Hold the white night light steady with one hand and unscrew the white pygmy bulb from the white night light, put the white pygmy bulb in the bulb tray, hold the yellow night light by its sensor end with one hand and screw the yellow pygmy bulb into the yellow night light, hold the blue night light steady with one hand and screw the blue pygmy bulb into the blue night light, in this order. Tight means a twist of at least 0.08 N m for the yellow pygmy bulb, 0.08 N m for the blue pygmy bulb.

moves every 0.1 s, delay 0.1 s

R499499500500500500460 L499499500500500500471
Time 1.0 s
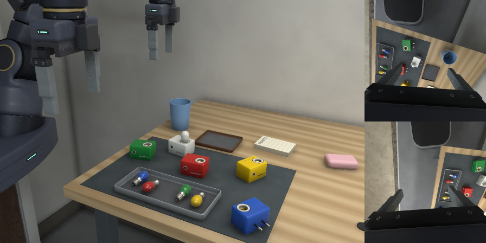C522 R455544380500600500529500596110e381471357 L486542473500600500529500596110e413471500

R503502504500503500460 L502503497499504501500
R511505511500507499460 L506510492496510502500
R520510522500518499500 L510518488492521504500
R527515533501531499460 L512524487487533505500
R531518541502541498460 L512528487482540505500
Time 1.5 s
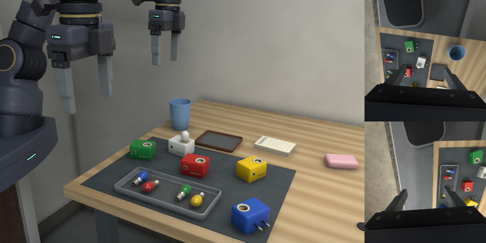C522 R461547386500600500546500589081e387472359 L489547469495600493549509587083e418472499

R531519544502546498461 L511527488480541503500
R529519545502547498500 L509526488478541501500
R529519546503548498500 L509527489476542499500
R528519544503547498500 L509528490475540496500
R527520545503547498500 L508530490474538494500
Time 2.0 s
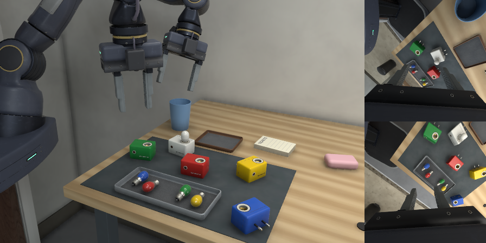C522 R477558410504600502597496525035e404478375 L495562463475591466592533521081e436483502

R526520545504545498500 L507532490472536492500
R525520545504543498500 L507534490471534490500
R524522544504541499500 L507535491474529490500
R523523545504539499500 L505535492477524491500
R521523542504532499500 L503531495484516493500
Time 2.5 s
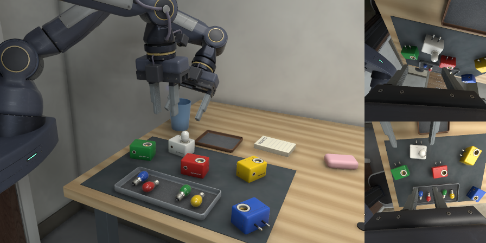C522 R491569434507600503586496449035e417489398 L500580459460573445587512452081e452504510

R518522540504526499500 L500526497490509495500
R513520531503517499500 L499515498
R508515522501509499500 L499505499499501499500
R504509513501504499500 L499500499
R501504505
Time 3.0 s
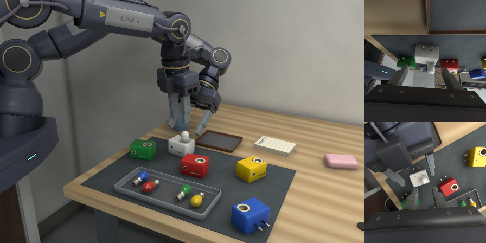C522 R499580451509599504563497422035e424505413 L500590458457568441581500441081e457516512

hold
R499499499500500500500
hold
hold
hold
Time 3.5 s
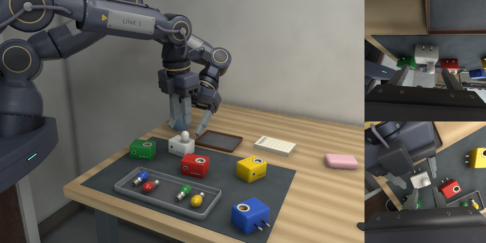C522 R500580452509599505562498422035e425507414 L500590458457568441581500441081e457516512

hold
R498499499
R497498498 L498498499
hold
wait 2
L499511500
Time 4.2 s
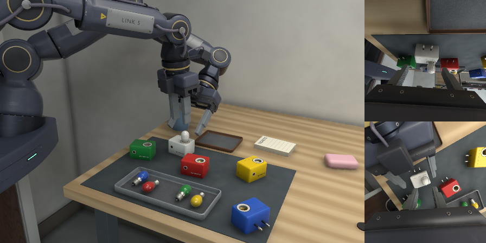C522 R499580451510599505563498422035e424506414 L500590458457568441581500441081e457515512

L500521501500499500500
L500526501
L499522500
L499517499
L499511499
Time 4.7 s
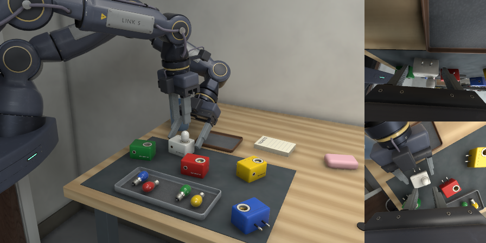C522 R499580451509599505563498422035e424506414 L500600458457568440581500442081e459521513

hold
hold
hold
L499499499500500500469
hold
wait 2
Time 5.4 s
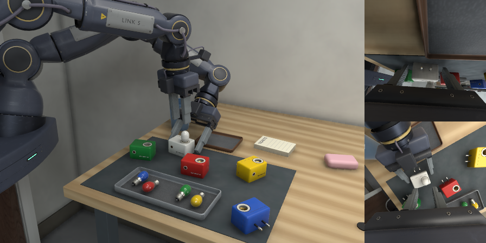C522 R499580451510599505563498422035e424506414 L501602458457568440581500442081e460523512

hold
hold
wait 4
L498498500500500499500
L498496500501500498500
L499495499502500497500
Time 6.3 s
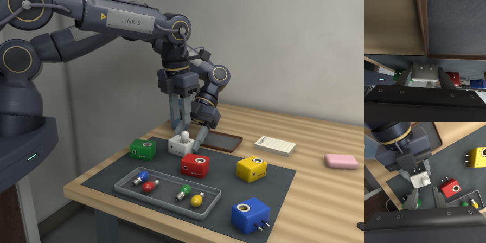C522 R499580451509599505563498422035e424506414 L500602458458568440581500442059e460523513

R499500499 L499494499502500495500
R500508500 L498495499503500494500
R502517502 L498496500503500494500
R502522502
R501521500
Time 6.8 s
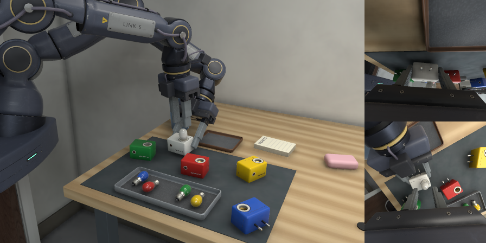C522 R500584452509599505563498422035e425509414 L500600458464574443581496442059e458517513

R500515500
R500510500
R499505500
hold
hold
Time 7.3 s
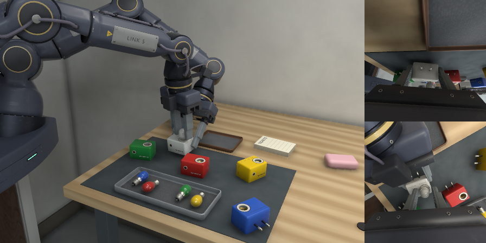C522 R501592452509599505562498422035e427513415 L500600458464574444581495442059e457516513

hold
R498499499501504499497
R498499499502507499478
R498499500
R499500500501502500500
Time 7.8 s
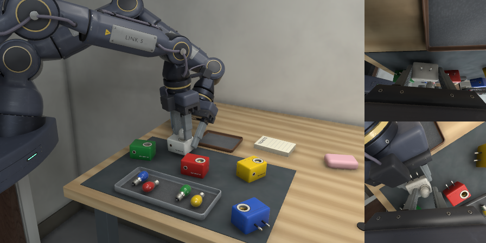C522 R500591452511599506558498418030e427511415 L500600458464574444581495442059e457516513

hold
R499499499500498500500
R499499499498487499500
R499499499497474498500
R498500499496459497500
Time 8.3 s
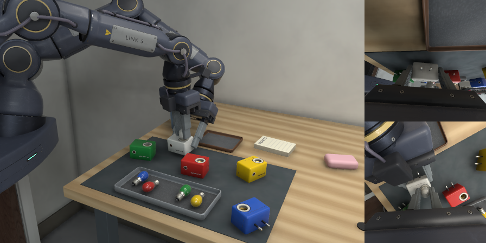C522 R500591453510599506567497426021e427511415 L500600458464574443582495442059e457516513

R498499499494448497500
R499499499494445496500e506503490 L499499499500501500500
R499499499494444496500
R499499499494442496500
R499499500494442497500 L498498500
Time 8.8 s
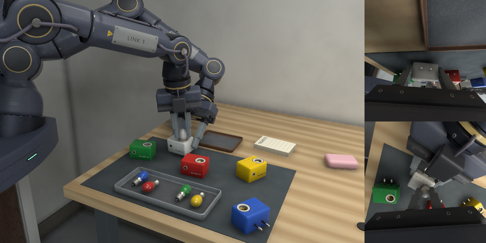C522 R500592452511599506599489512021e429511411 L500601458464575444581494441059e457516513

R499499500494444497500
R499499500494443496500
R499499499494443496500
R499499499494444496500
R499499499494443496500
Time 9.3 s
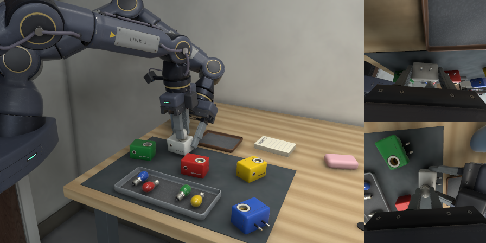C522 R500591452511599506539491592021e431513407 L500600458464575444581495442059e457516513

R499499499494443497500
R499499499494444497500
R499499499494443496500
R499499499494443496500e506507492
R499499499494443496500
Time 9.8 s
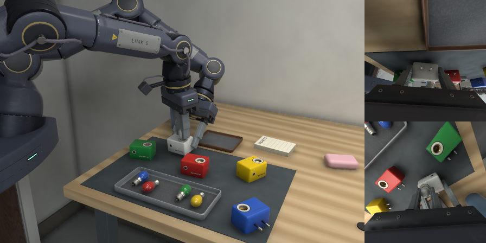C522 R500591452511599506440502580021e432514404 L500600458464575444581495442059e457516513

R499499499494444496500
R499499499493444496500
R499499499493443496500
R499499499494443496500 L499499500
R499499499494443496500
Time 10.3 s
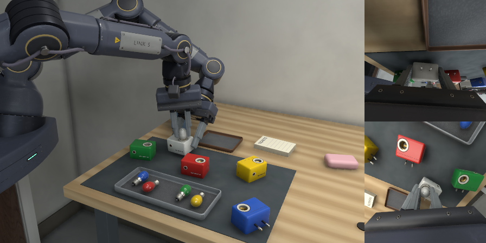C522 R500591453510599506401511488021e434517400 L500600458464575444581495442059e457516513

R499499499494444496500
R499499499494442496500
R499499499494442496500
R499499499494442496500
R499499499494442496500
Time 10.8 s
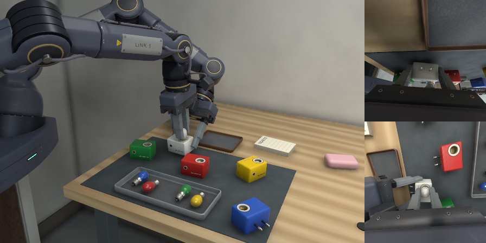C522 R500591452510599505460509409021e436519398 L500600458464575444581495442059e457516513

R499499499494442496500e504508495
R499499499494445496500
R499499499496457497500
R499499500497470498500
R498499500497478499511e505516494
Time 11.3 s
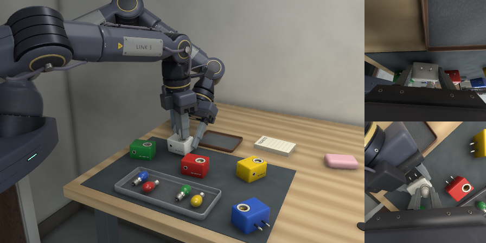C522 R500591452511599506548500412021e437521396 L500601458464575444581495442059e457516513

R498499500498485499500e509527489
R499500499e508527490
R499499499500498500500e504516496
hold
hold
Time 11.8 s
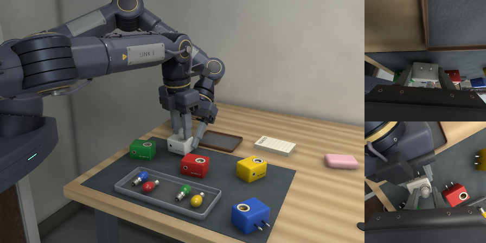C522 R500591452511599506564498423032e440530392 L500600458464574444581495441059e457516513

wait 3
R499499499
hold
R499499500501508500500
R498499500502521501500
R498499500504536502500
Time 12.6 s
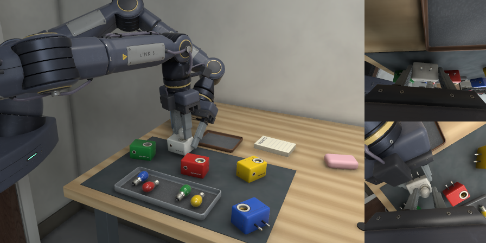C522 R500591452511599506557499418032e440530392 L500600458464574444581495441059e457516513

R499499499505548502500
R499499499506555503500e499500501
R499499499506556503500
R499500499506557503500
R499498500506557503500
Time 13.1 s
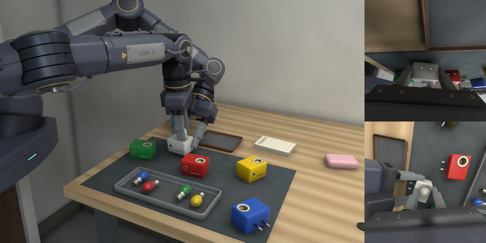C522 R500591452510599505470508405032e440529392 L500601458464574444581495442059e457516513

R498499500506557503500e499499502
R498499499506557503500
R499500499506557503500
R499499499507557503500
R499499499507557503500e500499501
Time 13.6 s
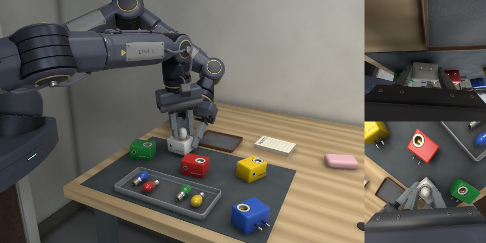C522 R500591453511599505403511479032e439527393 L500600458464574444581495441059e457516513

R498498499506558503500
R498499500506556503500
R499499500506556503500e499499503
R499499499506557503500
R499499499506557503500
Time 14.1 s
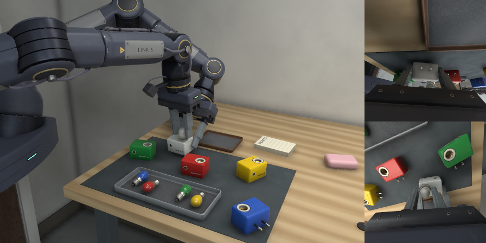C522 R500591452511599506433503574032e438525394 L500600458464574444581495441059e457516513

R498499499507557503500
R498499499507557503500e500499502
R499499499506557503500
R499499500506556503500
R499498500507557503500
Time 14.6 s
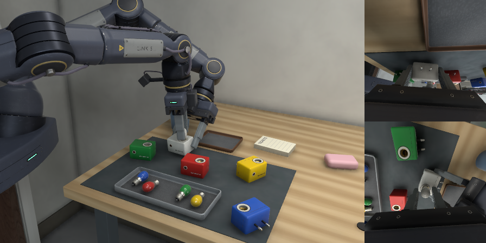C522 R500591452511599505529492595032e438523395 L500601458464574444581495442059e457517513

R498499499507558503500e499497502
R498499499506557503500
R499499499506556503500
R499499500507557503500e499499503
R499499499507557503500
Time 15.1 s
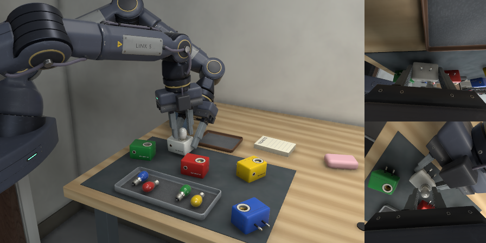C522 R500591452511599505597488521032e436520397 L500600458464574444581495441059e457516513

R499499499506557503500
R498499499506556503500
R498500500505545502500e496493509
R498500499503529502500e491488519
R498499500502518501500e485484529
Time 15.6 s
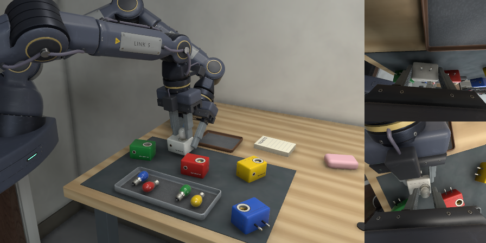C522 R500591452511599506575496434032e435517399 L500600458464574444581495441059e457516513

R499498499502516500500e482484534
R499498499502513500481e485491530
R500497499501508500500e491498520
R499499499500504500500
R499499499500502500500
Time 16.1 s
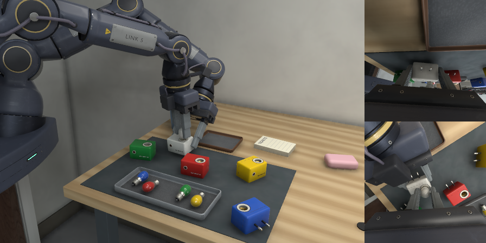C522 R500591453511599506558498419022e427511413 L500600458464574444581495442059e457516513

hold
hold
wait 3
R498499499499487499500
R498499499497472498500
R499499499495458498500
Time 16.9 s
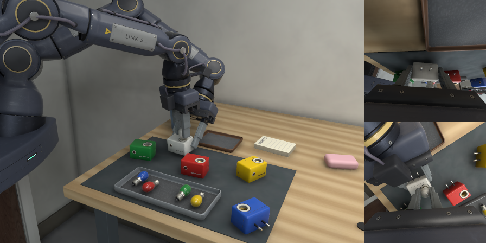C522 R500591453511599506562498422021e427510413 L500601458464574444581495442059e457516513

R499499499494449497500
R499499499494445497500
R499499499494444497500
R499499499494444496500
R499499499494443496500
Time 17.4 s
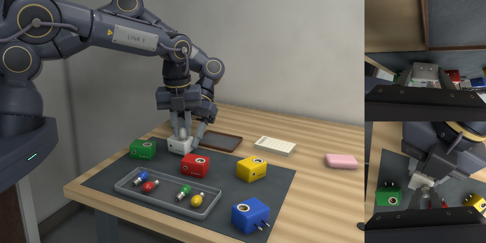C522 R500591453510599506599490501021e429512410 L500600458464574444581495442059e457516513

R499499499494442496500
R499499499494443496500
R499499499494443496500
R499499499494443496500
R499499499494443496500
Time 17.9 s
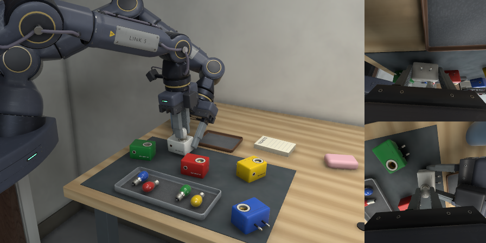C522 R500591452511599506548490587021e431512406 L500601458464575444581495442059e457516513

R499499499494444497500
R499499499493443497500
R499499499494443496500
R499499499494443496500
R499499499494444496500
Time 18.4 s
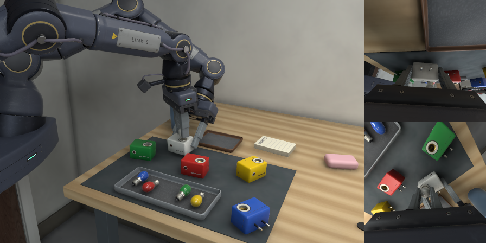C522 R500590452510599506449500586021e432514403 L500601458464574444581495442059e457516513

R499499500494444496500
R499499499493442496500
R499499499493442496500
R499499499494442496500e505508494
R499499499494443496500
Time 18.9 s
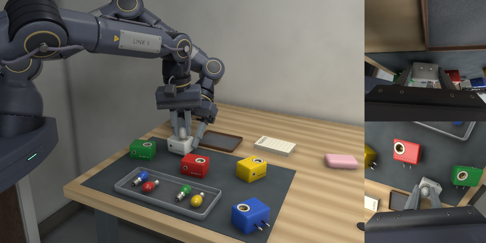C522 R500590452510599506401510499021e434516401 L500601458464575444581495442059e457516513

R499499499494444496500
R499499500494444496500
R499499500494443496500
R499499499494443496500
R499499499494443496500
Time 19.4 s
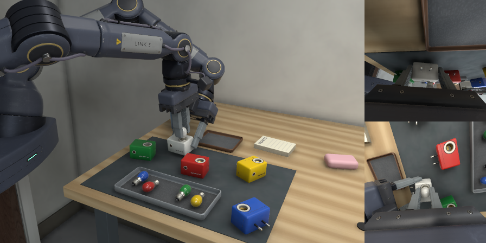C522 R500590452510599505451510413021e436519398 L500600458464575444581495442059e457516513

R499499499494443497500
R498499499494446497500
R499499499496457497500
R499499499497471498500e503507496
R498499500498478499511e507518492
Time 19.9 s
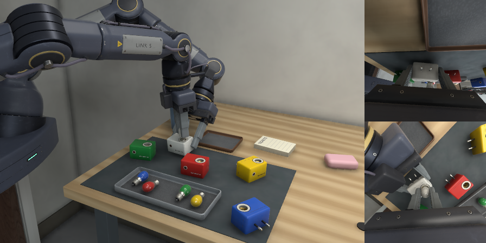C522 R500590452511599506544500410021e436520396 L500601458464575444581495441059e457516513

R498500500498485499500e509526489
R499500499499493499500e508526491
R499499499
hold
hold
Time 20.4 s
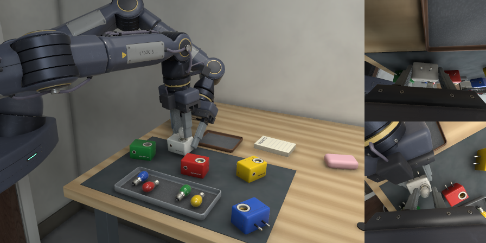C522 R500590452511599505563497423032e440530392 L500601458464574444581495442059e457516513

hold
hold
R499499499502513501500
R499499499503527502500
R499499500505542502500e500501501
R498499500506551502500
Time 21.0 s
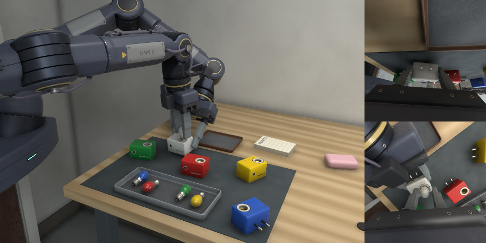C522 R500590452510599506547500412032e440529392 L500600458464574444581495441059e457516513

R498499499506555503500
R499498499506556503500e499499503
R499499500506558503500
R498499500506557503500
R498499499506558503500
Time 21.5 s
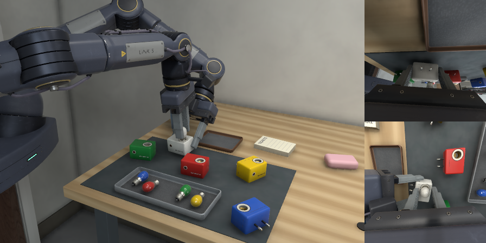C522 R500590452511599506453510412032e439528392 L500601458464574444581495442059e457517513

R498499499507558503500e501500501
R499499499507557503500
R499499499507556503500
R499499499506557503500
R499499499506557504500
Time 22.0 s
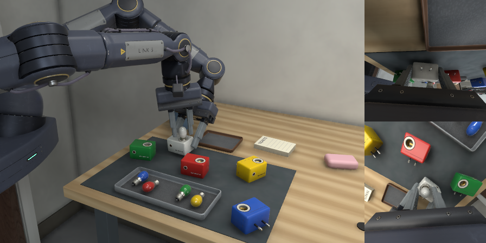C522 R500590452511599506401511498032e439526393 L500600458464574444581495441059e457516513

R499499500506556503500e499500503
R498499500506557503500
R498499499507557503500
R499499499507556503500
R499499499506557503500
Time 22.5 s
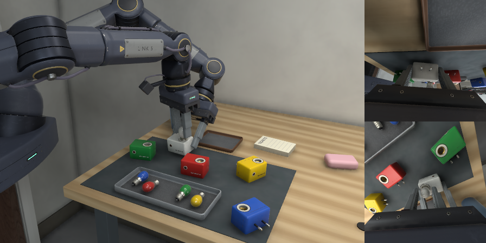C522 R500590452511599505448501585032e438524394 L500600458464574444581495441059e457516513

R498499500506558503500e499499504
R498499500507556503500
R499499499507556503500
R499499499506556503500
R499499500506557503500e499500504
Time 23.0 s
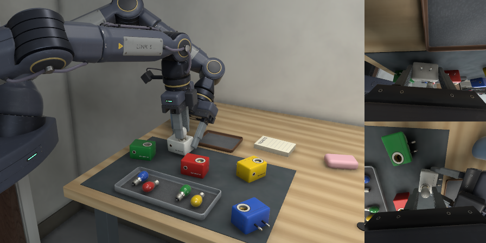C522 R500590452511599506547490588032e437522395 L500600458464574444581495441059e457516513

R498499499507558503500
R499499498507557503500
R499498499506557503500
R499499500506557503500
R498499500506557503500
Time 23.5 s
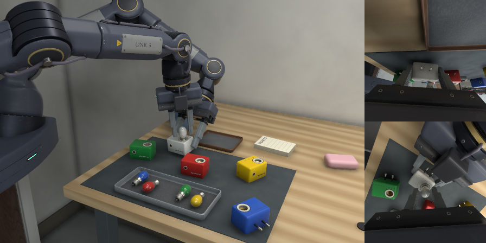C522 R500590452511599505599489502032e436519397 L500600458464574444581495441059e457516513

R498499499506554503500
R498500499504539502500e495493510
R498500499503523501500e490486522
R498499500502516501500e483484531
R499498500502515500481e482487535
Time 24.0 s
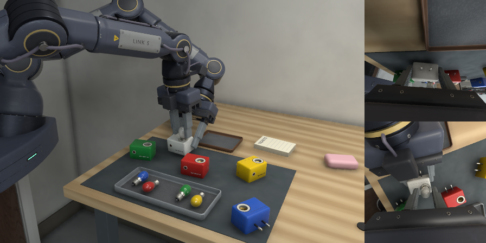C522 R500591452510599505571496429032e433514403 L500600458464574444581495441059e457516513

R500498499501511500500e487495526
R500498498501507500500e493499516
R499499499
R499499499500501500500
hold
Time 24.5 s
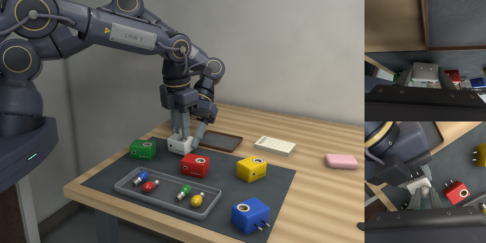C522 R500590452511599506557498418021e426510414 L500600458464575444581495442059e457516513

hold
hold
hold
R499499499499486499500
R499499499497471498500
R499498499495457497500
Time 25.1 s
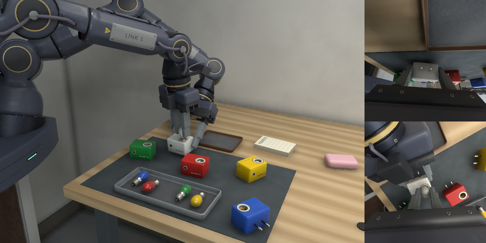C522 R500590452511599506568497427021e427510414 L500600458464574444581495442059e457516513

R499498499495449497500
R499499499494444497500
R499499499494443496500
R498499499494443496500
R499498499494444496500
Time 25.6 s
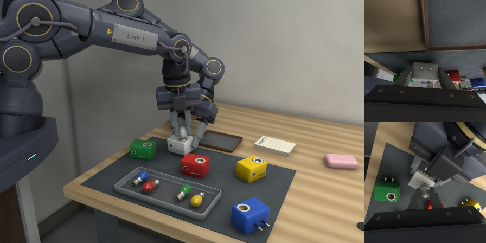C522 R500590452511599506598489514021e428511410 L500600458464575444581495441059e457516513

R499498499494444497500
R499499500494443497500
R499499499494443496500
R499499499494442496500
R498498499494443496500
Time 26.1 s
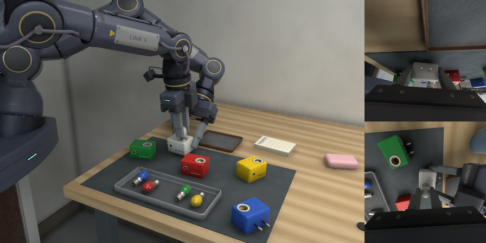C522 R500590452511599506537491593021e430512407 L500600458464575444581495441059e457516513

R499498499494444496500
R499499499494443497500
R499499499494443497500e506508493
R498499499494442496500
R498499499494443496500
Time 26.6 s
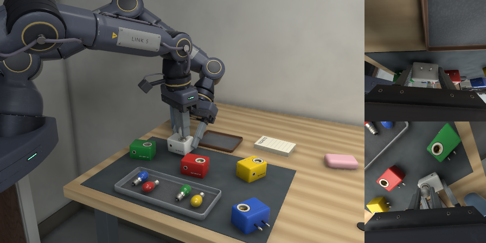C522 R500590452510599506439502579021e432514403 L500600458464574444581495442059e457516513

R498498499493443496500
R499498499493444496500
R499499499494444496500
R499499499494443497500
R499499499493443496500
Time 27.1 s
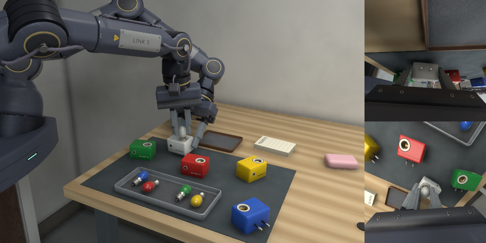C522 R500590452510599506401511487021e434516400 L500600458464575444581495442059e457516513

R499498499494443496500
R499498499494444496500e504507494
R499498499494442496500
R499499499494442496500
R499499499494444496500
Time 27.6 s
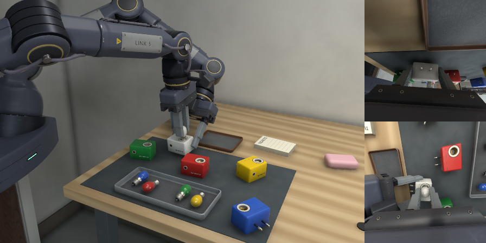C522 R500589452510599505462509408021e436519398 L500600458464575444581495442059e457516513

R499499499494443496500
R499498499494447497500
R499498499496462498500
R499499499498480498500
R499499499499489499500
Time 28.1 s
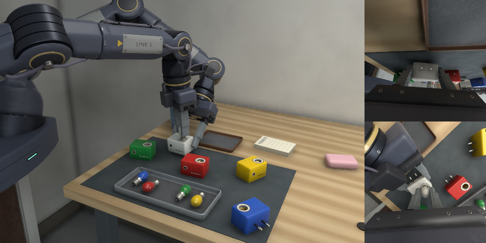C522 R500589452510599506545500411021e437520396 L500600458464574444581495442059e457516513

R499498499499491499500
R499499499499491499500
R497500501499491500500e504512496
R497500501499491500500e510529490
R499498499499493499500e510531489
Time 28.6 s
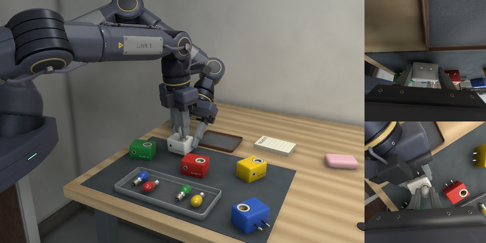C522 R500589453510599505560498420021e437522395 L500601458464574444581495441059e457516513

R499496498
R499496499
hold
hold
hold
R498494499
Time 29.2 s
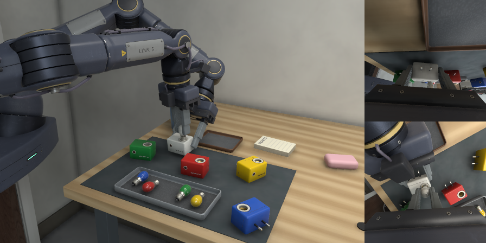C522 R500589452511599505563497423021e440529392 L500600458464574444581495441059e457516513

R497488498
R497483498
R497481498501502500500e499497498
R496484493504510500500 L499499499499500502500
R496491487508520500500 L499500499498500505500
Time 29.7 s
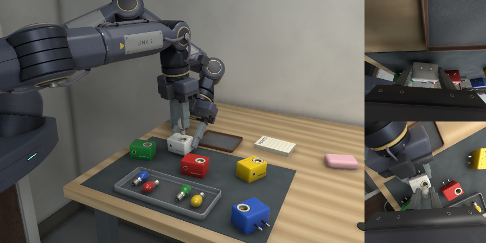C522 R499583452511599506563497422021e439527391 L500600458464574444581495441059e457516513

R496495483511527500500 L500502499497500506500
R496497481512529500500 L499504500497500505500
R495498480513530501500e497499460 L499503500498500504500
R495499481514531503500 L499502500
R495499481514530504500
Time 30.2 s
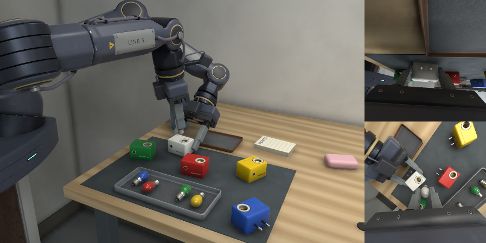C522 R498580444516597518521514403021e438524372 L500602458458568441581500442059e460522513

R495499480514530504500 L499500500500500500515
R495500481515530505500
R496500481515529506500e490504467
R496501481515529507500
R496501481516529508500
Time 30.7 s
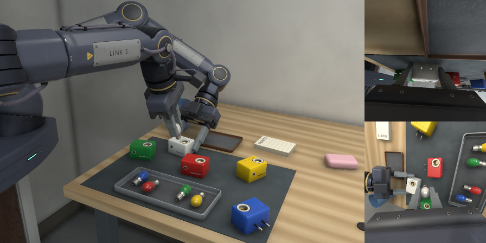C522 R496580434522592532467538414021e434523354 L501602458457568441581500442069e460523512

R495501481516527509500 L498497499
R495501481516527510500 L498494499
R495502481517527510500e486507473 L499488499
R496503480517527511500e485510472 L499481500
R496504481518525512500e485510474 L499474499
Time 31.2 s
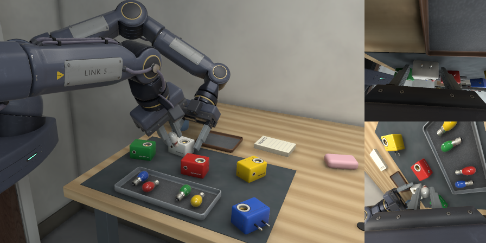C522 R494581424528585546425549456021e426524339 L500600458457568440581500442074e460522513

R496504481518525513500e484507476 L499469499501499500460
R496505481518525514500e484510477 L500468495507494503460
R495506481518524514500 L501468490515487506460
R495508481518522514500 L502474484523479509500
R496510481519522515500 L503478480529471510500
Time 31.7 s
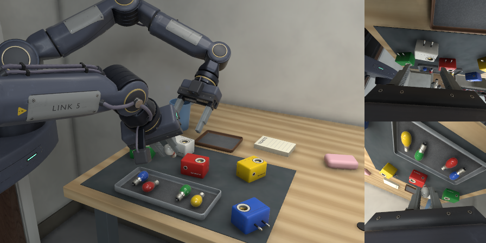C522 R493584414533575558406533510021e418529326 L501585456460572444586509450074e456510510

R496512483518520515500 L504484478531467509500
R496514485515517513500 L504486478531464507500
R497514490510511509500 L504489478529463505500
R498513494506506505500 L504491478528461503469
R499508498 L504493478527460501500
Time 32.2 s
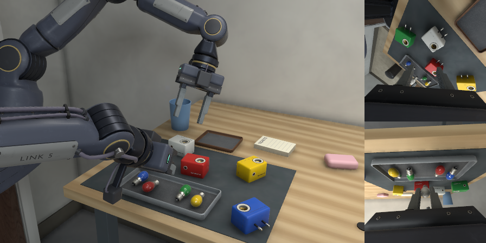C522 R491591406536565567411503546021e411536318 L503577445474591469593533519046e451495492

R499503499 L504493478525459498500
R499500501500500500500 L504494478523459495500
L504495479522458492500
L504496478520458490500
R499499500 L503497478519458487500
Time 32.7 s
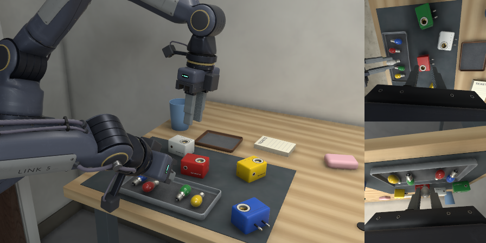C522 R491593405536564568412500548021e411539317 L506574433491600499552505585030e446489469

L504497479517458485500
L504497479515458482500
L504498479514460479500
L503499478513460477500
L504499479511461474500
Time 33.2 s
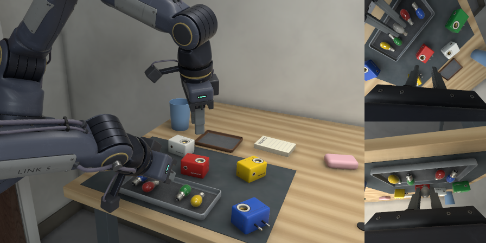C522 R491593405536564568412500548021e411538317 L509573422509595530475473593030e440492444

L504500479510463472500
L504501480508467472500
L503502483506471473500
L502503488504478478500
L501503492502486484500
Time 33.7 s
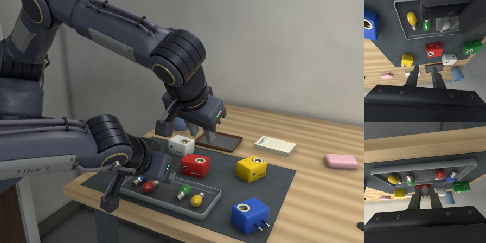C522 R491593405536564568412500548021e411538317 L511573410524579556416488553030e434507422

L501502496501493491500
hold
hold
L499499502
hold
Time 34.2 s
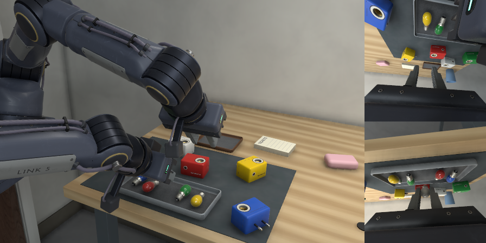C522 R491593405537564568412500547021e411538317 L512574408528574561409501541030e433513417

hold
R500499502 L499499502
R500500503 L500499503
hold
hold
hold
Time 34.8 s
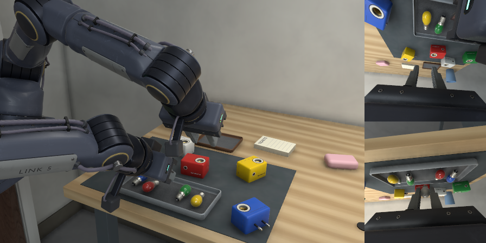C522 R491593406536564568412500547021e411539317 L512574408528574561409500541030e433512418

R500506501
R500512501
R500514501 L499500502
R499512500
R498511499
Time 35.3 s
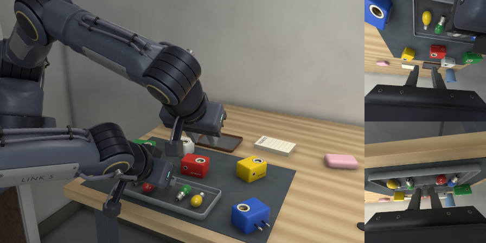C522 R492597406536564568412500547021e412541317 L512574408528574561409500541030e433512418

R498509497
R498507497
R498507497499501501510
R499505499499501501505
R499502500499500500500e499504499
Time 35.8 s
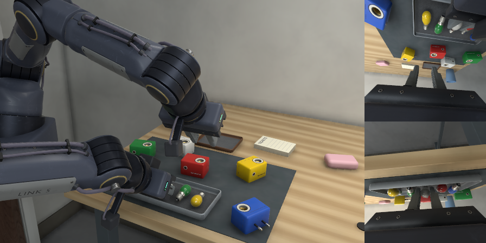C522 R491602404537564568412500548021e411544316 L511574408528574561409500541030e433512418

hold
hold
hold
hold
hold
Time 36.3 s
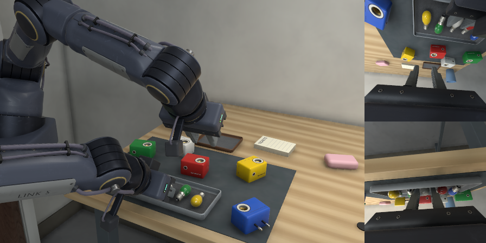C522 R491602404537564567412500548026e410545316 L512574408528574561409500541030e433512418

R500495502 L502500510
R500489502 L505500521
R499484502 L510500536
R498480498500500500540 L512501545
R496476487 L514502550
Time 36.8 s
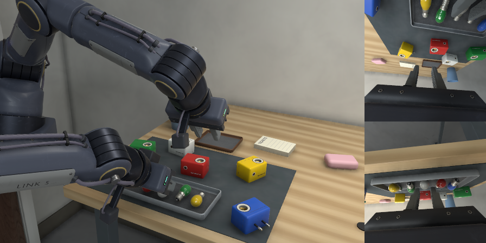C522 R490598404537564567412500548026e410542316 L515575419528574561409500541030e433508420

R493471475 L514503550
R490467465500501500500 L514505551500499500500
R490465462 L513508548
R491464459499501501500e473491486 L511515540
R492464459499501501500e476491489 L506521524
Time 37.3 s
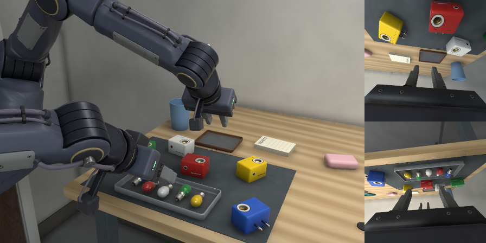C522 R487581388537564567413500549066e399535310 L522578445527574561409500541030e438502430

R494465459500502500500 L497522494
R495464458500503500500 L490519468
R497464457499503501500 L485514453
R499464456499504501500 L484512451
R502466458499504501500 L485510452
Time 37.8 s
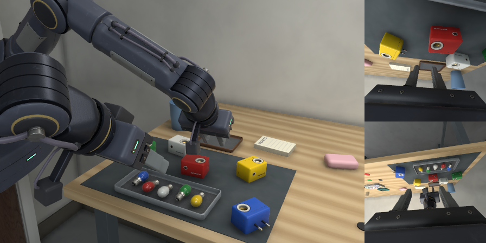C522 R484563365540566564415500553066e387528305 L519588434528574561409500541030e438508425

R505466457499505501500 L485510451
R509466458499507501500e501489504 L485509452
R514466460499509501500e507490506 L485508453
R523468464498511501500e516489510 L486506457
R532469471498513500500 L487506461
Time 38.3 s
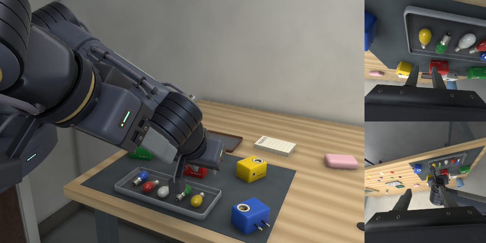C522 R489545342546567558422499563066e385521307 L512593408528574561409500541030e436520415

R541475491499514500500 L489505470
R546483512499513500500 L492503479
R543491531499511500500 L496501490
R536496542499508499500
R530499548500506499500
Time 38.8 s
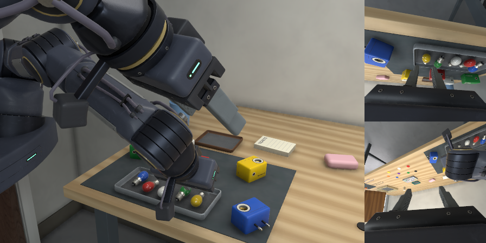C522 R510536344557569546438499578066e400515317 L508595396527574561409500541030e436532412

R526501551500504499500e526499521
R520502548e523500519
R516502545500501500500e520499519 L499499501
R511501536e516498516
R507501526e511500512
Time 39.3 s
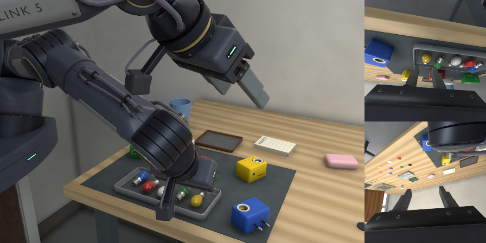C522 R522537368559568543442499581066e411512327 L508595395528574561409500541030e436532412

R503500514e506501506
Re503501503
hold
hold
L499505502500501500500
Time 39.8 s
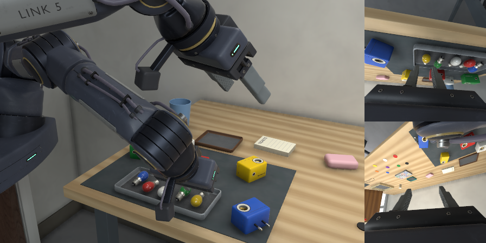C522 R524537373559568543442499581066e414512330 L508595395527574561409500541030e436532412

L499512502
L499515502
L500513502
L499510501
L499506501
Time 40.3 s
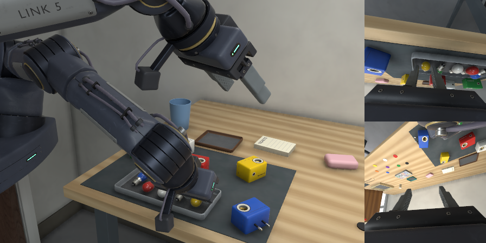C522 R524537373559568543442499581066e414512330 L508601396528574561409500541030e436535411

L499502501
hold
L499500501500500500482
hold
L499499502
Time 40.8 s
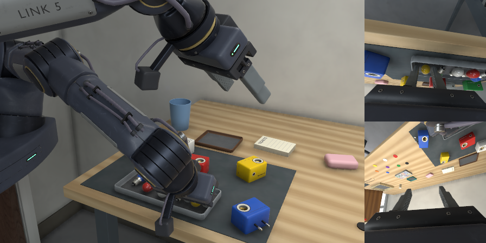C522 R524537373559568543442499581066e414512330 L508603396528574561409500541030e436536411

hold
hold
L499499501
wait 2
L499494501
L499489501
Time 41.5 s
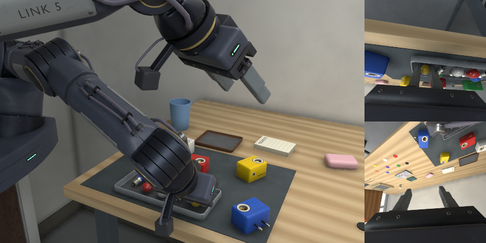C522 R524537373559568543442499581066e414512330 L508602396528574561409500541020e436536411

L499483502
L499480504
L494479514499500500500
L489480526497499499500
L487478536494498497500
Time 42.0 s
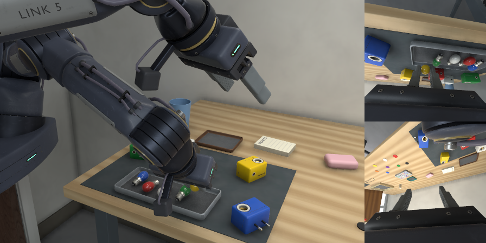C522 R524537373559568543442499581066e414512330 L507594399528575560409501541020e434528412

R499499502 L489477542491497495500
R501502508 L492479543487495494500
R504506517 L495481543484493492500
R508514530 L500484540482492492500
R511522540 L503486538479492492500
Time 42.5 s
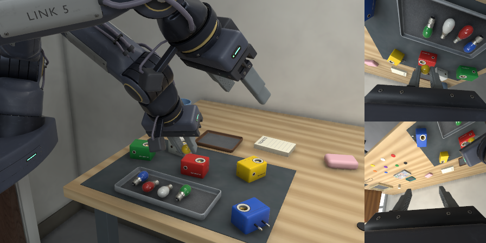C522 R525539377559568543442499581066e415512331 L503583420533583546407519532020e424497422

R513528545e520511518 L507488536477491492500
R512529545e521512520 L510489533476489492500
R512532543e520513521 L513490530475488492500
R511534542499501499500e520514523 L516491528473488493500
R511536539 L519493526470488494500
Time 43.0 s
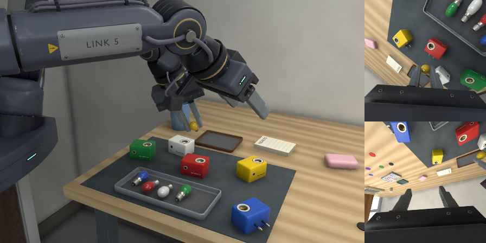C522 R532555400559568543442500581066e425517341 L508578437540591514408540500020e423480443

R510537538 L521494523469488495500
R510539535 L525494519467487496500
R508541533 L528496514466487498500
R507540527 L533497506466487499500
R505539522 L538498496466488501500
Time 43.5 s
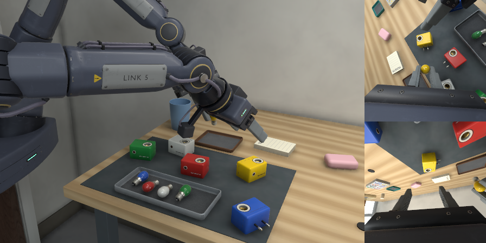C522 R538575419560568542442500582066e434525354 L521576447547584473416533457020e432477477

R503534513 L538499485470491501500
R501527507 L534501475478494501500
R500517502 L527502470486497501500
R499507500 L518502471493499501500
L510501480
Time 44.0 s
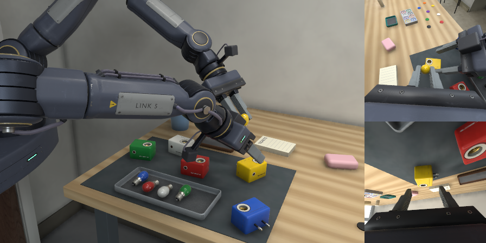C522 R539590424560568542442500582066e438534360 L539576438551569448423510437020e447491493

L502499490
L499500497
hold
hold
hold
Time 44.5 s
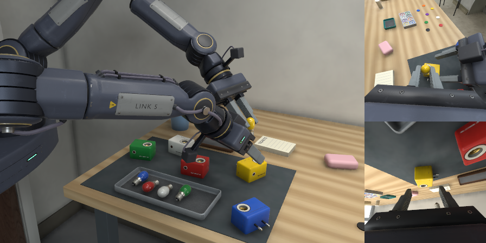C522 R539590424560568542442501582066e438534360 L541576434551568448423509437020e450493490

hold
R498499498 L498499498
hold
hold
L499499499
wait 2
R499506500
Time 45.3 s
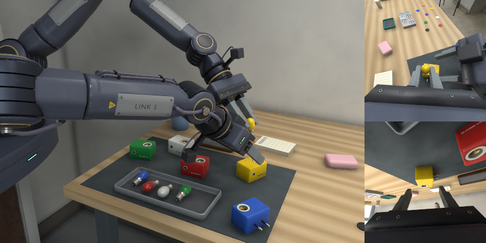C522 R539590424560568542442501582066e438534359 L541577434551568448423509437020e450493489

R499514500501500500500e502515499
R499518500
R499517499
R498512500
R498509500
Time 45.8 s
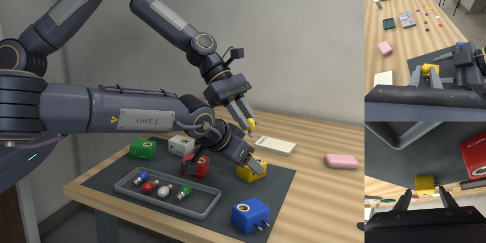C522 R539597424560568542442500582066e439538359 L541577434551568448423509437020e450493489

hold
hold
R499499499500500500469
hold
hold
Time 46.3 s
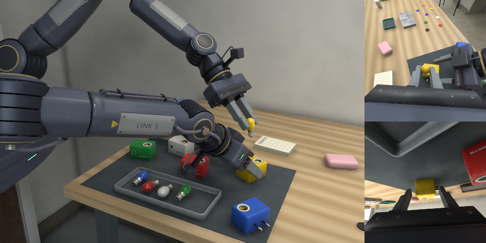C522 R539599424560568542442500582066e439540359 L541576434551568448423509437020e450493489

R498499500
hold
hold
hold
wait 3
R499497500 L500496494
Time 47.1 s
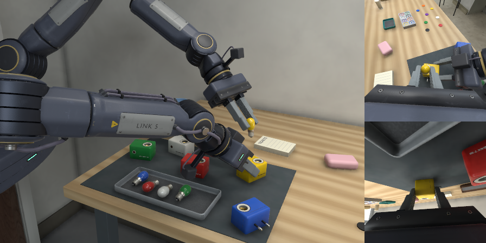C522 R539599424560568542442500582045e439540359 L541577434551568448423509437020e450493489

R499496500499500498500 L502495489
R498495500498500495500 L504506485
R497495500497500492500 L504518485
R497496501497500491500 L502522490
R496498501497500491500 L500517496
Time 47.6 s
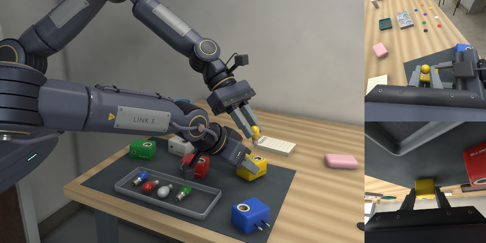C522 R539598424565564540443507582045e438536359 L543581428550569448423509437020e453495485

R497499501499500494500 L499509500
R498498500
hold
hold
hold
L499501500500499499500
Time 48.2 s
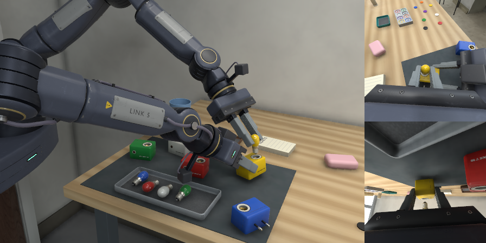C522 R538598424569560539443512582045e438531361 L543584427551568448423509437020e455499486

L500503500
L500505500
L500505499
L500505499
L500505499
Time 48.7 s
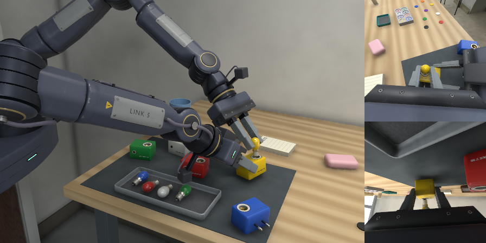C522 R538598424569560539443512582045e438531361 L544587427552568448423509436020e456500486

L500505499
L499504499500501499500
L499502500500507499500
L499501500502515499500
R498499500500500500500 L499500500503519499500
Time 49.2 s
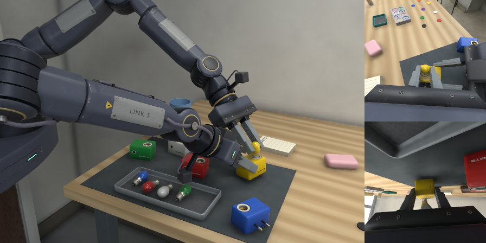C522 R538598424569561539443512581045e438531361 L544589427548568445419510442020e458503488

L499500500503518499500
R498498499 L499499500502512499500
L499499500
hold
hold
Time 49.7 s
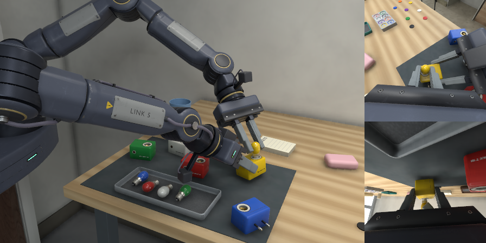C522 R538598424569561539443512581045e438531361 L544589427536569438409512461020e460507489

L499499500500500499515
hold
hold
hold
hold
hold
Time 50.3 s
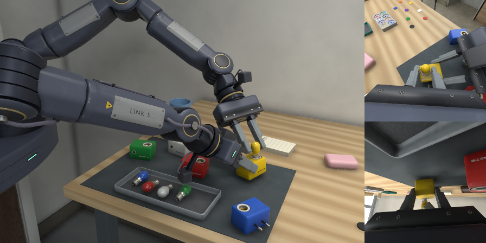C522 R538598424569561539443512581045e438531361 L544589427536569438409513461035e460507490

L499499499501500500500
L499499499504499502500
L498499499507499504500
L498499499512498506500
L499499500516496509500
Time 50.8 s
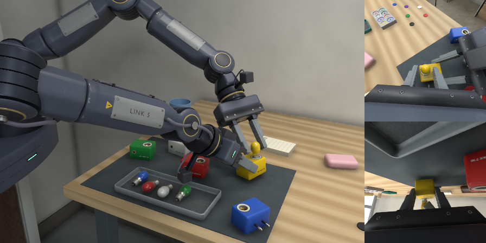C522 R538598424569561539443512581045e438531361 L544589427535573442409512461035e460506485

L499499500517493511500
L499499500516489512500
L499499500515483513500
L498499500514478514500
L498499500514470515500
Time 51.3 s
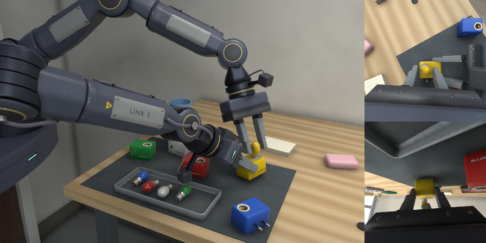C522 R538598424569561539443512581045e438531361 L544589427525592469414506449035e458506464

L499499500512464513500
L498499499507467509500
L498500501501475504500
L499499501499487501500
hold
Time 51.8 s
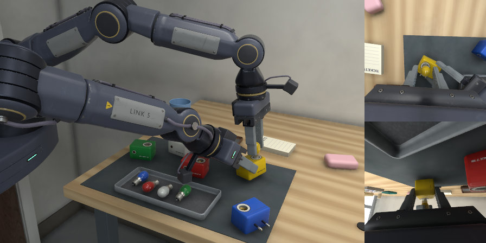C522 R538598424569561539443512581045e438530361 L544589427515599494451502413035e460516450

hold
hold
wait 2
L498499501
hold
L498499501
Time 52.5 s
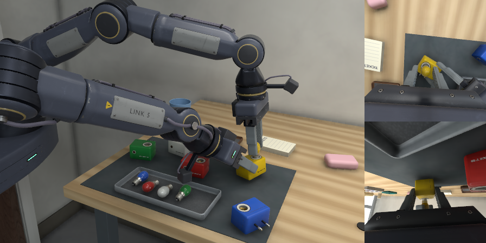C522 R538598424569561539443512581045e438531361 L544589428515599494454502411035e460517450

hold
hold
L499499499499494501496
L499498499499490501477
L499499499500493501500
hold
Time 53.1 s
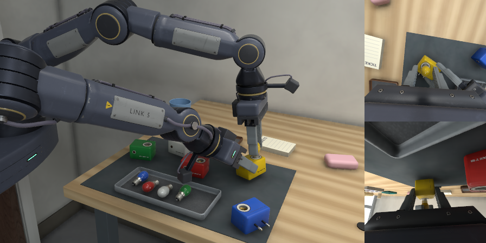C522 R538598424569561539443512581045e438531361 L544589427514599495461500408035e460517450

hold
hold
hold
L499499501500503499500
L499499501503521498500
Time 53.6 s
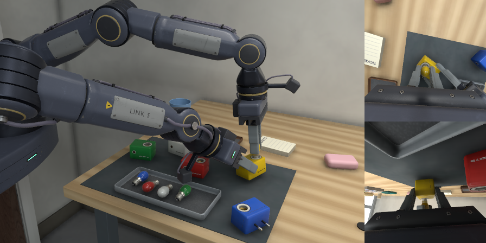C522 R538598424569561539443512581045e438531361 L544589427514599495462500407020e460518450

L498499501506541498500
L498500500507553497500
L499500501508556497500
L499499501508557497500
L499499501508558497500
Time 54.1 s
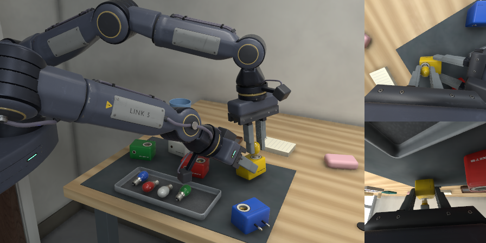C522 R538598424569561539443512581045e438530361 L544589427514599495408511463020e461517452

L499500501508557497500
L499500501508556497500
L499499501508556497500
L499499501508556497500
L499499501507557497500
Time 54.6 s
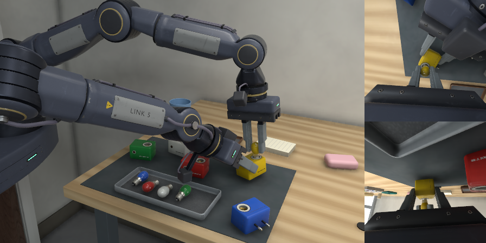C522 R538598424569561539443512581045e438531361 L544589427514599495422514561020e462517454

L499499501508558497500
L500499501508557496500
L500499500507556497500
L500499501508557497500
L499499501508557496500
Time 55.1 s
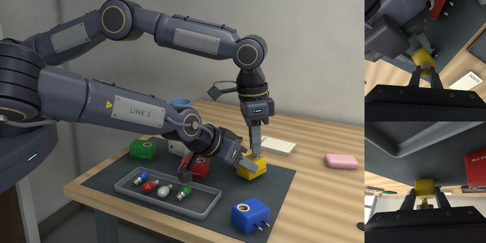C522 R539598424569561539444512582045e438530361 L544590427513599495514503599020e463518457

L499499500508558496500
L499499500508558497500
L499500500507556497500
L499499500508557497500
L499499500508557497500
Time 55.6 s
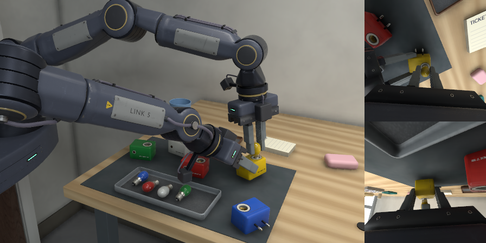C522 R538598424569561539443512582045e438531361 L544590427514599495592489537020e464518459

L499499499508557497500
L499499500507556497500
L498499500507556497500
L498499500508557497500
L498499499508557497500
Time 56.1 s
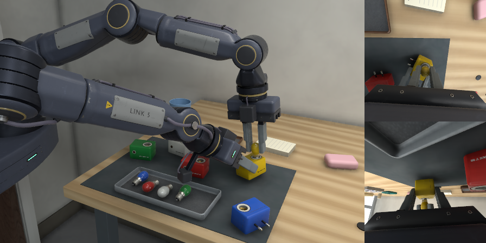C522 R538598424569561539443512582045e438530361 L544590428514599495578486438020e464519462

L498500499508557497500
L498500500508557497500
L498499500508555497500
L498499500507551498511
L498500500505534499500e504509502
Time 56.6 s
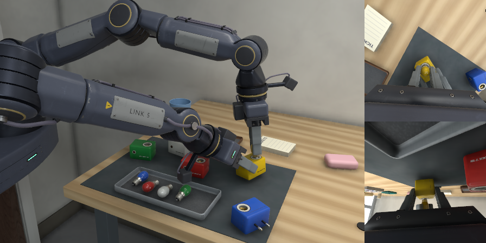C522 R538598424569561539443512581045e438531361 L544590427514599495488497401020e465520464

L498500500502515499500e505508506
L498499501500504499500
L499499501500501500500
L499498500
hold
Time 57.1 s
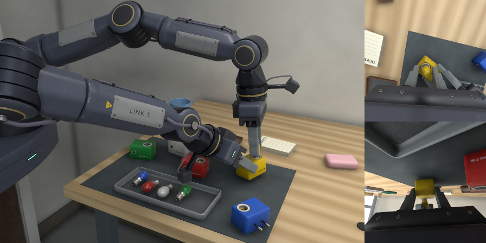C522 R538598424569561539443512581045e438530361 L544590427514599495466500406031e466521466

hold
hold
L499499500497478501500
L499499500494456502500
L498499500493445502500
L498499500493445503500
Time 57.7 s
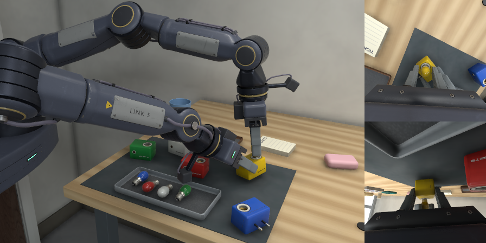C522 R538598424569561539443512581045e438530361 L544590427513599495496495400031e466521465

L498499500492443503500
L498499500492444503500
L498498500492443503500
L498499500492444503500
L499499500492444503500
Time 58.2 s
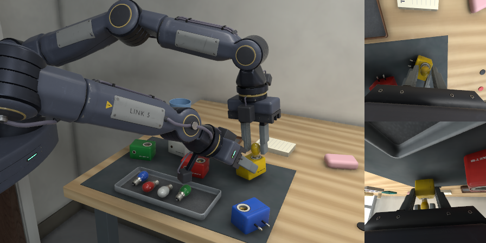C522 R538598424569561539443512581045e438530361 L544590427513599495583486446031e465520464

L499499500492443503500
L498500500493444503500
L498500500493443503500
L498499500492443503500
L499499500492443503500
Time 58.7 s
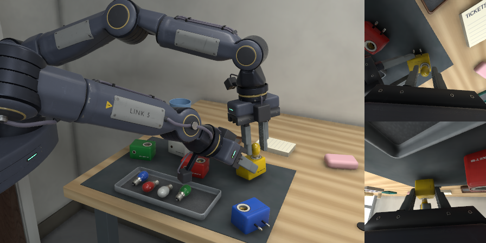C522 R538598424569561539443512581045e438530361 L544590427514599495589490545031e464519461

L499499500492443503500
L498499500492444503500
L498498501492444503500
L498499500492443503500
L498500499493443503500
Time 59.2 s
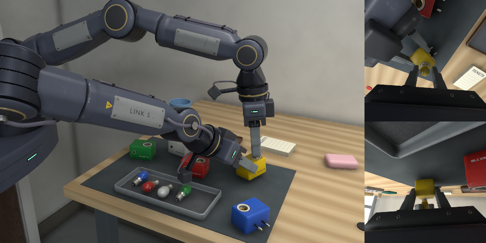C522 R538598424569561539443512581045e438530361 L544590427514599495506505600031e464518459

L498499500493444503500
L499499501492443503500
L499499500492443502500
L498499500492444502500
L498498500492444503500
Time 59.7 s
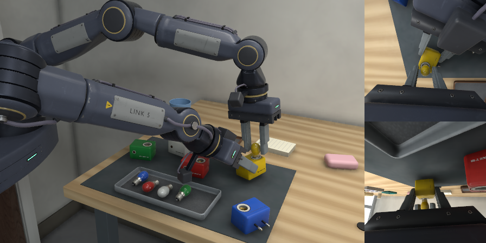C522 R538598424569561539443512581045e438530361 L544590427514599495417514554031e463518456

L499499501492442503500
L499500500492444503500
L498499500492444503500
L498499500492445503500
L498499499494451502500
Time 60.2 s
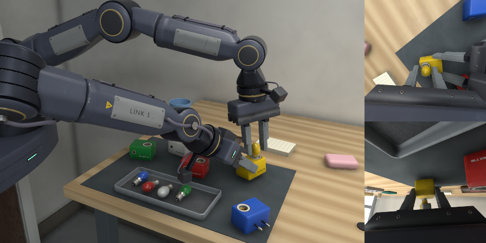C522 R538598424569561539443512581045e438530361 L544590427513599495412509454031e462518454

L499499500495457502500
L499499500495466502481
L498500501497479501500e499504492
L498499501499492500500
Le499504493
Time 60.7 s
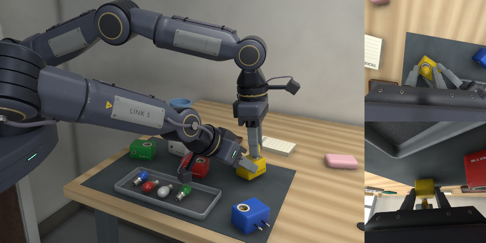C522 R538598424569561539443512581045e438530361 L544590428513599495461500408031e461518451

hold
hold
hold
hold
hold
L499499500503521498500
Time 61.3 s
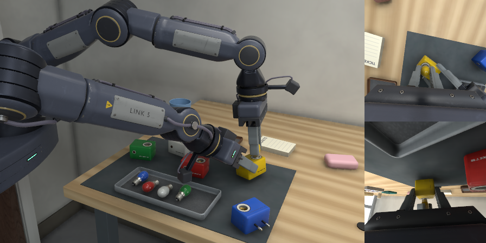C522 R538598424569561539443512581045e438530361 L544590427514599495463500407020e460518449

L499499500506543497500
L499499500508554497500
L499499501508556497500
L499499501508556497500
L499499501507556497500
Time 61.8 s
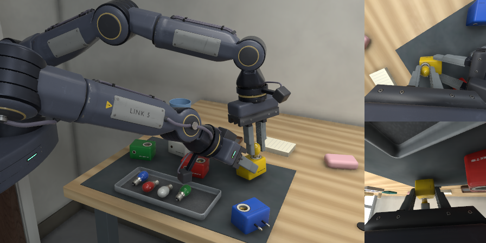C522 R538598424569561539443512581045e438530361 L544590427514599495408511463020e461518451

L499499500508557497500
L499499500508557497500
L499499500508556497500
L499499501508557497500
L498499500508558497500
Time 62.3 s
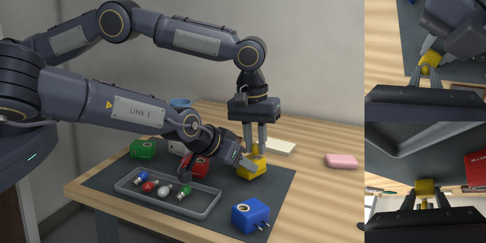C522 R538598424569561539443512582045e438530361 L544590427514599495422514561020e462518454

L498499500508557497500
L499499500508556497500
L499499500508556497500
L499499501508556497500
L498499501508556497500
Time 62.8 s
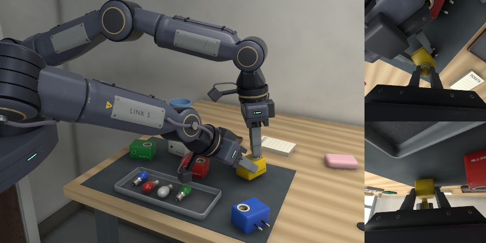C522 R538598424569561539443512582045e438530361 L544590427514599495515503599020e463518456

L499499500508556497500
L499499500508556497500
L499499500508557497500
L498499501508556497500
L499499500508557497500
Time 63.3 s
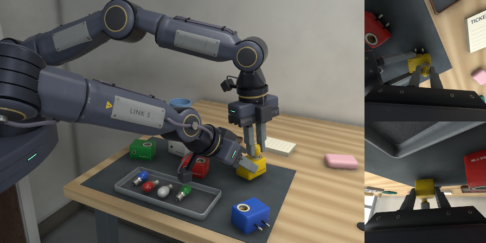C522 R538598424569561539443512582045e438530361 L544591427514599495592489537020e464519459

L499499500508557497500
L499499500508557497500
L498499501508557497500
L498499500508556497500
L499499500508557497500
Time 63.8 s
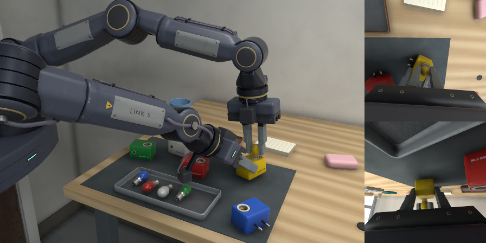C522 R538598424569561539443512582045e438531361 L544591427514599495578486439020e464519461

L499499500508558497500
L499499500507556497500
L499499500507554497500
L499499500507550497511
L498499500505533498500e503507505
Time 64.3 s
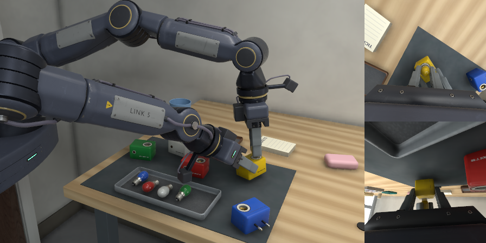C522 R538598424569561539443512582045e438530361 L544591427514599495487497401020e465520463

L498499500502514499500e504509508
L499499500500504500500
L499499500500501500500
L498499500
hold
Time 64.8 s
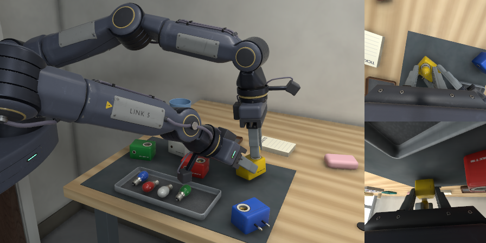C522 R538598424569561539443512581045e438531361 L544591427514599495466500406031e466522466

hold
hold
L498499500497478501500
L498499500494457502500
L499499500493447503500
L499499499492444503500
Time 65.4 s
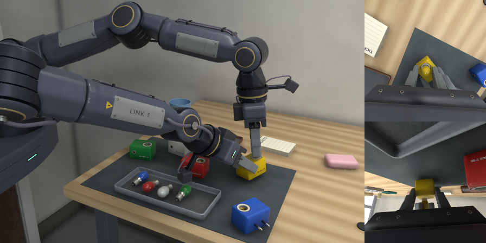C522 R538598424569561539443512581045e438531361 L544591427514599495496495400031e466522466

L498499499492442503500
L498499500492443503500
L498499501492444503500
L498499500492443503500
L499498500493443503500
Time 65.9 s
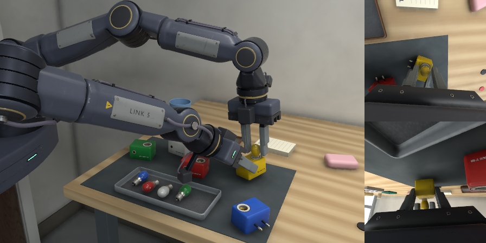C522 R538598424569561539443512581045e438531361 L544591427513599495583486446031e465521464

L499499500493443503500
L498500500492444503500
L498499500492443502500
L498498500492443503500
L498499500492444503500
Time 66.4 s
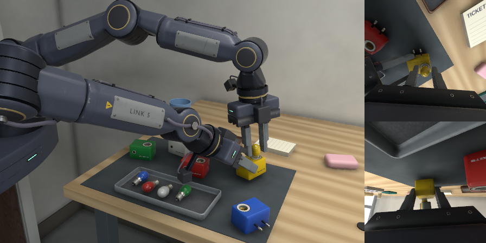C522 R538598424569561539443512581045e438531361 L544591427514599495588490546031e464519462

L499500500492443503500
L498499500492443503500
L498499500492443503500
L498499500492444503500
L499499500492444503500
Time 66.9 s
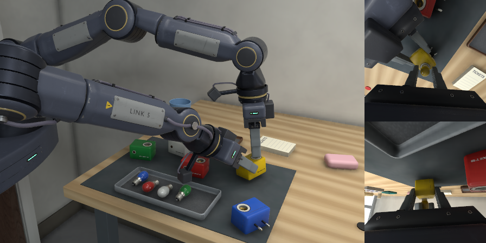C522 R538598424569561539443512581045e438531361 L544591427514599495505504600031e464518459

L499499500492442503500
L499499500492443503500
L498499500492444503500
L498499500492443503500
L498499500492443503500
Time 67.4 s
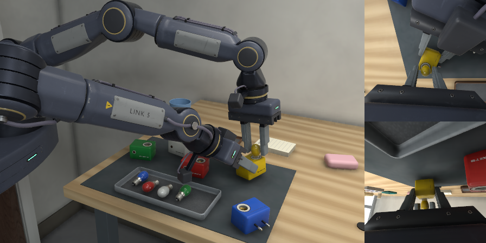C522 R538598424569561539443512581045e438531361 L544591427514599495418514555031e463518456

L499499500492444503500
L499499500492443503500
L498499500492442503500
L498499500493444503500
L499499500494450502500
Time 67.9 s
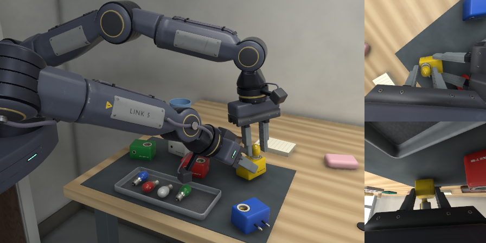C522 R538598424569561539443512581045e438531361 L544591427513599494411510455031e462518454

L499500500494458502500
L498499501495466502481
L498499501497479501500e498503491
L498499500499491500500
hold
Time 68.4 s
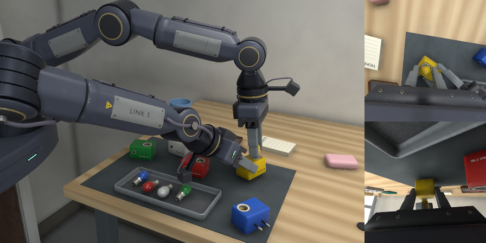C522 R538598424569561539443512581045e438530361 L544591428513599495461500408031e461518451

L499499501500499500500
hold
hold
hold
hold
L499499500503522498500
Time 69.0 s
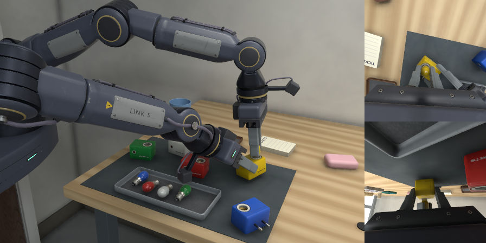C522 R538598424569561539443512581045e438530361 L544591427514599495463500407020e461518450

L499499500506543497500
L499499501508553497500
L499499501508556497500
L499499500508556497500
L499499500508557497500
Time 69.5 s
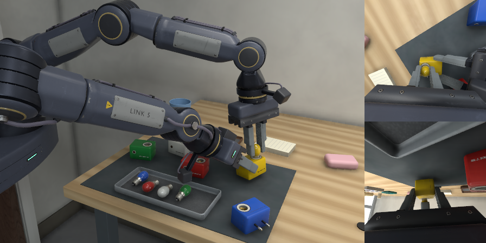C522 R538598424569561539443512581045e438530361 L544591427514599495408511463020e461518452

L499499500508556497500
L499499501508556497500
L499499501508557497500
L499499500508557497500
L499499500508557497500
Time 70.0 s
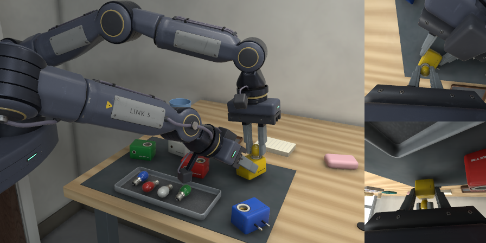C522 R538598424569561539443512582045e438530361 L544591427513599495423514562020e462518454

L499499500507556497500
L499499501507557497500
L499499501508556497500
L499499500508557496500
L499499500508556497500
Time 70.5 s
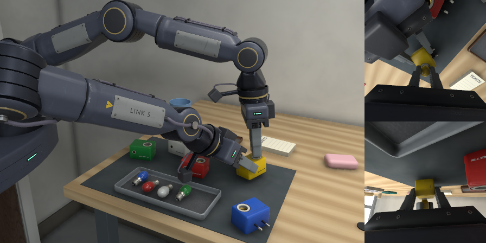C522 R538598424569561539443512582045e438530361 L544591427513599495515503599020e463519457

L498499500508557497500
L499499500508556497500
L499499500508557497500
L499499500508557497500
L499499500507556497500
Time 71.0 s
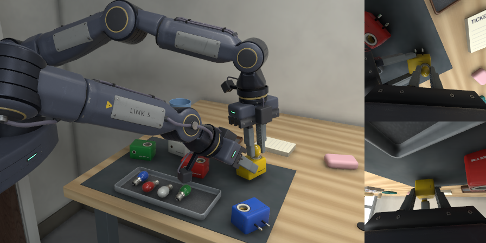C522 R538598424569561539443512582045e438530361 L544591427513599495592489537020e464519459

L498499500507557497500
L498499501508557497500
L499499500508557497500
L499499500508557497500
L499499500508557497500
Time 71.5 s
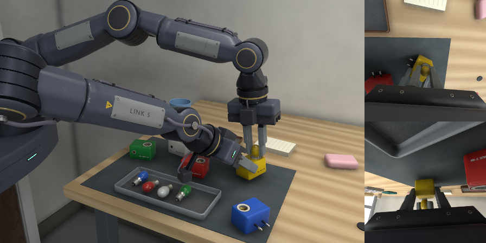C522 R538598424569561539443512582045e438530361 L544591427513599495578486439020e465520462

L498499500508556497500
L498499500507554497500
L499499500506548497500
L499499500506542498500
L499499500504531498500
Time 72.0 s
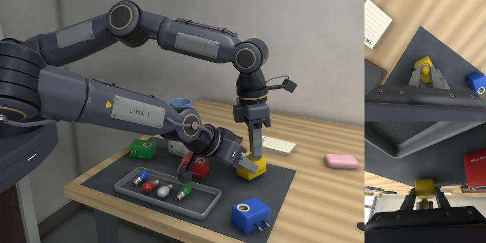C522 R538598424569561539444512582045e438530361 L544591427514599495495495400020e465521464

L498499500503521499500
L498499500502514499500e503508506
L498499500501508500500
hold
hold
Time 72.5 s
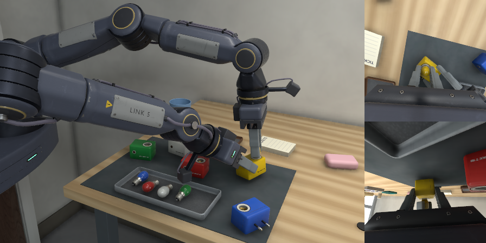C522 R538598424569561539443512582045e438530361 L544591427513599495466500406020e466523466

L498499500500500499514
hold
hold
hold
hold
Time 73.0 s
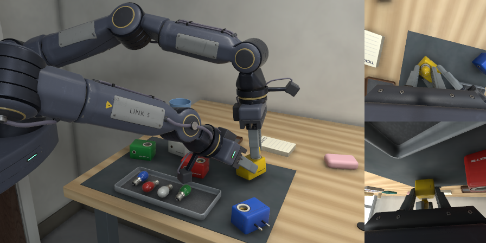C522 R538598424569561539443512581045e438530361 L544591427514599495466500406034e466522466

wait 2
L498495500
L497489500
L496483501
L495479501500500500496
R499499500501500502500 L491482510498496503500
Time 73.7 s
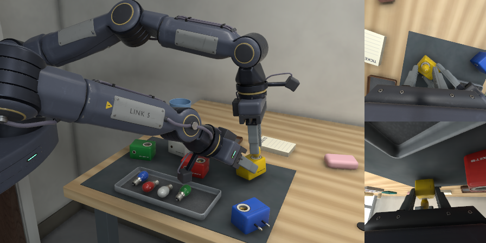C522 R538598424569561539443512581045e438531361 L544588428514599495466500406034e466520467

R500499500502500506500 L484487521494490506500
R501500499503500509500 L470494524490481512500
R501501499503500509500 L455496516487474517500
R500503499503500507500 L447498505487471520500
R499503500502500504500 L443500499488470521500
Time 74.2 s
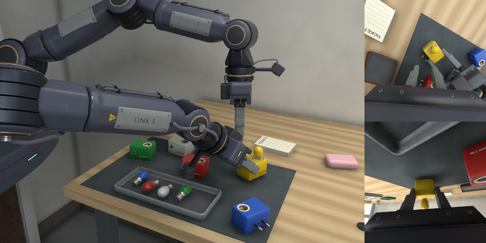C522 R539598424562567541442503582045e438537359 L532582435502599484491484402030e462510481

L443503494490472522500
R499500500500500500516 L443504491492473524500
L445506487493475524500
L447507484495477524500
L448510482496479523500
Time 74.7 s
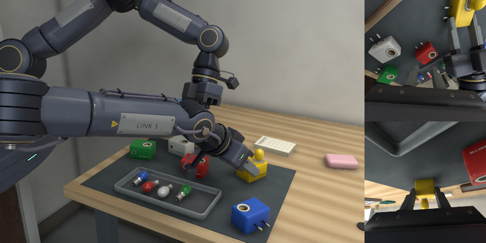C522 R539599424560568542442500582049e439540360 L503584432478590462548476416030e455501494

L451512479497481522500
R498497499 L457515477498485519500
R498495499 L465517476499489515500
R499492499 L476515478499493510500
R499488500 L485513482500496505500
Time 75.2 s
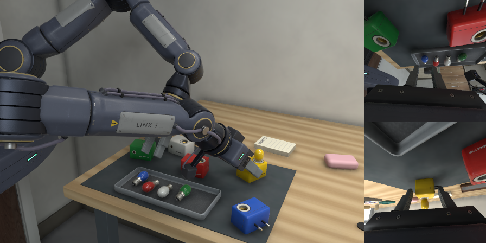C522 R539599424560568542442500582061e439539359 L480591422461576448577496436030e455502496

R499482500 L492508489500499502500
R498478500500500500506 L496503495
R496480488
R492484471501501499500e491493474
R489490455501502498500e485497461
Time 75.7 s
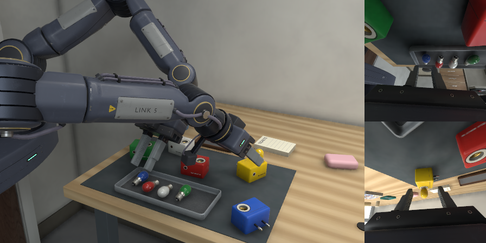C522 R539590422560568542442500582061e438534358 L476595416459574447579500439030e458504494

R486494448501502498500e481499457
R486497446501502498500e479500459
R486499447502502498500
R487501450502502498500
R487502452501502498500
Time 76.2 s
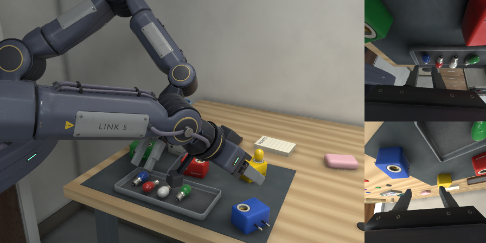C522 R533588396564565541446500584067e427532337 L476595416459574447579500439030e458504494

R490503464
R493505473501501499500
R496504486
hold
hold
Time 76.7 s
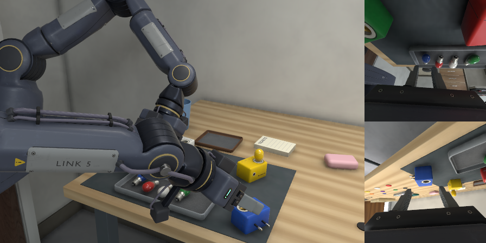C522 R528590378566563541448500585067e419535325 L476595416459574447579500439030e458504494

hold
hold
hold
R499499501
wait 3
R499511501 L499506500500499500500
R499522500 L499512501500498500500
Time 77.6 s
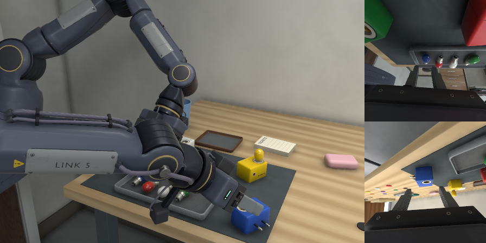C522 R528590379566563541448500585067e419535325 L476595416459574447579500439030e458504494

R499526500 L499515501
R499522500 L499513501
R499517500e501515500 L499510500
R499512500e501513500 L499506500
R499505500 L500502500
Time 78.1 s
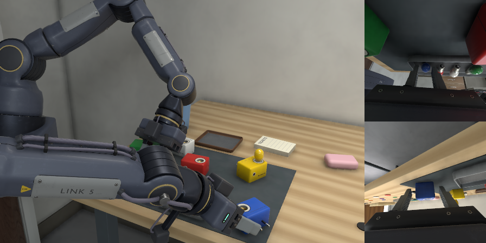C522 R528601379566563541447499585067e420542325 L476602416460574446580500440030e460508494

hold
L499500501
R499498500499500499468 L499500500500500500482
L499499500
R499499501500500500500
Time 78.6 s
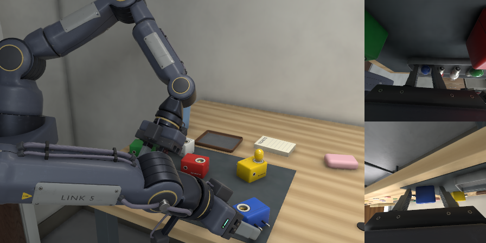C522 R528603379566563541448500585067e420543325 L476603417460574446580500440030e460509494

hold
hold
hold
R499499500
hold
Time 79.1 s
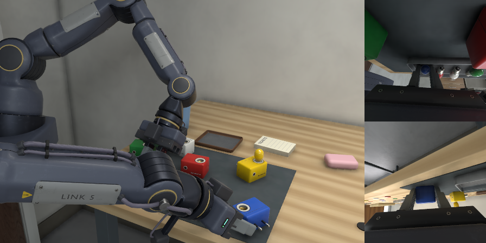C522 R528603379566563541448500585045e420543325 L476603416460574446580500440020e460509494

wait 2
R499496500 L499495500
R499492500499500498500 L499489500
R497490502496500494500 L499483500
R495490504493500491500 L500480500501499500500
R495492504493500490500 L503479497503492504500
R495496505494500491500 L507477494506485508500
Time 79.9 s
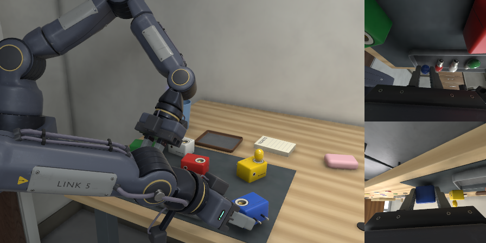C522 R528600379571560537448508585045e420536326 L476597416460574446581500441020e458505494

R495497503495500493500 L511478492509479511500
R497496501 L516481489511472515500
R498497499 L521485486513465519500
L522488483514461522500
L521491483513460523500
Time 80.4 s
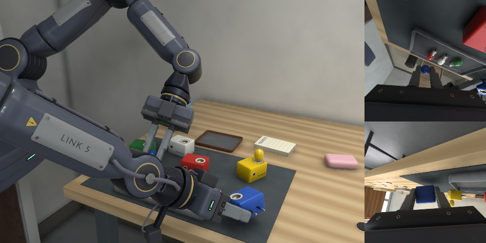C522 R526598380576555533449519584045e423519337 L484587411467575443594528483020e455498488

L522492484511459524500
L522493485510459524500
L522494485509460524500
L522495484508461524500
L522496484507461524500
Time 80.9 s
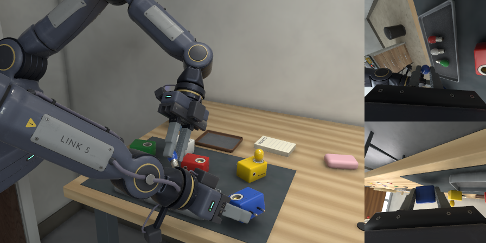C522 R526598380576555533449519584045e423519337 L496583403478575438559561553020e454496478

L521496484506461525500
L521497485505461526500
L522498485504460526500
L522498484502460527500
L522498484501460527500
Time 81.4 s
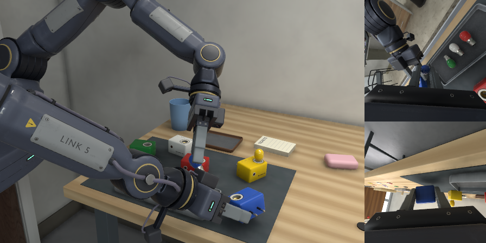C522 R526598380576555533449519584045e423519337 L508581395488574434480563575020e455499467

L522499485500461527500
L521500485499462527500
L519501486498465526500
L517501487498470522500
L513502491498478517500
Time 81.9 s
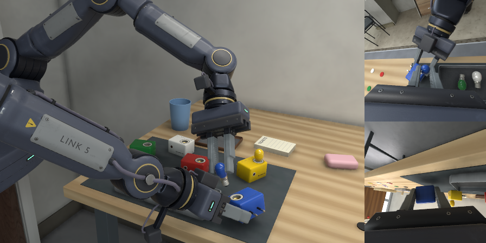C522 R526598380576555533449519584045e423519337 L519582386500571430413534536020e456504458

L508502494498484512500
L503502498499492506500
hold
hold
hold
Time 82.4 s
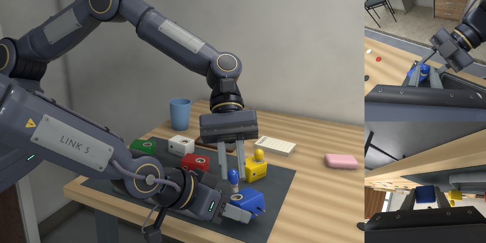C522 R526598380576555533449519584045e423519337 L523583383504570429402518512020e457507455

hold
hold
R498500501
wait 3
L500501500
L500503499
L500504499
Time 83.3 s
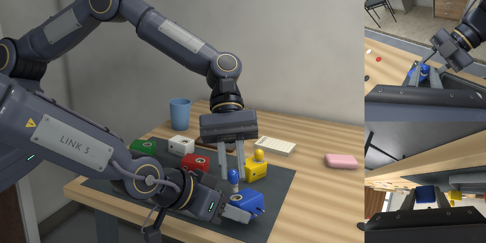C522 R526598380576555533449519584045e423518337 L524583383504570429402518513020e457507455

L500505500499500499500
L500505500
L500505500
L500504500
L500505500
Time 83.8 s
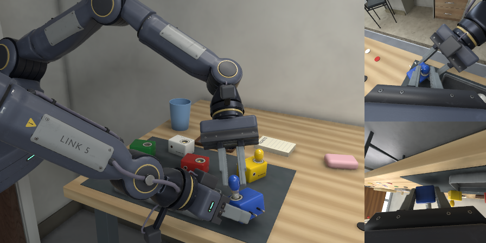C522 R526598380576555533449519584045e423518337 L524586383504569428403519512020e458509455

L500503500501506499500
L499501501503514498500
L499500501504518498500
L499500501504518498500
L499500501502513498500
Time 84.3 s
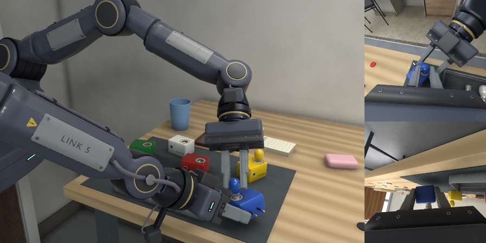C522 R526599380576556533449519584045e423518337 L524587383494572431406520529020e461516453

hold
R498498501
hold
L499500501501500500515
hold
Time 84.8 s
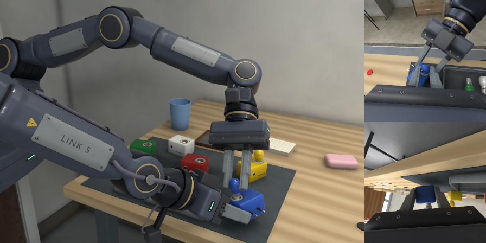C522 R526599380576556533449519584045e423518337 L524587383487573433411520540020e463521452

hold
hold
hold
L499498500503499498500
L499498500506499497500
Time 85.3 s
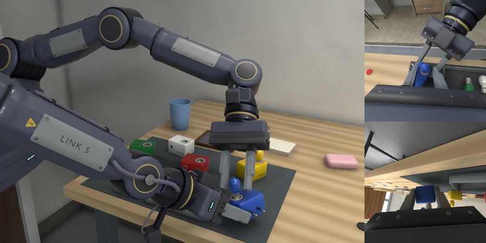C522 R526598380576555533449519584045e423518337 L525588383487574434411520540035e463522451

L499498500512497495500
L499499501516495494500
L499499501518492494500
L499500501519488495500
L499499501519483497500
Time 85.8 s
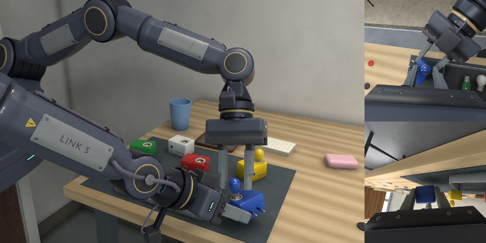C522 R526598380576555533449519584045e423518337 L525588383499589454408518536035e457516444

L499499501517478498500
L500499501515470499500
L500499501513463499500
L499499501507457502500
L499499501498455504500e493510487
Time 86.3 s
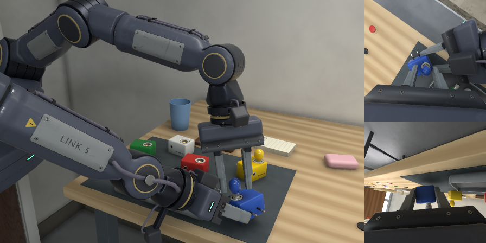C522 R526598380576555533449519584045e423518337 L525587383516598485402515489035e448515430

L499500502493455505500
L498500501492455506500
L499499501494469504500
L499499501497487502500
L499499501
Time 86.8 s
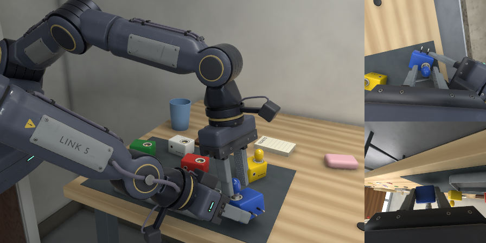C522 R526598380576555533449519584045e423519337 L525588383517598487430503428035e445518425

L499499501500500500500
L499500501500500499496
L499499501500497500500
L498499501500494501500
L498499501500495500500
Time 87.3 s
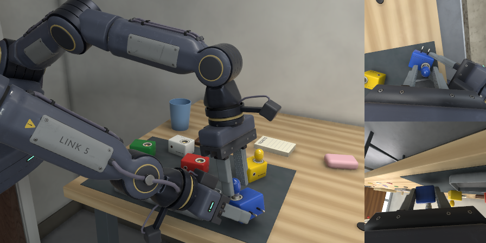C522 R526598380576555533449519584045e423519337 L525587383517598488433502426033e445518425

L498499501
L499498501499499500500
L499499501499500500481
L499500501500500500500
hold
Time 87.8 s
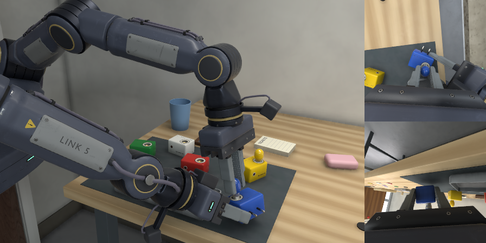C522 R526598380576555533449519584045e423519337 L525587383518598487436502424021e444517425

hold
L499499502500501500500
L499499502503517498500
L499499501507538495500
L499500501509550493500
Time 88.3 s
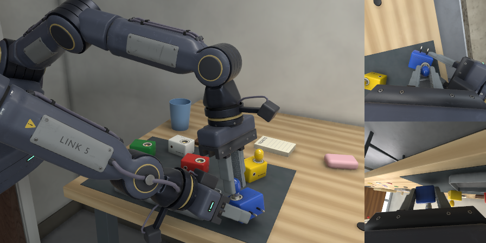C522 R526598380576555534449519584045e423519337 L525587383518598488424506436020e445517425

L499500502510554493500
L499500502510555493500
L499499502511557493500
L499499501511556493500
L499500501510556493500
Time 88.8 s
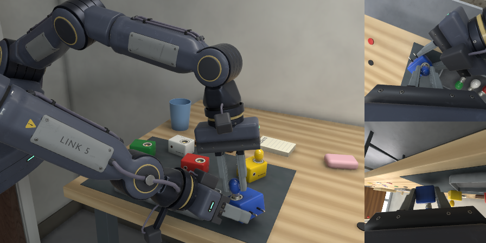C522 R526598380576555534449519584045e423519337 L524587383517598488407520531020e446516428

L499500502510557493500
L500500502510555493500
L500499501510556493500e503503503
L499499501510557492500
L499500501510556492500
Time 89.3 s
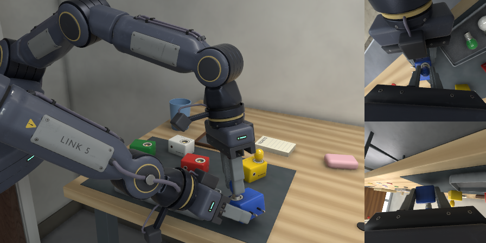C522 R526598380576555533449519584045e423519337 L525588383517598488482515597020e448516430

L499500502510555493500
L500499502510556493500
L499499501510556492500
L499499501510556492500
L499500501511556493500
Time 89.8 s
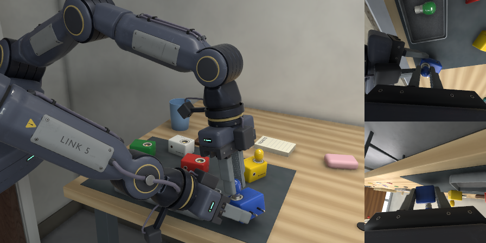C522 R526598380576555534449519584045e423519337 L525588383518598487574495567020e450515433

L500500501511556492500
L499500501510555492500
L499499501510555492500
L499499501510556493500
L499500501510557493500e503505501
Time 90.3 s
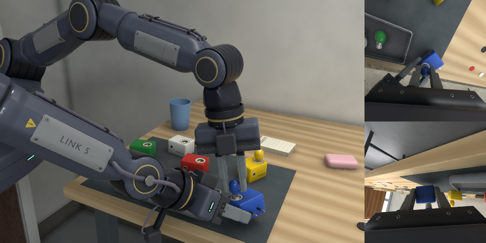C522 R526598380576555534449519584045e423518337 L525588383518598488593480470020e452515436

L499500501510557493500
L499500501510556492500
L499499501510557492500
L499500501510556493500
L499500501510555493500
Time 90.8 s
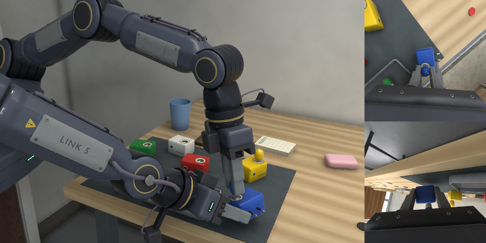C522 R526598380576555534449519584045e423519337 L525588383518598488518485403020e453515438

L499500501507541494500
L499499501504524497500
L499499501503516498500
L499500501503513498500
L499500501502512498500
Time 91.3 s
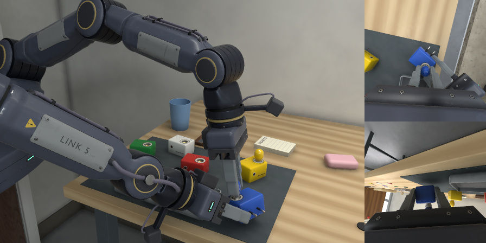C522 R526598380576555534449519584045e423519337 L525588383517598488461495408020e455516440

L499500501502512498500
L498500502503513498500
L498500501503513499511e509511510
L498500501502510499500e515515516
L499500501501506499500e513514514
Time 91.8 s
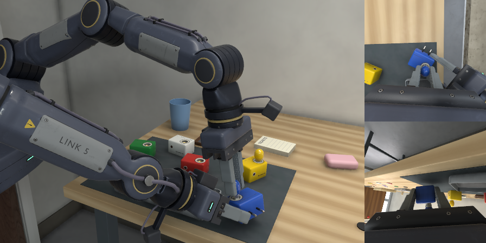C522 R526599380576555534449519584045e423519337 L524588383517598488441500419020e456517442

L499499502501503499500
hold
hold
L499499500
hold
hold
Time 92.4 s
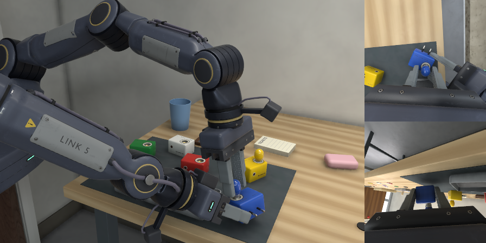C522 R526598380576555533449519584045e423519337 L525588383518598488438502421031e459520446

L499499501499497501500
L499499501496479503500
L499499501492459505500
L498499500491449506500
L499499501490445507500
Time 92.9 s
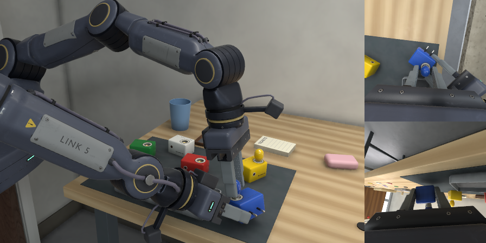C522 R526598380576555533449519584045e423519337 L525588383517598488464495407031e459520445

L499499501490445507500
L499499501490444507500
L499499501490444507500
L499499501490444507500
L499499501490444507500
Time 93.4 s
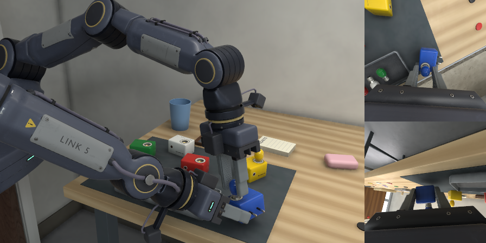C522 R526598380576555533449519584045e423519337 L525588383517598488560480423031e458518443

L499499501490444507500
L499499501490445507500
L499499501490444507500
L499499501490444507500
L499499501490444507500
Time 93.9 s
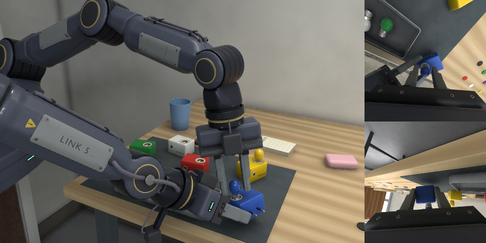C522 R526598380576555533449519584045e423519337 L525588383518598487598485516031e456517441

L498499501490444507500e500502497
L498499500490445507500
L499499501490444507500
L499499501490443507500
L499499501490443507500
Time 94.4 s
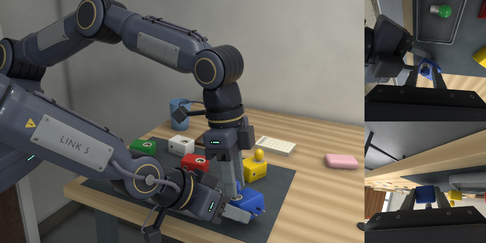C522 R526598380576555533449519584045e423519337 L525588383518598488538505592031e455516439

L499499501490444507500
L498499501489445507500
L498499501489443507500
L499499501490444507500
L499499501490444507500
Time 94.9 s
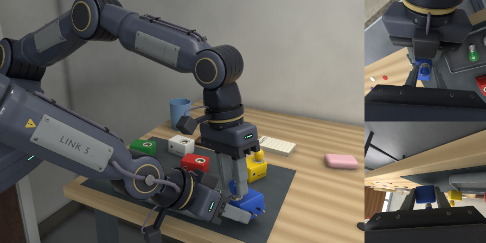C522 R526598380576555533449519584045e423519337 L525588383518598488440521577031e453515437

L499499501490445507500
L499499501490444507500
L499500501490444507500
L499500501490444507500
L499499501490445506500
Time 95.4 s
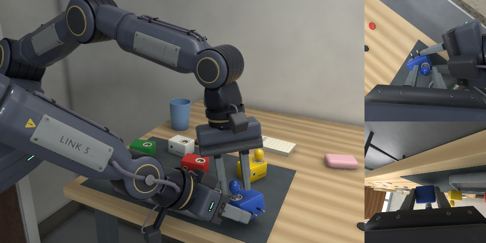C522 R526598380576555533449519584045e423519337 L525588383517598488402515485031e451515434

L499499501491450506481
L499499501494467504500
L499500501497485502500
L499499501499496500500
hold
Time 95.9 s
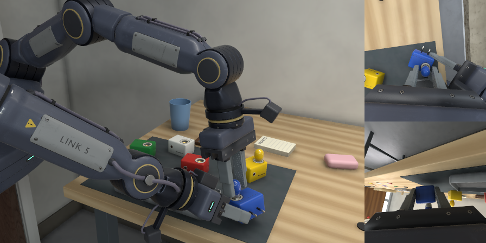C522 R526598380576555533449519584045e423519337 L525588383517598488435502424031e450516432

hold
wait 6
L499498502
hold
hold
hold
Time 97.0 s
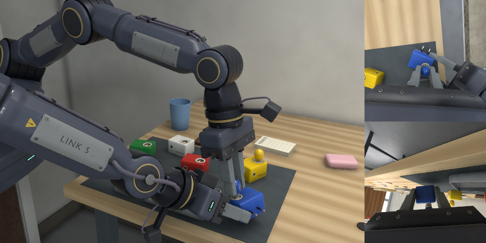C522 R526598380576555534449519584045e423518337 L525588383518598488436502423020e449515432

L499499502504521497500
L499499502508543494500
L499499502510554493500
L500499502510555493500
L500499502510556493500
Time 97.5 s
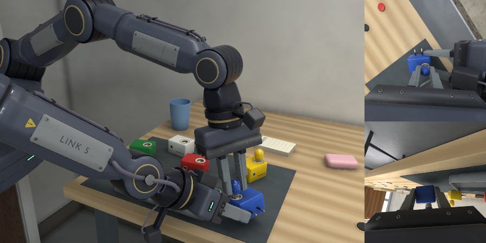C522 R526598380576555534449519584045e423519337 L525588383518598488405514473020e450515434

L500499502511557492500
L499499502511557492500
L499499502510556493500
L500499502510556493500
L500499502510556493500
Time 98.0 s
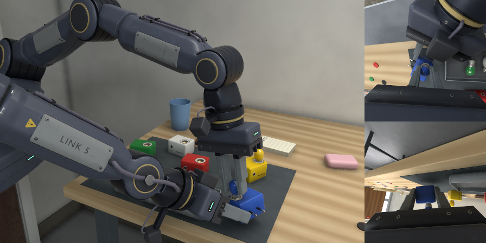C522 R526598380576555534449519584045e423519337 L525589383517598487431521569020e452515436

L499499502510556492500
L499499502510556492500
L499499502511557492500
L500499502511556493500
L500499502510555493500
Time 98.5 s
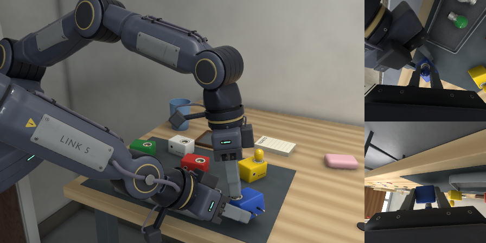C522 R526598380576555534449519584045e423519337 L525589383518598487527508596020e454516439

L499499502510556493500
L499499502510556492500
L499499501511556492500
L500499502511555492500
L500499502510557492500
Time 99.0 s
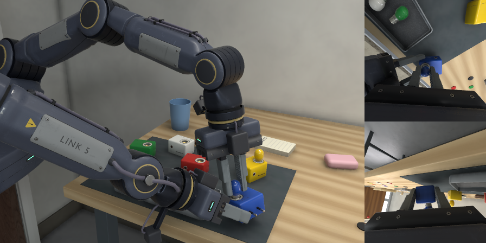C522 R526598380576555534449519584045e423519337 L525589383517598488595487527020e456517441

L500499502510556492500
L499499502510555492500
L499499501510556492500
L499499501510556492500
L500499502510555493500
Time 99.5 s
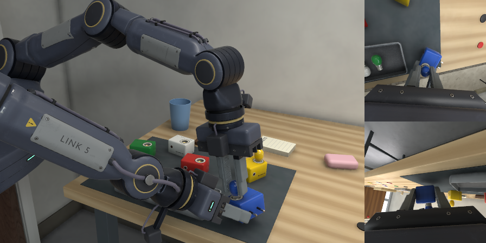C522 R526598380576555533449520584045e423518337 L525589383517598487568479430020e458518443

L499499502510555493500
L499499502510556492500
L499499501510556492500
L499499501510555493500
L500499502509550493511
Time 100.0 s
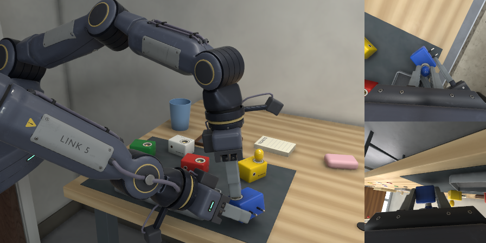C522 R526598380576555534449519584045e423518337 L525589383517598487474492404020e459519445

L499499502506533495500
L499499502503515498500
L499499501501504499500
hold
hold
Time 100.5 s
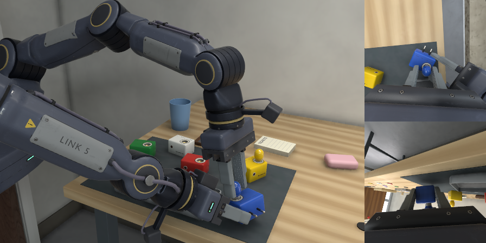C522 R526599380576555533449519584045e423519337 L525589383518598488438501422031e460520446

hold
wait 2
L499499501
L499499501499497501500
L499499501496479503500
L499499501493459505500
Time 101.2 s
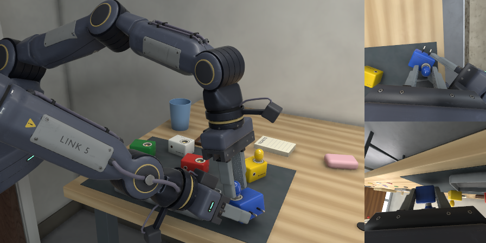C522 R526598380576555533449519584045e423519337 L525589383517598487442500419031e460520446

L499499501491448506500
L499499501490446507500e500502498
L499499501490444507500
L499499501490443507500
L498499500490444507500
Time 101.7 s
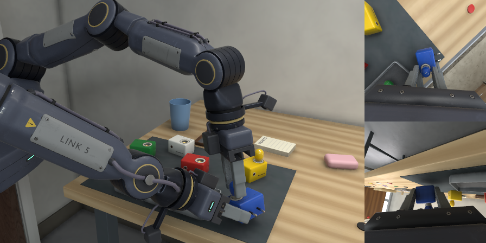C522 R526598380576555533449519584045e423518337 L525589383518598488533482407031e459519445

L498499501490444507500
L499499501490444507500
L499499501490444507500
L499499501490444507500
L499499501490444507500
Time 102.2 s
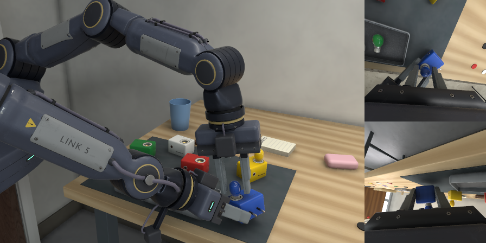C522 R526598380576555533449519584045e423518337 L525589383517598488597481484031e457518442

L499499501490443507500
L499499501490443507500
L499499501489443507500
L499499501489445507500
L498499501490444507500
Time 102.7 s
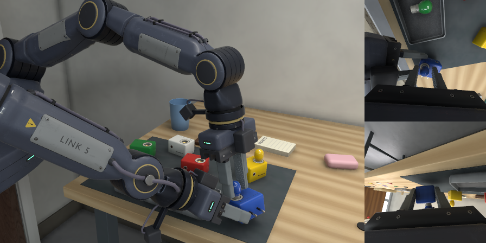C522 R526598380576555533449519584045e423518337 L525589383518598488564498577031e455517440

L498499501490443507500
L499499501490444507500
L500499502490445507500
L499500501490445507500
L498499501490444507500
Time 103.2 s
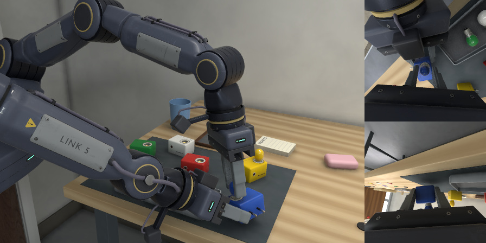C522 R526598380576555533449519584045e423518337 L525589383518598488466518592031e454516438

L498499501490445507500
L499499501490445507500
L499500501490443507500
L499499501490444507500
L499499501490445507500
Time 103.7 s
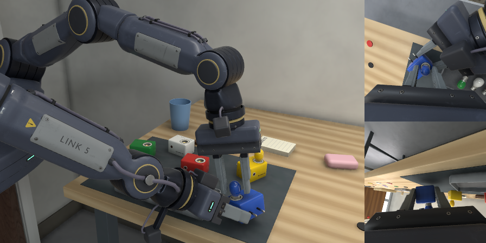C522 R526598380576555533449519584045e423518337 L525589383517598488403519516031e452516435

L499499501490444507500
L499500501490445506500
L499499501491451505481
L499499501494466504500
L499499501497485502500
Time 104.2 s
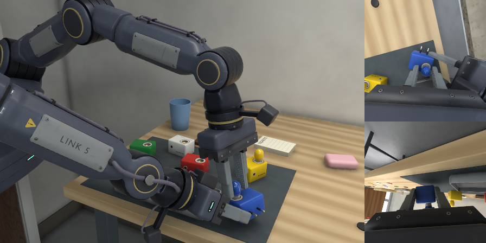C522 R526598380576555533449519584045e423518337 L525589383518598488431504428031e450515432

hold
hold
hold
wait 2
L499499501504521497500
L499499501508543494500
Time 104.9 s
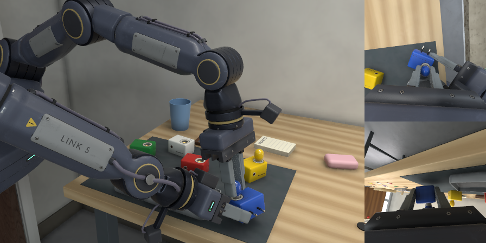C522 R526598380576555533449519584045e423518337 L525589383517598487436502423020e450515432

L500499501510554493500
L500499502510555493500
L500499502510555493500
L499499502510556492500
L499499501510557492500
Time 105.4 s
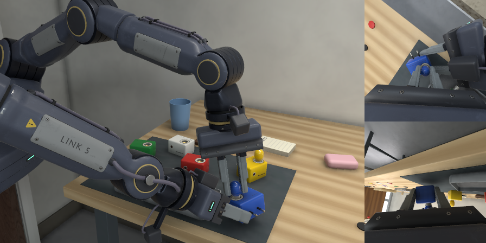C522 R526598380576555534449519584045e423519337 L525589383517598488402518504020e451516434

L499499501510556493500
L499499502510555493500
L499500502510556492500
L499499501510556492500
L499499501511556493500
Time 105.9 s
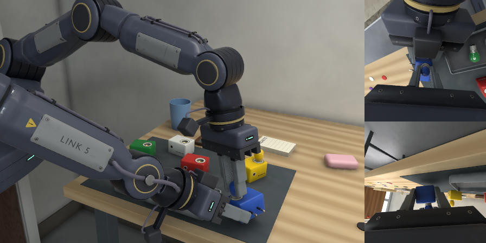C522 R526598380576555534449519584045e423518337 L525589383518598487456519588020e453516437

L499499502511556493500
L499500502510556493500
L499499502510557492500
L499499502510556492500
L499499502511556492500
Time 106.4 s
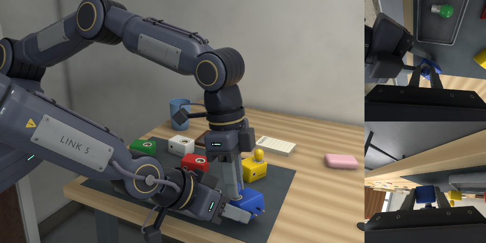C522 R526598380576555534449519584045e423519337 L525589383517598487555501584020e455516440

L499499502511556492500
L499499502510555493500
L499500502510555493500
L500500502511555492500
L500499502511556492500
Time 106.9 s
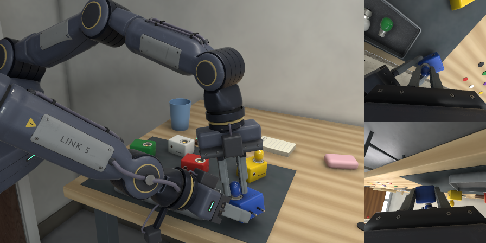C522 R526598380576555534449519584045e423518337 L525589383517598487598482496020e457518442

L500499502510556492500
L499499502510556492500
L499499502510556492500
L500499501510555493500
L500500501510554493500
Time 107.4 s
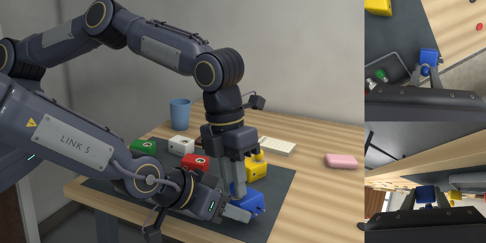C522 R526598380576555534449519584045e423518337 L525589383518598487543481412020e458519444

L500500502509551493500
L499499502509547493500
L499499502508541494500
L499499501506533495500
L500499502504524497500
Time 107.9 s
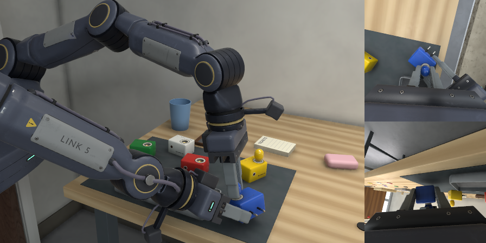C522 R526598380576555534449519584045e423518337 L525590383518598488457496410020e459520445

L499499502503513498500e503507501
hold
hold
hold
L499499502500500500514
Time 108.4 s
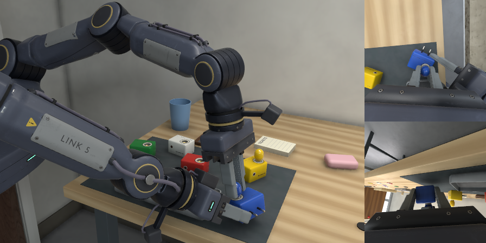C522 R526598380576555533450519584045e423518338 L525589383518598488438501421020e460521446

hold
hold
hold
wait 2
L498499501
L497494501
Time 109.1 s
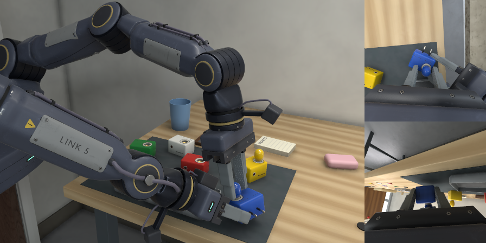C522 R526598380576555533449519584045e423519337 L525589383518598488438501421034e460521446

L497488502
L495481503
R499500502 L495478504
R499502504502499503500e495532476 L496480504500499500500
R501501500504500505500e489552462 L498485504499497501500
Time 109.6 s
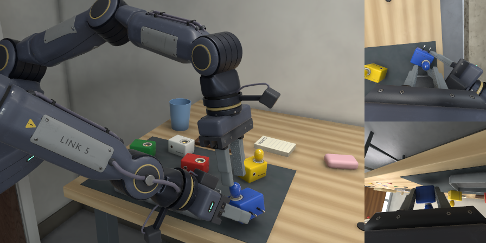C522 R526599380576556534449519584045e423519337 L524582384518598488438501421034e459517448

R502500493505501506500 L498489504499495501500
R503502496506500507500 L498488509498490501500
R503506499507500509500 L498486515497484502500
R502508499506500507500 L498487518497480503500
R500507500503500504500 L498490518497479503500
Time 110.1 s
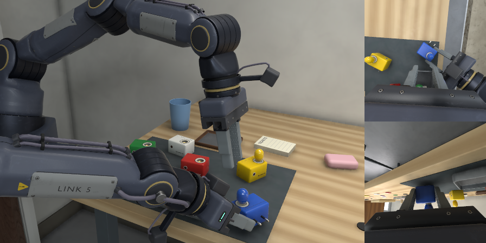C522 R528601379568562540448503585045e419541325 L523575389518598488454497411034e458511451

R499505501 L498492518496479503500
R499501501500500500515 L498493518496480502500
L497493517497481502500
L498493516497482502500
L499493512497487502500
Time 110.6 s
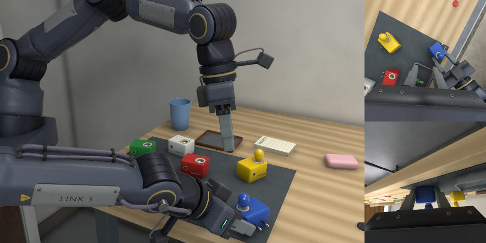C522 R528603379566563541448500585051e420544325 L523571397518598488490490401034e456504459

L499492508498491501500
R500497501 L498494504
R499494501 L498497501500499501500
R499488501
R499483501 L499499501500500500500
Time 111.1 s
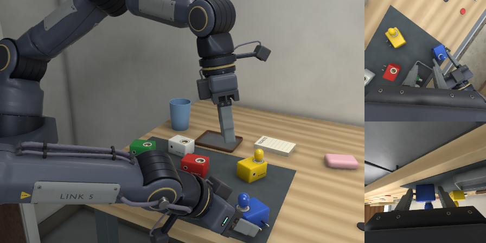C522 R528601379566563541448500585060e420544325 L522569400517598488501487401034e455502461

R499476501
R498471500
R493468496
R487467489
R479472482
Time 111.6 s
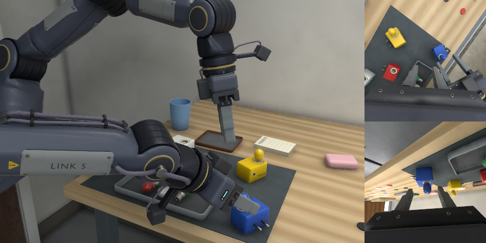C522 R527588377567563541448500585060e418536324 L523569400517598488501487401034e455502461

R475480478e475492480
R477485481
R484487486
R491491493
hold
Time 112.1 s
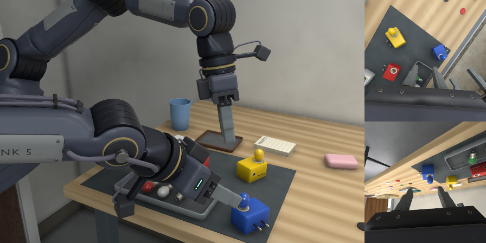C522 R517578368567562541448500585060e406529315 L522569400518598488501487401034e455502461

hold
hold
hold
R499499501
hold
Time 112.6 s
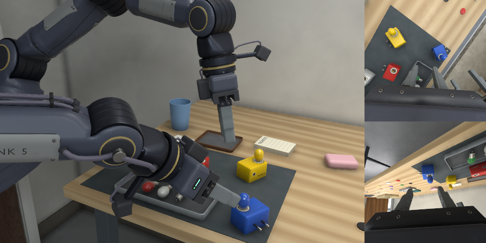C522 R516578368566563541448500585060e405529315 L522569400518598488501487401034e456502461

hold
hold
hold
hold
hold
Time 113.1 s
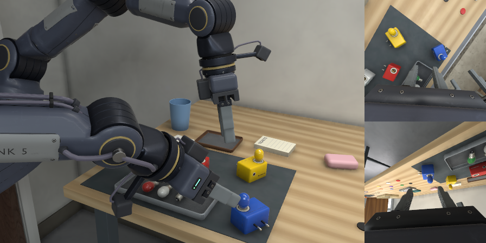C522 R516578368566563541448500585060e405529315 L522569400518598488501487401034e455502461

done
